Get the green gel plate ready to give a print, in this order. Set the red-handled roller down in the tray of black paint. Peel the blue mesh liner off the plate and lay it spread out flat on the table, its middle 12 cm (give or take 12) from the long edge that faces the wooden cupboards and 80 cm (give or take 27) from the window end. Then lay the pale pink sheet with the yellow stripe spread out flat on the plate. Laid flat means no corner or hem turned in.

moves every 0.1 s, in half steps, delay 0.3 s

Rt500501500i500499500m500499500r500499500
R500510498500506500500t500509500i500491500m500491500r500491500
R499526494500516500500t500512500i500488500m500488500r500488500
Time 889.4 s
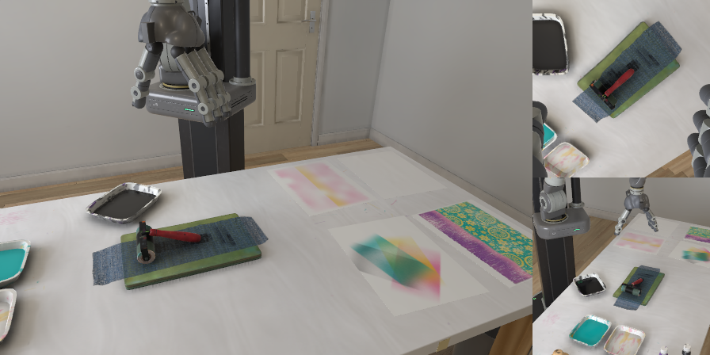C528 R457556428500600500592500460152t500408676i530590678m500590678r470590678e434464521

R498546488498528502500t500511500i500489500m500489500r500489500
R498566484498542502500t500508499i500490499m500490499r500490499
R499578482498550502500t500507499i500489499m500489499r500489499
R497584479497552504500t500507499i500489499m500489499r500489499
R497582479495552503500t500507500i500488500m500488500r500488500
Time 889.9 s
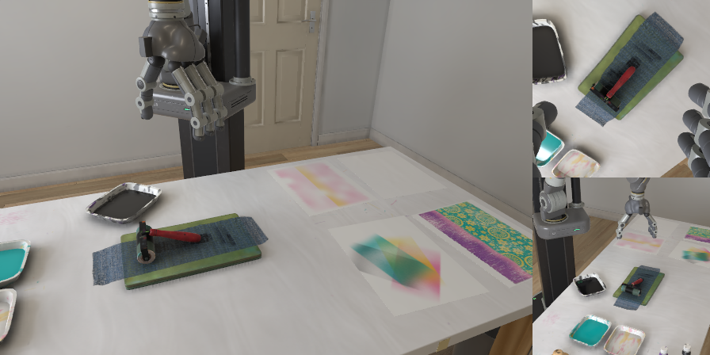C528 R456566426499600499581500441132t500420677i530576679m500576679r470576679e434466517

R499580480496552501500t500507500i500487500m500487500r500487500
R498568484496544501500t500508500i500487501m500487501r500487501
R498550488498532502500t500509500i500489500m500489500r500489500
R499528494498518502500t500510500i500495500m500495500r500495500
R500510498498506500500t500510500i500496500m500496500r500496500
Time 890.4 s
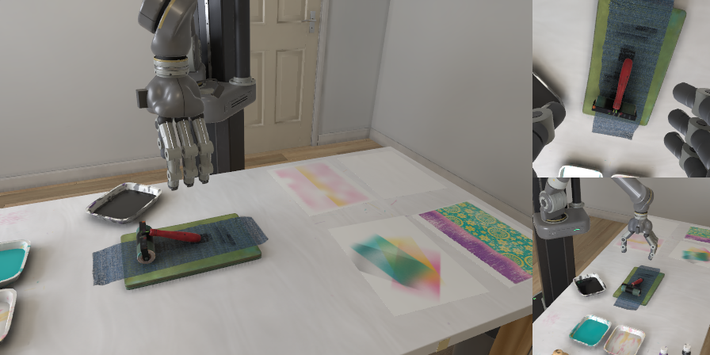C528 R456588420496600499545501411105t500430676i530558678m500558678r470558678e438472506

Rt500511500
R498498500t500499500i500499500m500499500r500499500
Rt500506500i500495500m500495500r500495500
Rt500503500i500499500m500499500r500499500
Rt500505500
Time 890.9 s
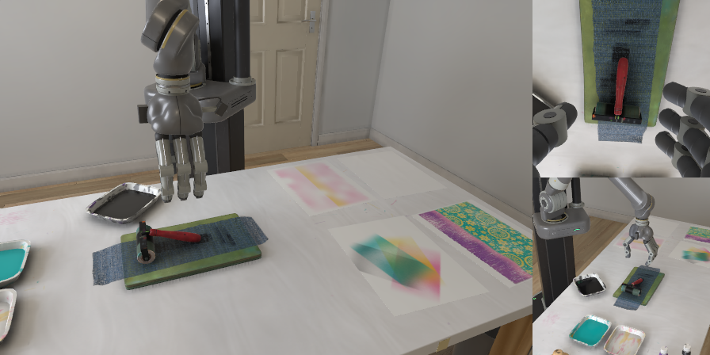C528 R456591419495600498537500407087t500441676i530551678m500551678r470551678e439473504

Rt500505500i500499500m500499500r500499500
R498516500497502506500t500511500i500491500m500491500r500491500
R494538499496504512500t500511500i500488500m500488500r500488500
R492562497493504519500t500512500i500488500m500488500r500488500
R491578495491506523500t500512500i500488500m500488500r500488500
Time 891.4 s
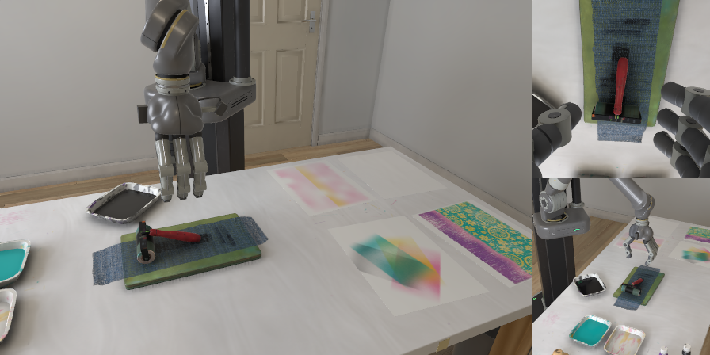C528 R455593419494600497537500407077t500447676i530548678m500548678r470548678e439474504

R490582497491506523500t500512500i500489500m500489500r500489500
R490576499493504519500t500512500i500495500m500495500r500495500
R490566499496502514500t500506500i500495500m500495500r500495500
R492556497497502508500i500499500m500499500r500499500
R494546497t500505498i500495499m500495499r500495499
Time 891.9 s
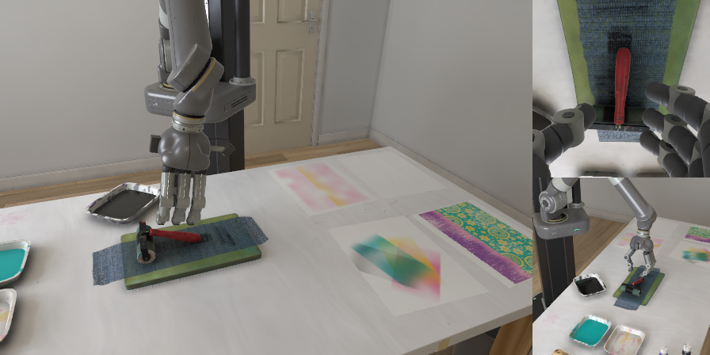C528 R452612418476597492532500405044t500464676i530531678m500531678r470531678e450481496

R494540499t500503499i500499500m500499500r500499500
R496528499t500507498i500497499m500497499r500497499
Rt500501500i500501500m500501500r500501500
hold
Rt500498501
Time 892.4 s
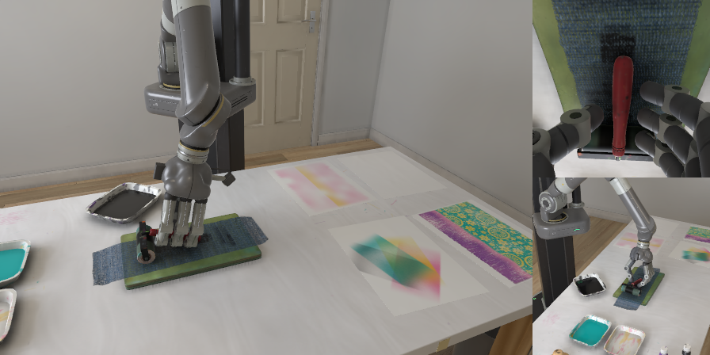C528 R450625417472596491531500405034t500471675i530528678m500528678r470528678e453488490

Rt500500501i500499501m500499501r500499501
Rt500504500i500496500m500496500r500496500
hold
Rt500505500i500495500m500495500r500495500
Rt500504500i500495500m500495500r500495500
Rt500504500
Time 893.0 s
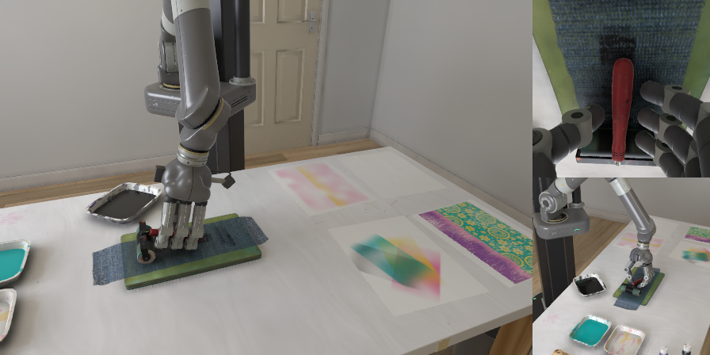C528 R451625417472596491531500405030t500472676i530526678m500526678r470526678e453488490

Rt500504500i500495500m500495500r500495500
Rt500504500i500495500m500495500r500495500
Rt500504500i500495500m500495500r500495500
Rt500504500i500495500m500495500r500495500
Rt500504500i500499500m500495500r500495500
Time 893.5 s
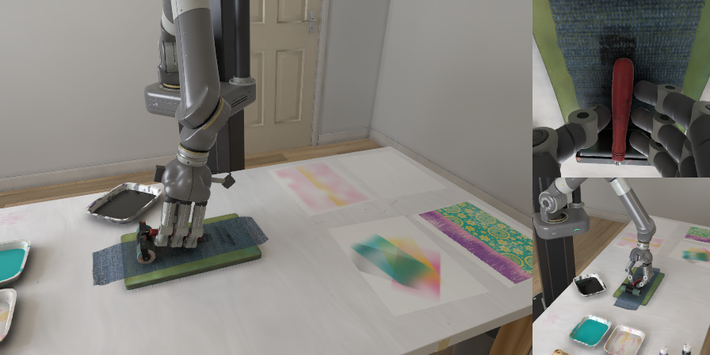C528 R451625417472596491531500405018t500478676i530519678m500519678r470519678e453487490

Rt500499500m500495500r500495500
Rm500500499r500495500
Rt500502499i500498499m500498499r500499499
Rt500513496i500493498m500494498r500496498
Rt500522491i500489496m500489496r500492496
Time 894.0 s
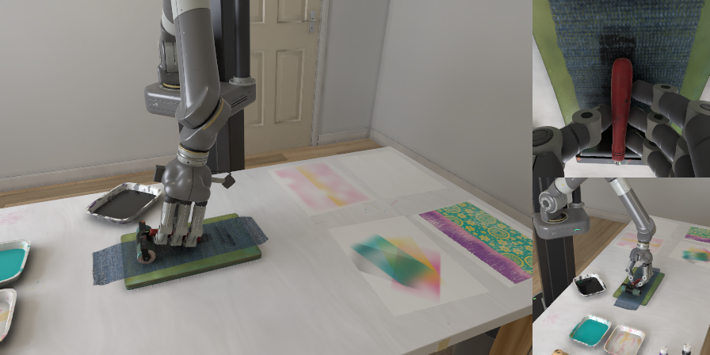C528 R451624417472596491531500405013t500479676i530518679m500515679r470514678e453487490

Rt500525489i500486495m500487495r500488495
R500484500m500487495
R500464500r500488495
R495440507500496500500
R487426520500492500500
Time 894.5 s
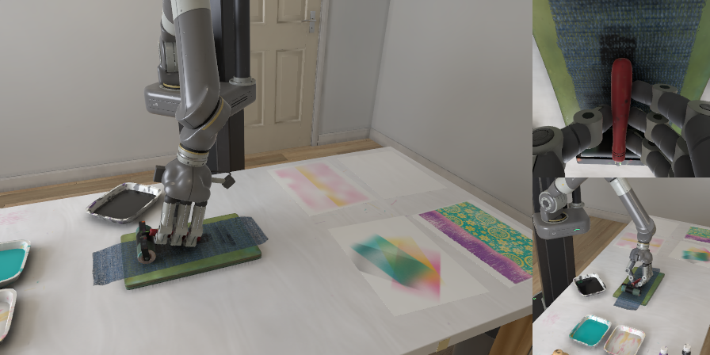C528 R451624417472596491531500405009t500482675i530516678m500514678r470513678e453487491

R470432540502480498500
R455450562504468499500
R442472579505460497500
R437490586505456497500
R437500588505454497500
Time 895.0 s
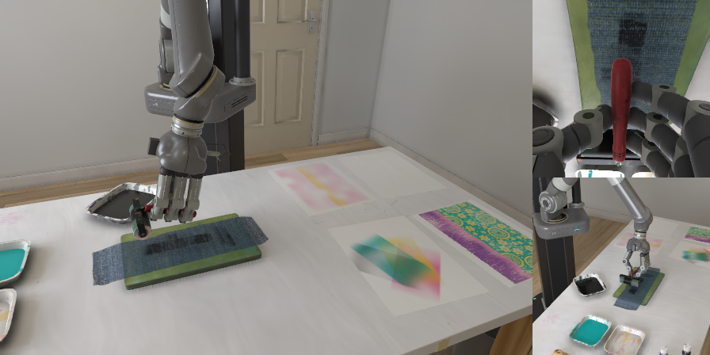C528 R445607426475596488545501411009t500482675i530516678m500514678r470513678e445474505

R437502588505452497500
R437500590505452497500
R435500590505454497500
R440500580505458497500
R447500571504462499500
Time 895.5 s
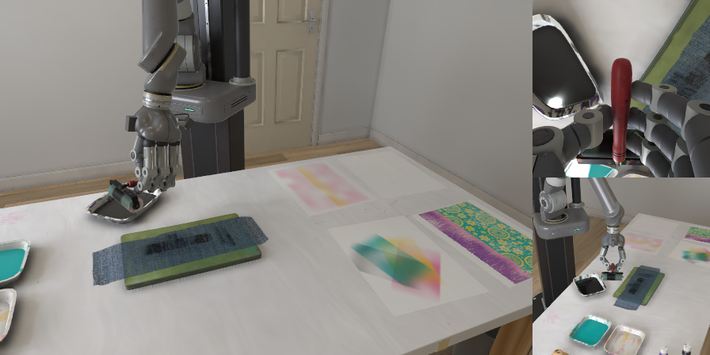C528 R427606449485597482580501439009t500482675i530516678m500514678r470513678e432463524

R452500564504466499500
R460500553504472499500
R470500540504478499500
R485500520502488500500
hold
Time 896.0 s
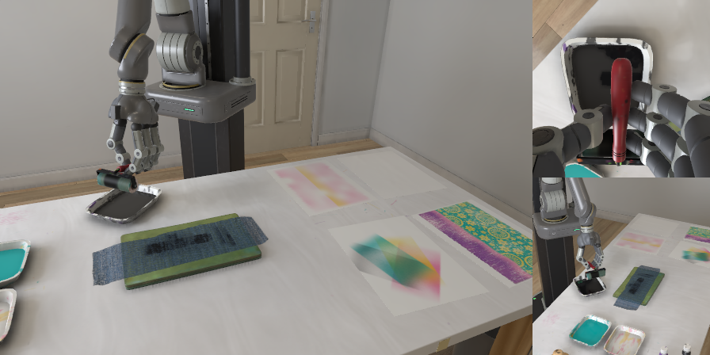C528 R414607467493598481595500468009t500482675i530516678m500514678r470513678e426459539

hold
hold
R497514490498504502500
R495532479493508503500
R496544471490510503500
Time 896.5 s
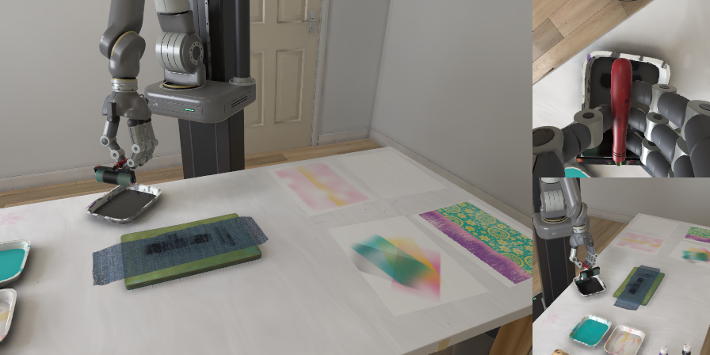C528 R412607471495598482597500475009t500482675i530516678m500514678r470513678e426459540

R498546471488512502500
R499542478492510503500
R498536484493506503500
R497530492495504503500
R498528498496502501500
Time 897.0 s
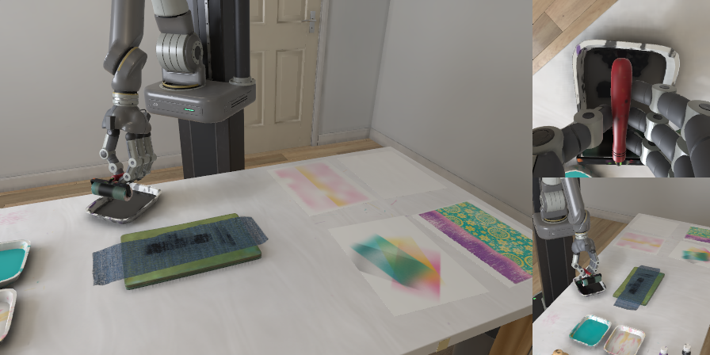C528 R411617465491597476594500467009t500482675i530516678m500514678r470513678e425463525

R500526500
R500526500
R500516500
hold
hold
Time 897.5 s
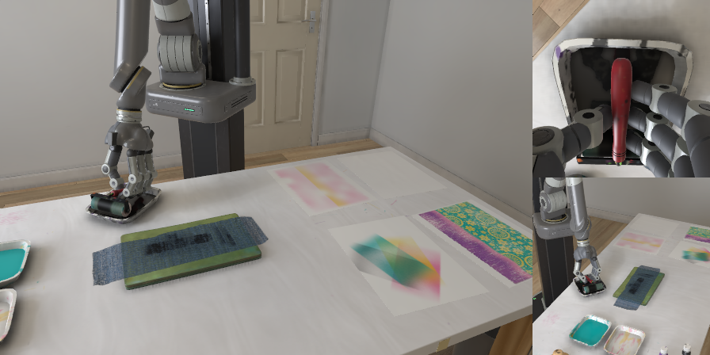C528 R410625463490596473594500465009t500482675i530516678m500514678r470513678e430467514

hold
Rt500521491m500488496r500489496
Rt500509496i500494498m500495498r500495498
Rt500499500i500501500m500501500r500501500
Rt500498500i500502500m500502500r500502500
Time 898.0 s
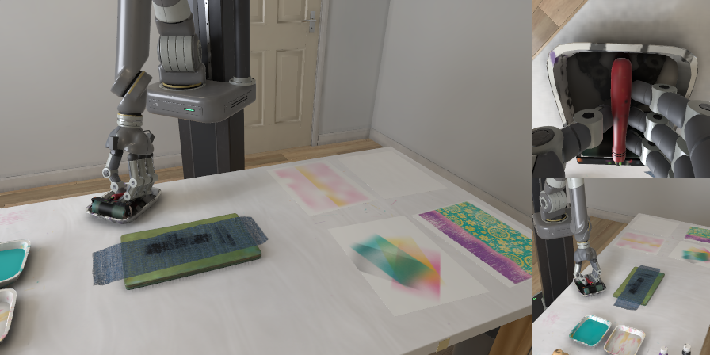C528 R410627463490596473594500465009t500482675i530516678m500514678r470513678e431468513

Rt500497500i500503500m500503500r500503500
Rt500497500i500504500m500504500r500504500
Rt500490500i500510500m500511500r500512500
Rt500483500i500515500m500518500r500519500
Rt500483500i500518500m500518500r500519500
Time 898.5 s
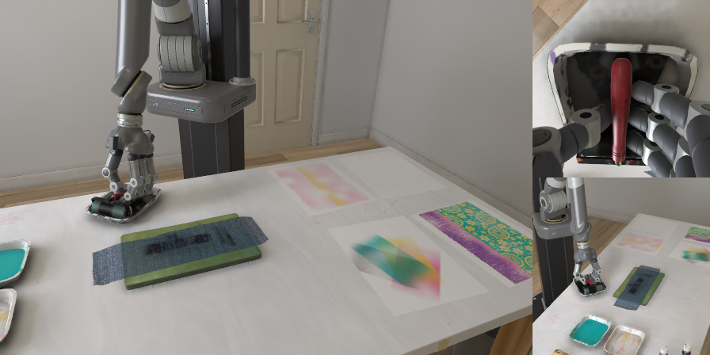C528 R410627463490596473594500465017t500478676i530519678m500518678r470517678e431468513

Rt500488500i500521499m500513500r500514500
Ri500518499
hold
R500492500i500498501
R500472500i500493501
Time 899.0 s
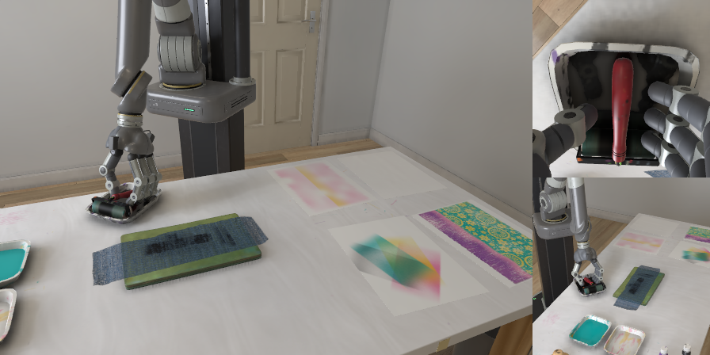C528 R410627463490596473594500465053t500461676i530543677m500537678r470537678e431468513

R500450500i500492501
R502428498i500495500
R513418492502496500500
R540428475506486501500
R567450459510478499500
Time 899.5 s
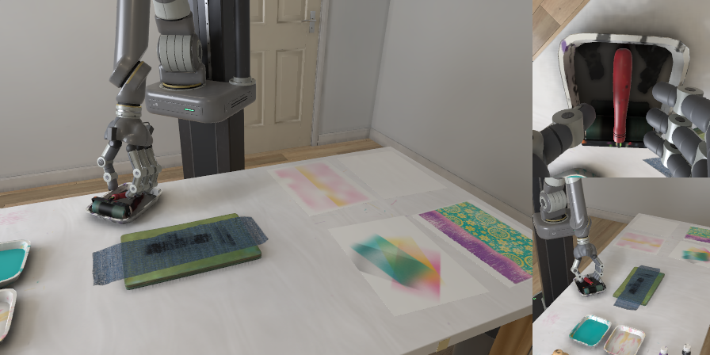C528 R411616463489596473594500465054t500460676i530539678m500538678r470538678e428462526

R584474447512472500500e515504482
R593490445512468500500
R595496443512466498500
R593498443512468498500
R593496443512468500500
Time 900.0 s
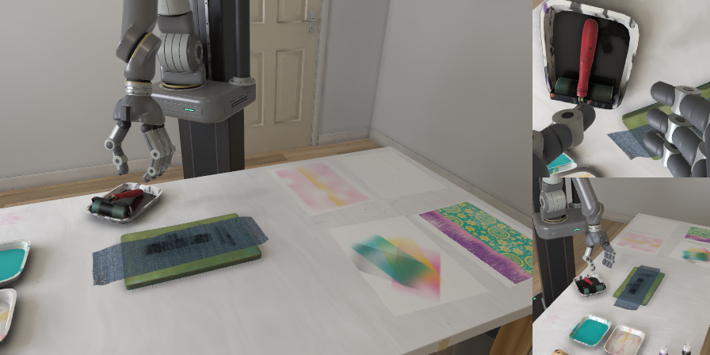C528 R429604452494598479599503486054t500460676i530539678m500538678r470538678e430461530

R595496443512468500500
R595496443512468498500
R593496443512468500500
R593496445512468500500
R586498450510470499500
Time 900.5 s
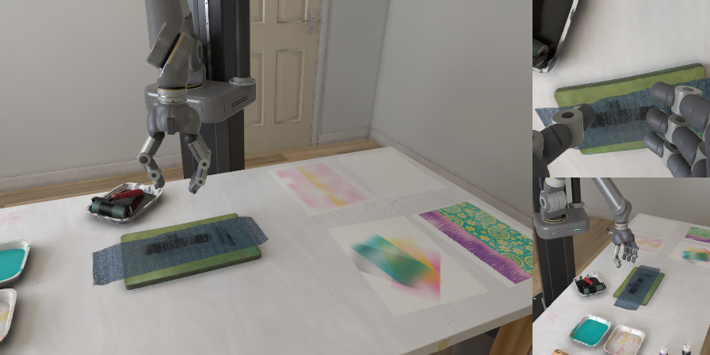C528 R457603435499600492598503520054t500460676i530539678m500538678r470538678e432468513

R565498459508478499500
R544498472504486499500
R520498487502494498500
hold
hold
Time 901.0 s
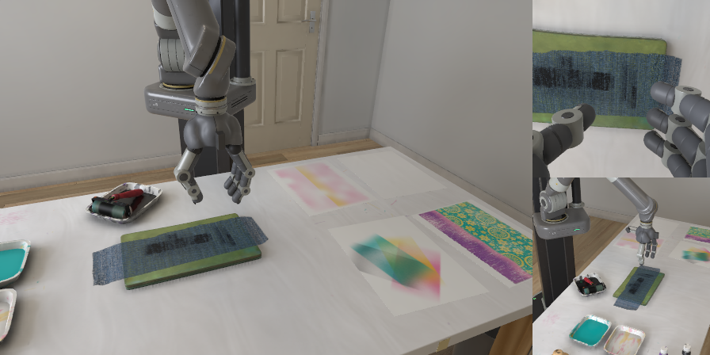C528 R476603425500600500591500540054t500460676i530539678m500538678r470538678e437478498

hold
R500520502t500498500i500501500m500502500r500502500
R499542506500498500500t500490500i500509500m500510500r500510500
R497564508
R495574509498498500500i500508500
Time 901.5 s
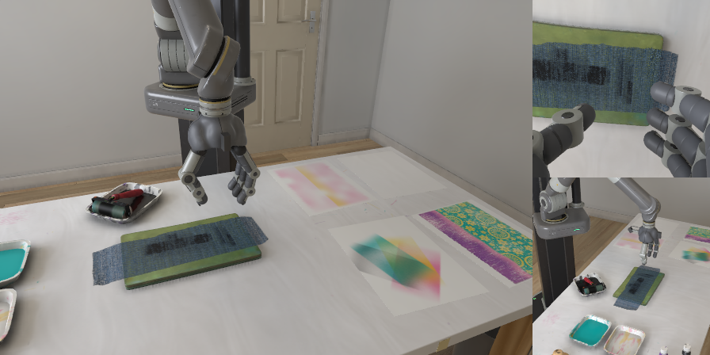C528 R476604425500600500592500540055t500460676i530539678m500538678r470538678e438479496

R495570507
R497556506
R499540504
R500530502500498500500
R500524502
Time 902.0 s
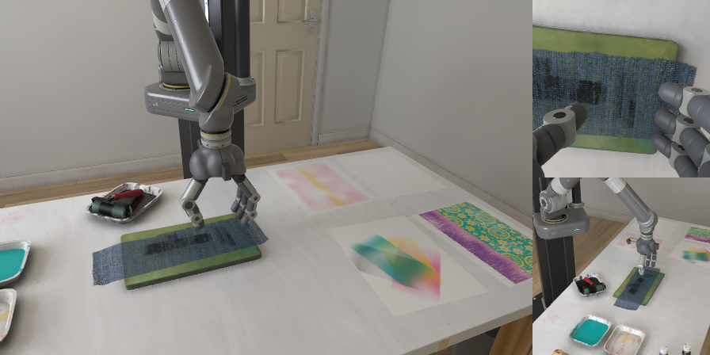C528 R475623427500600500591500542073t500451676i530548678m500547678r470548678e439485489

R500520500
R500512500
Rm500501500
hold
Rt500499500
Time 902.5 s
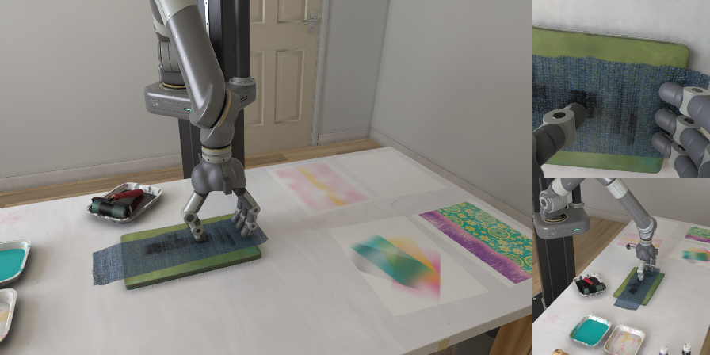C528 R475627427501600500590499543073t500450676i530547678m500547678r470547678e439488487

Rt500504500i500496500m500496500r500496500
R498508502t500505500i500495500m500495500r500495500
hold
R498508502t500501500m500495500r500495500
Ri500495500
Rm500495500r500495500
Rt500505500i500498500m500498500r500498500
Rt500516498i500493499m500493499r500493499
Rt500525495i500488498m500488498r500488498
Rt500528494i500486498m500486498r500486498
Rt500525494i500485498m500484498r500486498
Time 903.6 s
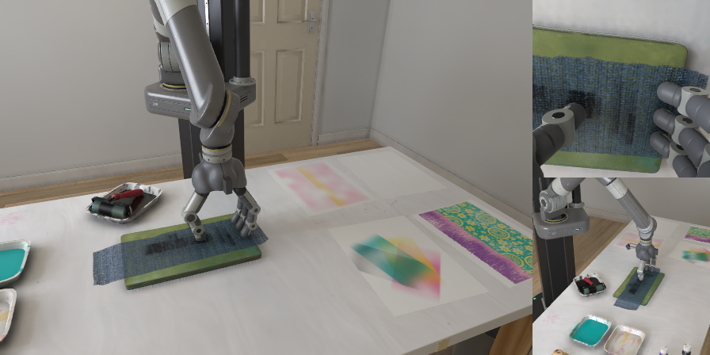C528 R475627427501600500591499543071t500451676i530546678m500546678r470545678e439488487

Rt500518495i500484498m500484498r500486498
Rt500513497i500484498m500484498r500487498
Rt500510498i500485498m500484498r500489499
Rt500508499i500490499m500482498r500491499
Rt500507500i500492500m500483498r500492500
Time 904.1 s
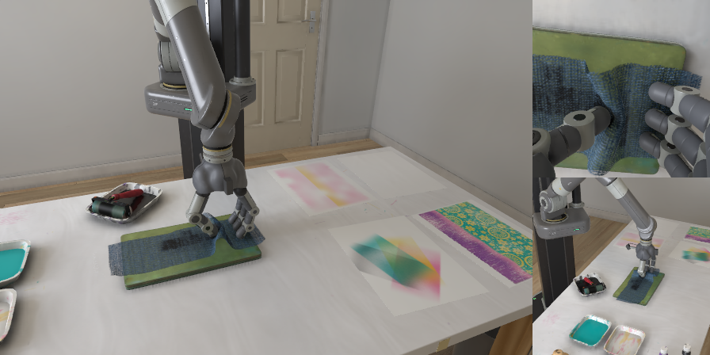C528 R476628428501600500591499542029t500482669i530528675m500535677r470526675e439488487

Rt500507499i500493499m500483497r500493499
Rt500507499i500493500m500485498r500494500
Rt500507498i500493499m500485497r500494499
Rt500506499i500494500m500488498r500494500
Rt500505499i500494499m500488498r500494499
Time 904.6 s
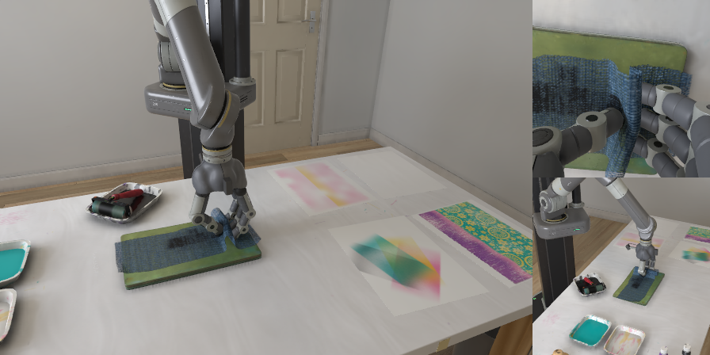C528 R475628427501600500591499542007t500491668i530516674m500521676r470515674e439488487

Rt500506499r500495500
Rt500507498i500495499m500488497r500495499
Rt500508497m500487496r500496499
Ri500496499m500486496r500496499
Rt500509496
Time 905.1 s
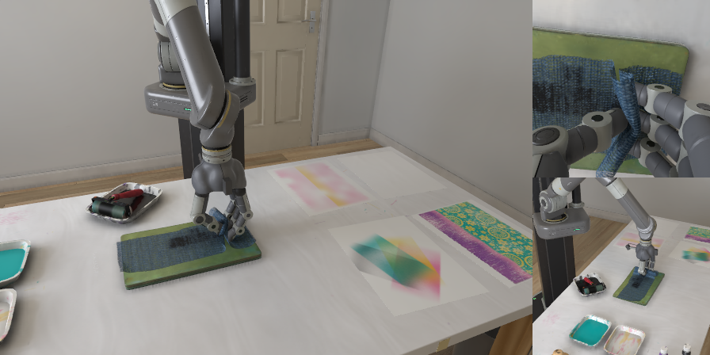C528 R475628427500600500591500543000t500495669i530508674m500517677r470508674e439488487

Rm500485496
Ri500497500r500497500
hold
Rt500510496m500484496
Ri500497499r500497499
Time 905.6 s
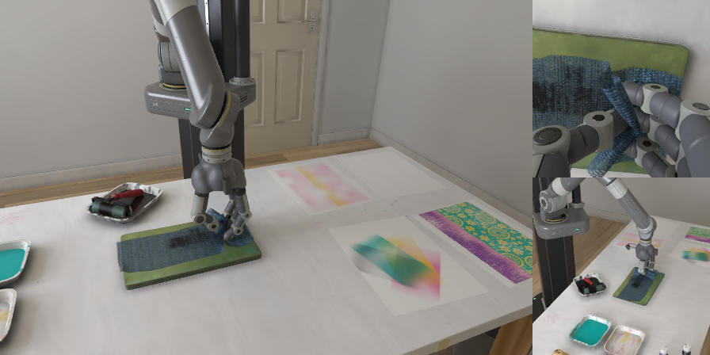C528 R475627427500600500591500543000t500495670i530505673m500517677r470505674e439488487

R496506499
R492492497t500507497i500499500m500486496r500499500
R487472494t500504499i500501501m500487497r500501501e500484516
R483444493t500503499r500502501
R481424491t500503499i500502501m500488496r500502501
R477418489t500503499i500501501m500489496
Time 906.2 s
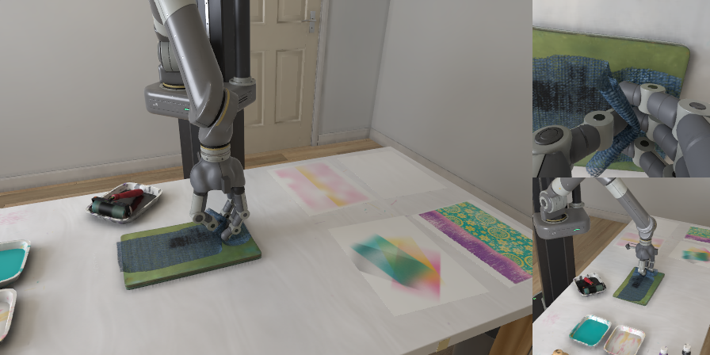C528 R473625427500600500591500542000t500494671i530504674m500517679r470503674e439487488

R476418486t500502499i500501501r500501501
R476418484500502500500t500502500i500501501r500501501
R477420480498502500500m500490497
R472418472496500501500t500502500
R469416465494500501500
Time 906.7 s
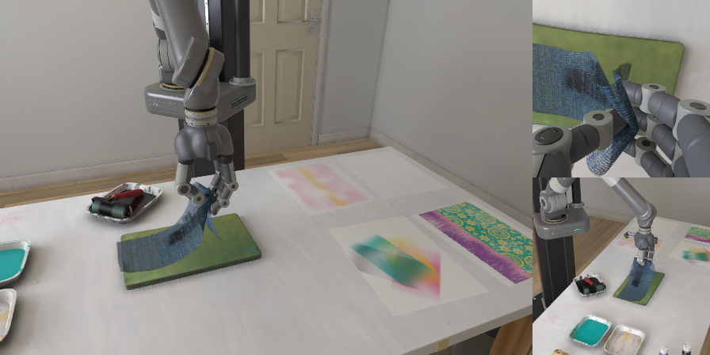C528 R467601423500600499591500542000t500493672i530506676m500516679r470506676e434478498

R466414457494502501500m500489496
R465414450492502501500
R465414448490500501500
R465416448490502501500
R468420441490502501500
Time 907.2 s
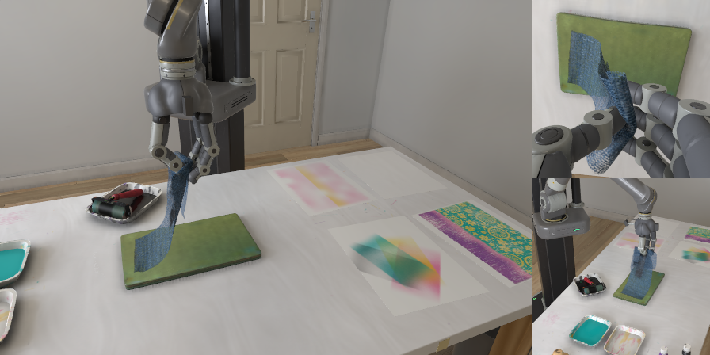C528 R459579413500600493591503541000t500493673i530506676m500516680r470506676e431473505

R474428430488502500500
R484446417488502502500
R495466406486502502500
R508490400486502502500
R517506397486502500500
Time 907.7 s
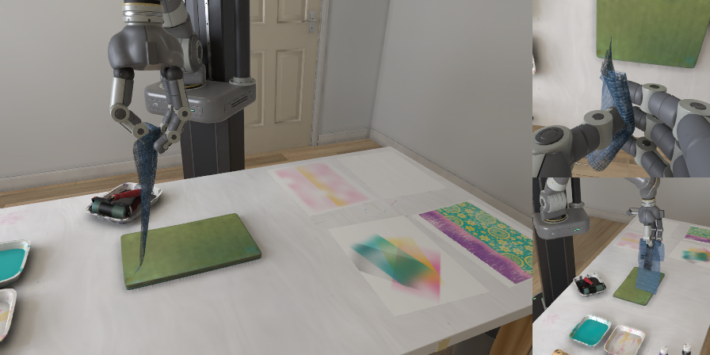C528 R451558392499598482592508539000t500493673i530506676m500516680r470506676e430475501

R521516398484502500500
R522520400484502502500
R522516418486500502500
R515512439490500501500
R507506467
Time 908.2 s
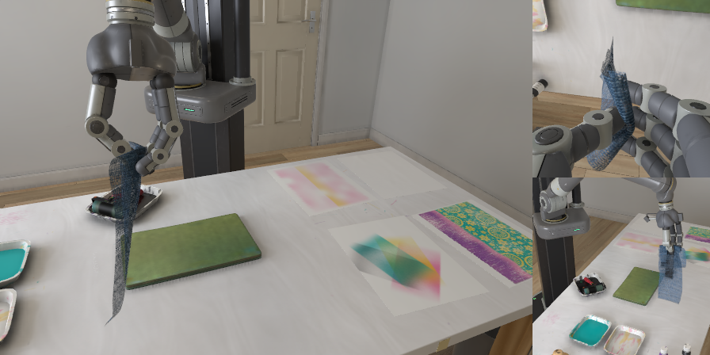C528 R455559367498596471592513536000t500493673i530506676m500516680r470506676e435492483

R504504488496500499500
hold
hold
hold
R500500500
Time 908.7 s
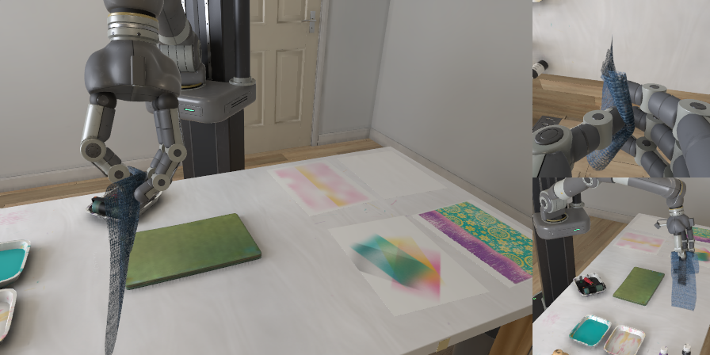C528 R457561359498594467592515535000t500493673i530506676m500515680r470506676e438499478

hold
hold
hold
hold
hold
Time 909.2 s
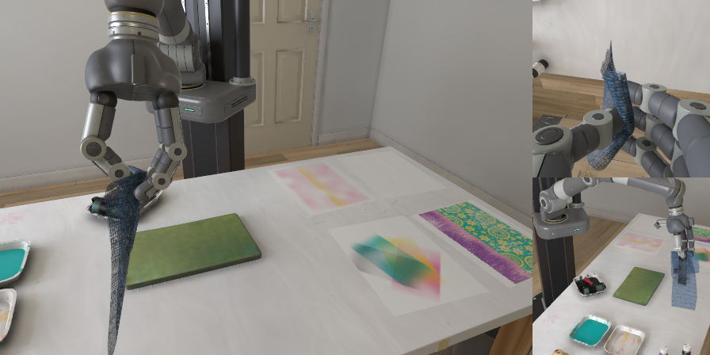C528 R457561358498594466592515535000t500493673i530506676m500515680r470506676e438499478

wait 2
R513516506501500496500
R527536512503498492500
R542556516505498491500
R552570520506498487500
R557576522506498485500
R553574522504498484500
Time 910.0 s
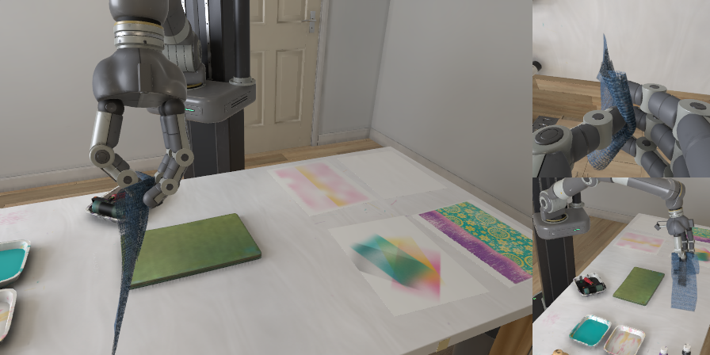C528 R463568361502595468593510536000t500493673i530506676m500515680r470506676e437499478

R555574524504496484500
R555574524507496483500
R557570524509496479500
R557566522509496477500
R559560525510496473500
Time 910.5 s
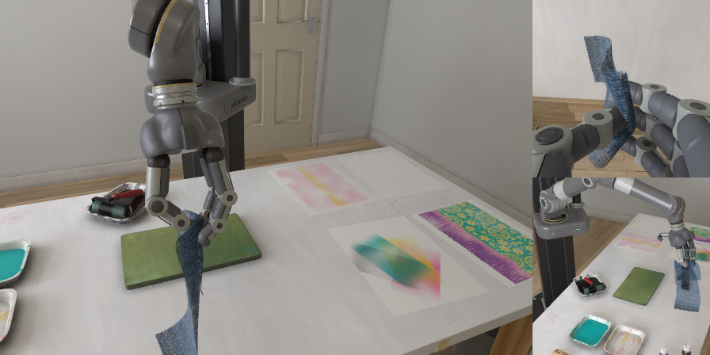C528 R477587367515595473592496538000t500493673i530506676m500516680r470506676e436502476

R561554525510496469500
R557556522510496469500
R546558519510496473500
R527556512507496481500
R508554503
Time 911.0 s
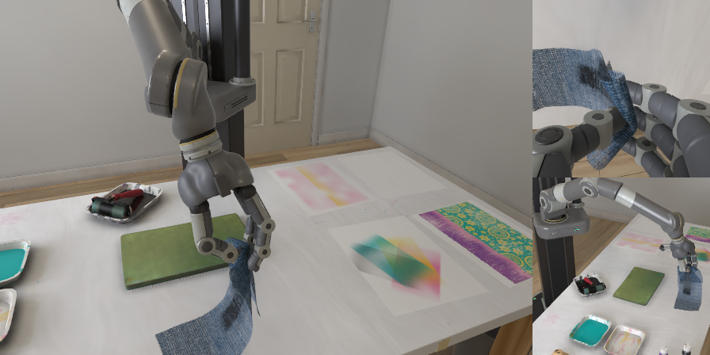C528 R496606374541590484586468540000t500493673i530506676m500515680r470506676e430512471

R494552499
R486550496
R483546493498500502500
R483540493497500504500
R490522497
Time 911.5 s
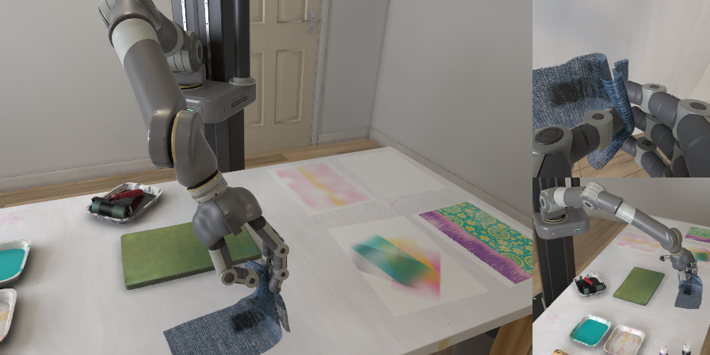C528 R499619375548587488582460540000t500493673i530506676m500515680r470506676e427523466

hold
hold
hold
hold
hold
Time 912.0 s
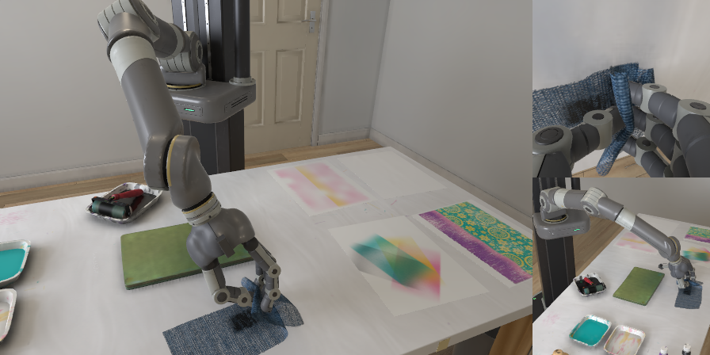C528 R496626374547587487583461541000t500493673i530506676m500515680r470506676e427525465

hold
hold
R500496500t500494503i500508503m500498499r500508503
R500492500t500464509i500529508m500527504r500529508
R500486500t500437507i500560504m500547503r500561504
R500484500t500437503i500557502m500555500r500558502
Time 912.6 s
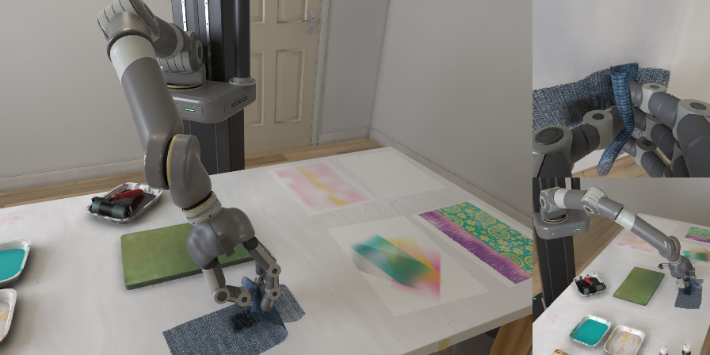C528 R496626374547587487583462541000t500493673i530506676m500515680r470506676e427525466

Rt500451496i500542498m500539497r500542498
Rt500472494i500527495m500526494r500527495
R498504500t500476493m500514496r500514496
Rt500480493
Rt500482493
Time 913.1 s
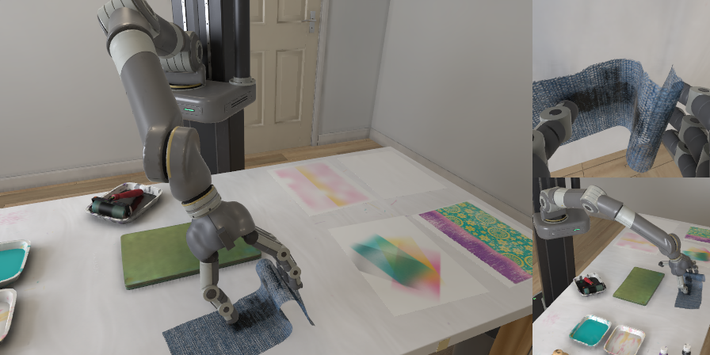C528 R497622374547587487583462541120t500428679i530572681m500572681r470572681e427523466

Rt500485494
Rm500501500
hold
Rt500495499
Rt500497500
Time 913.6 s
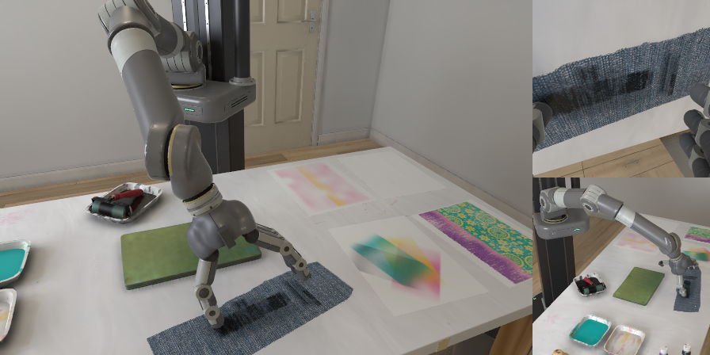C528 R497622374546588487583462541145t500411673i530580678m500580678r470580678e427523466

R498500502502502500500t500500501
R495482507507500507500t500501501
R496458514510498512500t500505502
R498436516512498518500t500508503
R497424522515498524500t500508503
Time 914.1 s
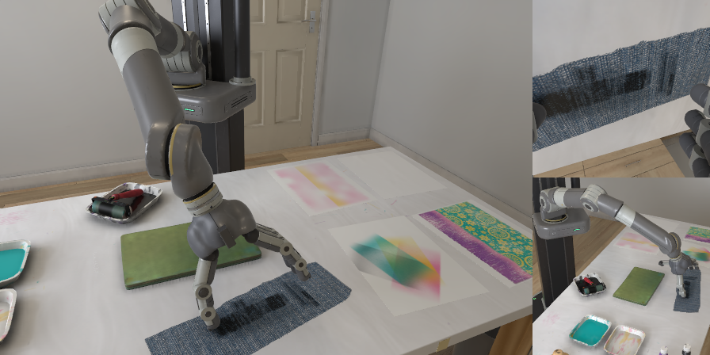C528 R496622374545589487584463540149t500408672i530580678m500581678r470580678e429521467

R500424530514498526500
R506432543513500524500
R517448567511500520500
R528464589508498517500
R534480602504498513500t500501500
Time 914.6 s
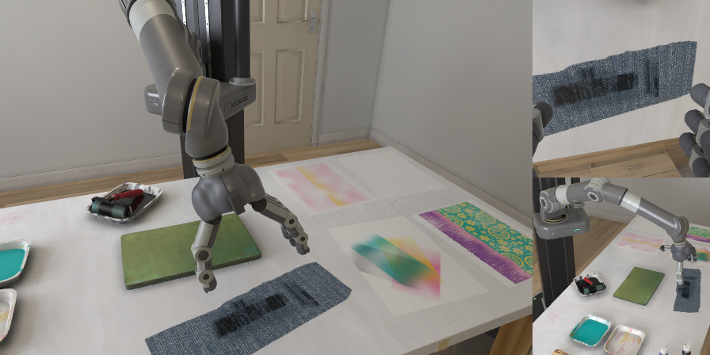C528 R495603382525597499590477538141t500416676i530580678m500581678r470580678e440511471

R537492606501500508500
R537496606501500504500
R539496607501500504500
R539496607501500506500
R539496607501498506500
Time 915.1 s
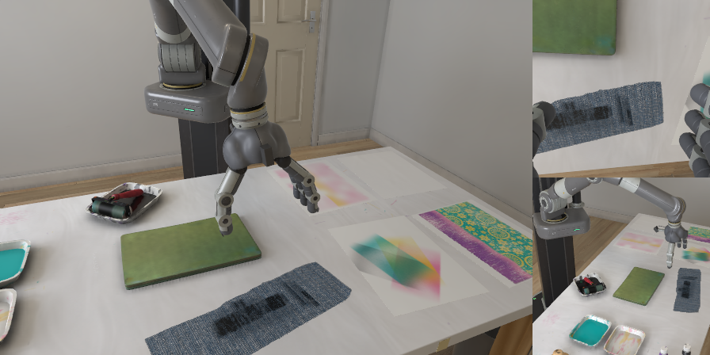C528 R503598406516599501591485537140t500417676i530580678m500581678r470580678e444491485

R539496605501498504500
R538498604501500504500
R537498606501500506500e527464554
R539496607499500506500
R539496607499500504500
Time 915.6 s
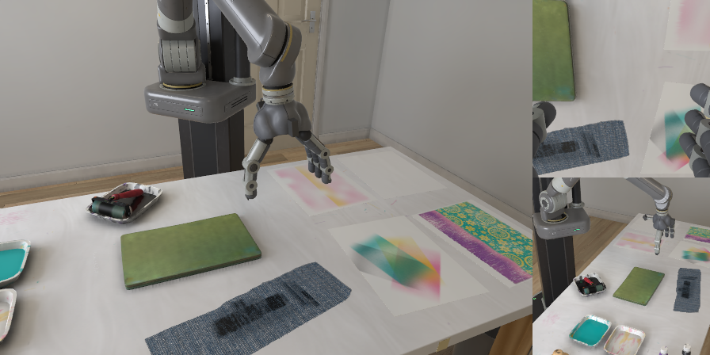C528 R513597435511599501592489538140t500417676i530580678m500581678r470580678e448478499

R538496604501500504500
R538496604501498506500
R539496605501498506500
R539498607501500504500
R538498604499500504500
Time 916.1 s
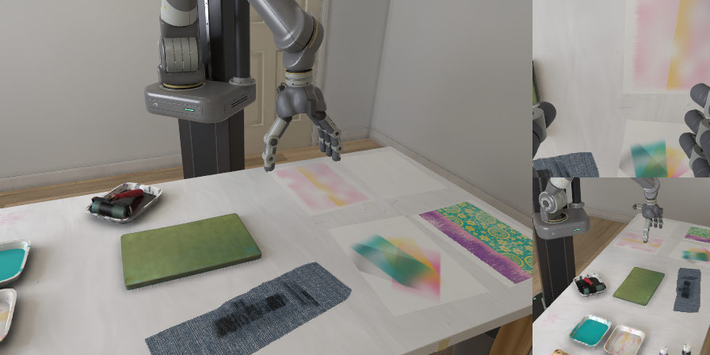C528 R523596465507600500592494538140t500417676i530580678m500581678r470580678e454470514

R538496604499500506500
R536496598
R527498579501500504500
R519498553
R510500526
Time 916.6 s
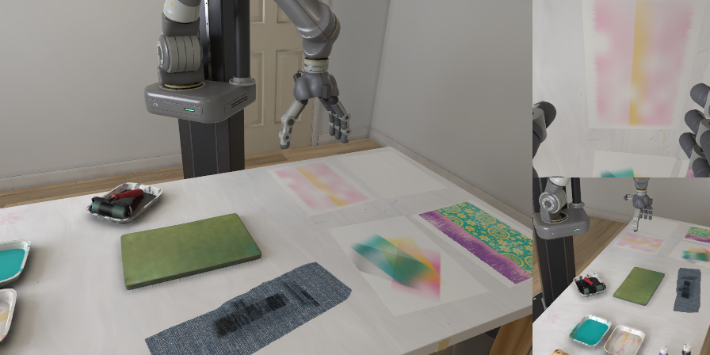C528 R535596496501600499593499538140t500417676i530580678m500581678r470580678e460467524

R503500507
hold
hold
R501520494500498500500
R502544486
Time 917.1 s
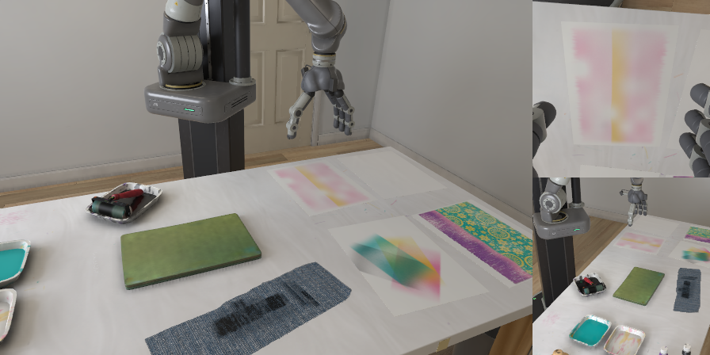C528 R537595503500600500593500538140t500417676i530580678m500581678r470580678e461467526

R505566480
R507576479
R507582477500498500500
R507580477
R505572480
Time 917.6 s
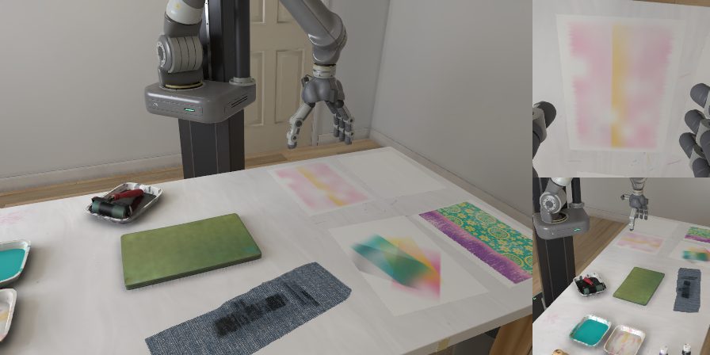C528 R538608500500600500592500539140t500417676i530580678m500581678r470580678e468473518

R502560486
R501544490
R501530496
R500524498
R498522500
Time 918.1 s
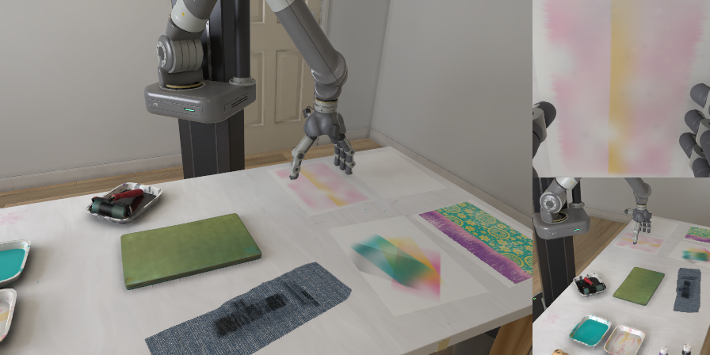C528 R540627495499600501592500539140t500417676i530580678m500581678r470580678e477483509

R498514500
hold
hold
R498504502t500504500i500496500m500496500r500495500
Rt500512500i500488500m500488500r500488500
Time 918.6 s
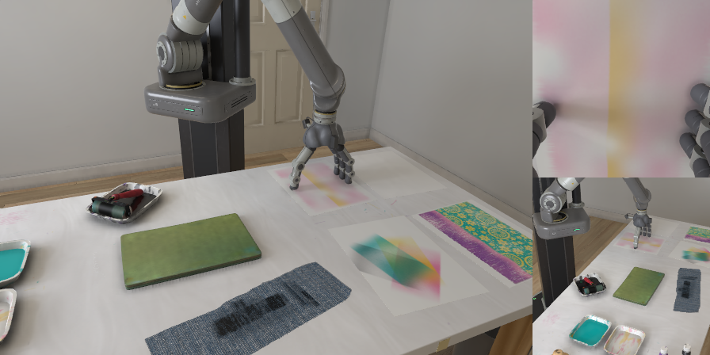C528 R540631495500600500592500539140t500417676i530581678m500581678r470581678e479485508

Ri500488500r500487500
R498504500t500511500i500487500m500487500r500487500
Rt500508500i500487500m500487500r500487500
Rt500506500i500487500m500487500r500486500
Rt500507501i500486501m500486501r500486501
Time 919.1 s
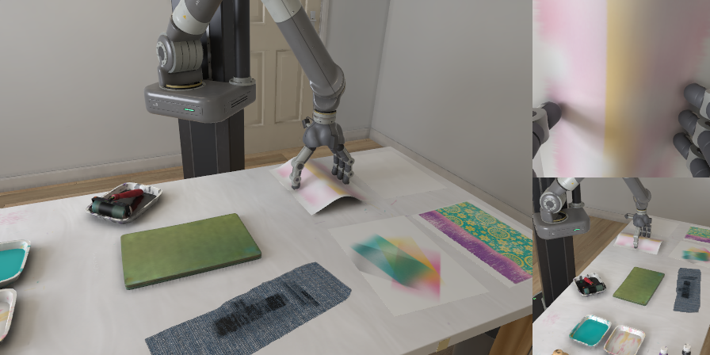C528 R540630495500600500592500539121t500426675i530571678m500571678r470570678e479485508

Rt500508501i500486501m500486501r500486501
Rt500510501i500487501m500487501r500487501
Rt500510500i500488500m500488500r500488500
Rt500511500i500488500m500488500r500488500
Rt500511500i500488500m500488500r500488500
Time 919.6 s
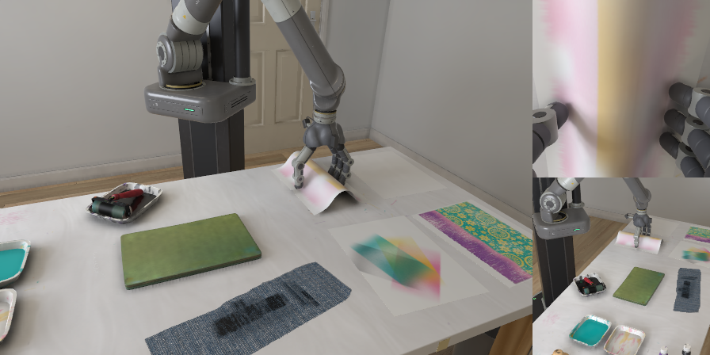C528 R540630495501600500592499539094t500434676i530553678m500552678r470551678e478485508

Rt500511500i500488500m500488500r500488500
Rt500511500i500488500m500488500r500488500
Rt500511500i500490500m500495500r500495500
Rt500512500i500495500m500495500r500495500
Rt500512500i500496500m500496500r500496500
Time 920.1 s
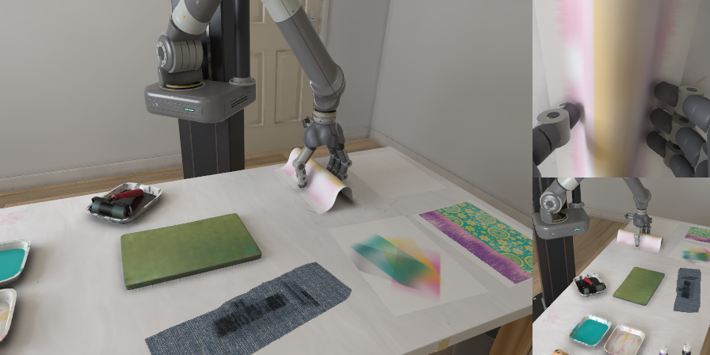C528 R540630495501600500592499539067t500447676i530538678m500537678r470536678e478485508

Rt500512500
Rt500508500i500499500m500500501r500499500
Rt500504499i500497500m500497500r500497500
Rt500508498i500493499m500494499r500494499
Rt500511498i500491499m500491499r500492499
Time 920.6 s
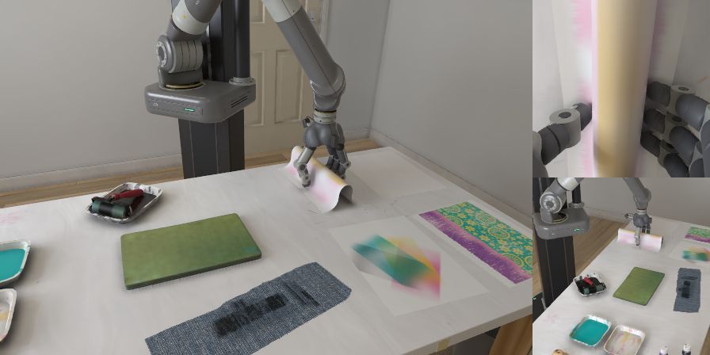C528 R540630495500600500592500539052t500459676i530534678m500534678r470533678e479485508

Rt500510498r500492499
Rt500509498i500493499m500494499r500493499
Rm500495500
Rt500502500i500496500r500497500
Rt500499501i500498501m500499501r500499501
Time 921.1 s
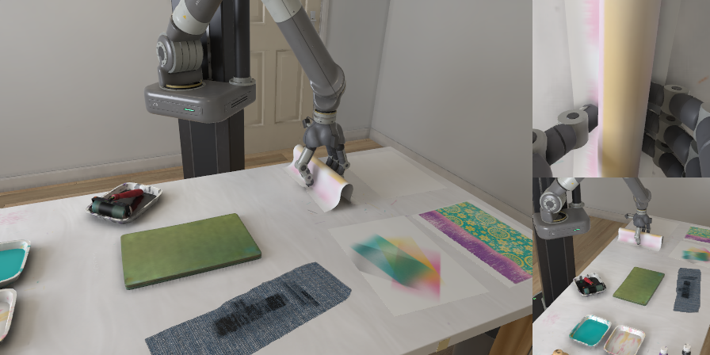C528 R540630495500600500592500539033t500469674i530526677m500526677r470525677e479485508

Rt500497502
R498502500i500500501
R498486502i500502501m500502501r500502501
R498464502t500499501i500505501m500504501r500504501
R500442500i500506501m500506501r500506501e476468525
R498432498i500505500
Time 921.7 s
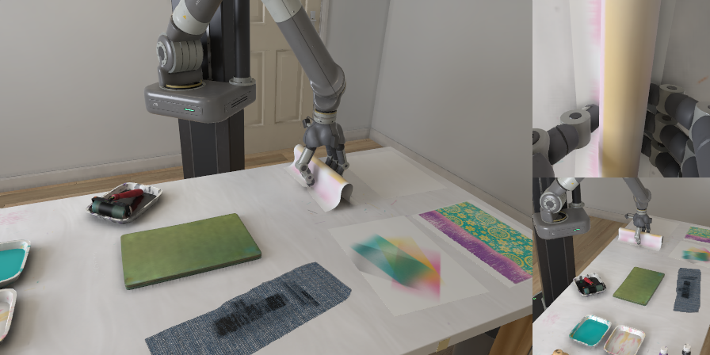C528 R540629495500600500592500539031t500469675i530523678m500523677r470523677e478484509

R495432495500502500500
R486436488500506500500r500502500
R467444473500516500500i500501500
R450456454500526500500
R434476440502536500500
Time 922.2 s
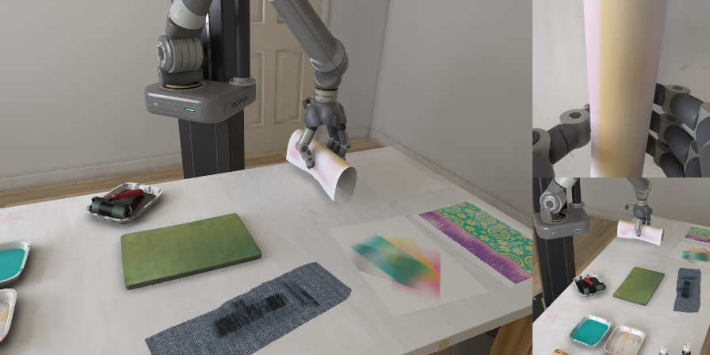C528 R538612493500600500593500538037t500468676i530529678m500529678r470529678e469475515

R423494430502542502500
R420500426500544502500
R419500428500546500500
R419498428500546500500
R419500428500546500500
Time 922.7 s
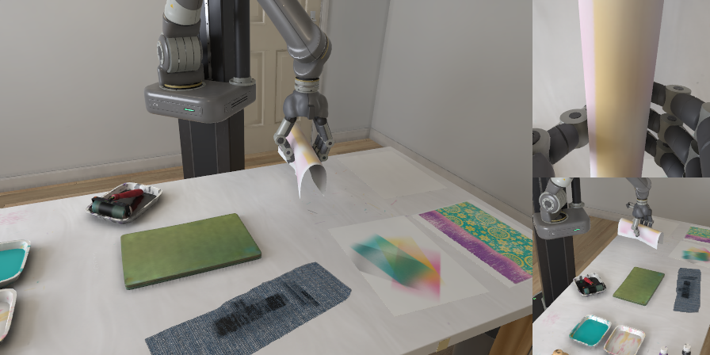C528 R518606475500600500600500500037t500468676i530529678m500529678r470530678e459470516

R419500428500548500500
R419500428500548502500
R419500428500546502500
R420500426500546500500
R420500426500548500500
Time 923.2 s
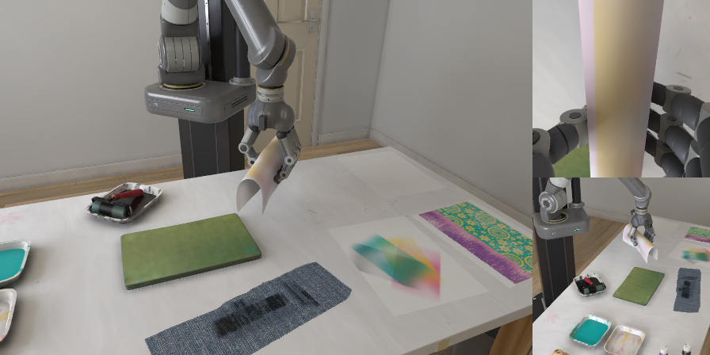C528 R496606455500600500590500456037t500468676i530529678m500529678r470530678e451470512

R419498428498548502500
R419500428498546502500
R419500428500544500500
R419500428500542500500
R425498431498540500500
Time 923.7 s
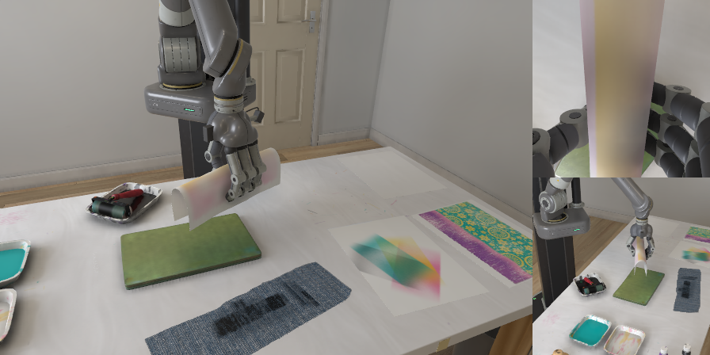C528 R474606434500600500562500421037t500468676i530529678m500529678r470530678e445473506

R441500447498532500500
R457500461500522502500
R477500480500510502500
hold
hold
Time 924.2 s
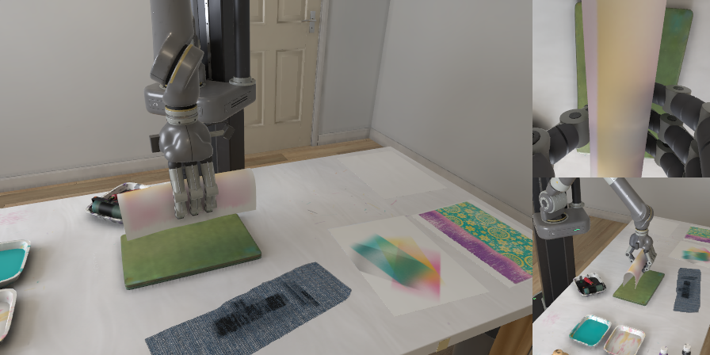C528 R458606419500600501536501407037t500468676i530529678m500529678r470530678e441478498

hold
hold
hold
hold
hold
hold
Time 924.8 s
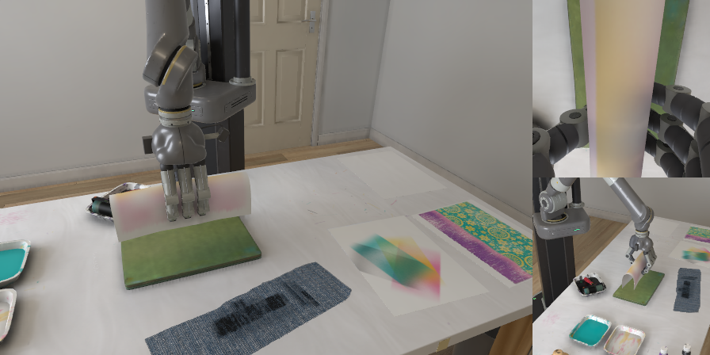C528 R457606419500600500536500407037t500468676i530529678m500529678r470530678e441478498

R500516500
R500534500
R500546500
R500546502
R499544504e511518481
R500538502
R500524500
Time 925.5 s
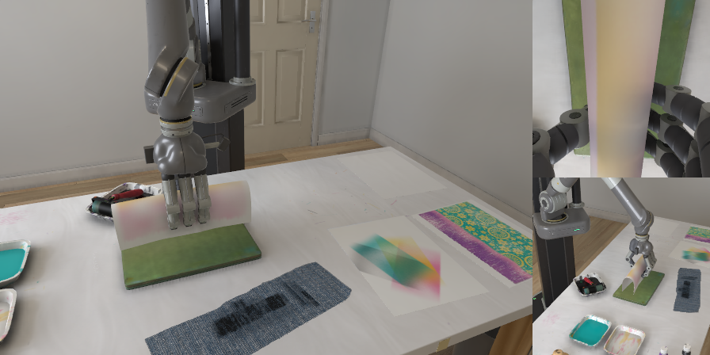C528 R458615419500600500536500407037t500468676i530529678m500529678r470530678e442482493

hold
hold
hold
hold
R500502500t500496500i500505500m500505500r500504500
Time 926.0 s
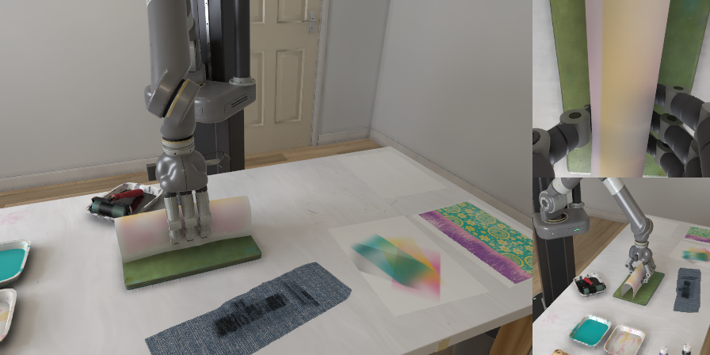C528 R457620420500600500536500407037t500468676i530529678m500529678r470530678e443484491

Rt500487500i500513500m500513500r500513500
R500504500t500479501i500521500m500521500r500520500
R500504500t500474500i500526500m500525500r500525500
R500504502t500471500i500528500m500528500r500528500
R500504502t500469499i500528499m500529499r500526499
R500504500t500471500i500526500m500529499r500524500
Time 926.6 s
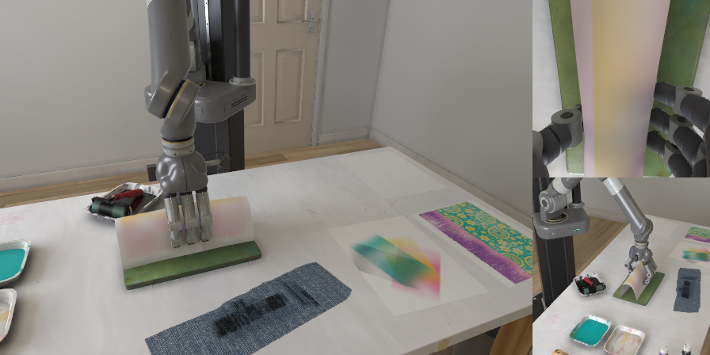C528 R457621419500600500536500407072t500452676i530548678m500547679r470547679e443485491

Rt500473499i500526499m500521500r500522500
Rt500481499
Rt500490500m500507500r500508500
R500498502i500502500m500505499r500506499
R500492500t500499500
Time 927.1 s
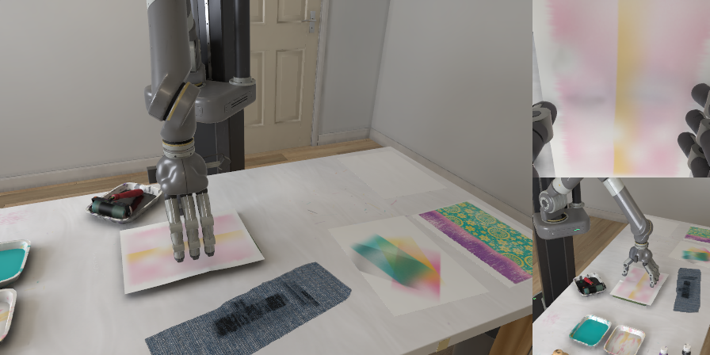C528 R458622420500600500536500407152t500410676i530590678m500586679r470586679e443485490

R500476500
R500458502
R497440504m500501500
R497424508t500499500
R494414515
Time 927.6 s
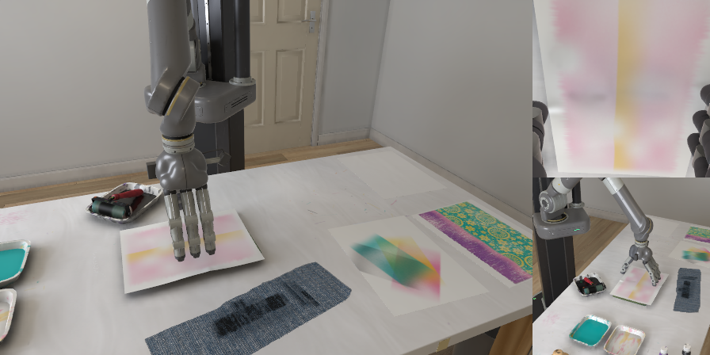C528 R458617420500600500536500407152t500408676i530591678m500590678r470590678e443483493

R490408525
R488406531
R487412533
R488430525
R491454517
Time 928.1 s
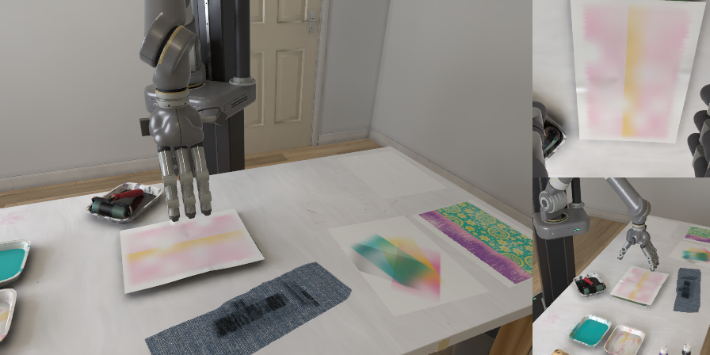C528 R455593425500600499536499407152t500407676i530591678m500591678r470590678e440471507

R495478509502502500500
hold
hold
hold
hold
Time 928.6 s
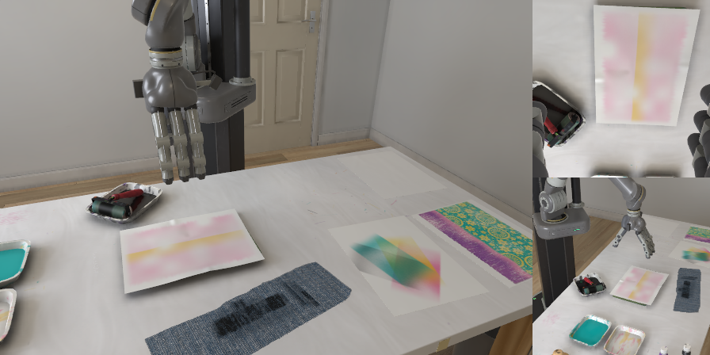C528 R454582429500600500535500406152t500407676i530591678m500591678r470590678e438467515

hold
hold
hold
hold
hold
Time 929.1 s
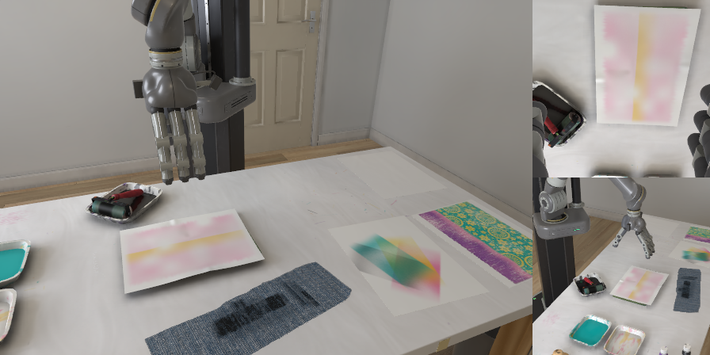C528 R454582429500600500535500406152t500407676i530591678m500591678r470590678e438467515

hold
hold
hold
hold
hold
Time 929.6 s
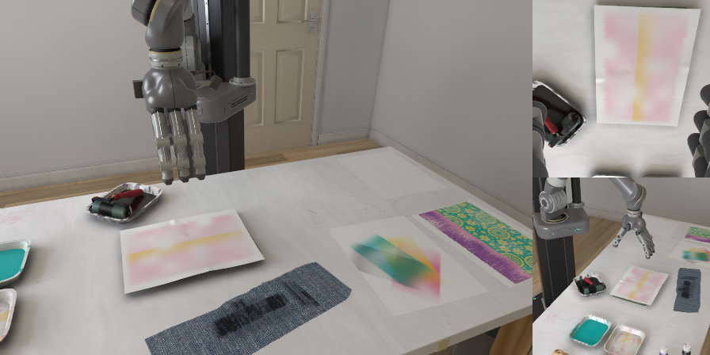C528 R454582429500600500535500406152t500407676i530591678m500591678r470590678e438467515

done
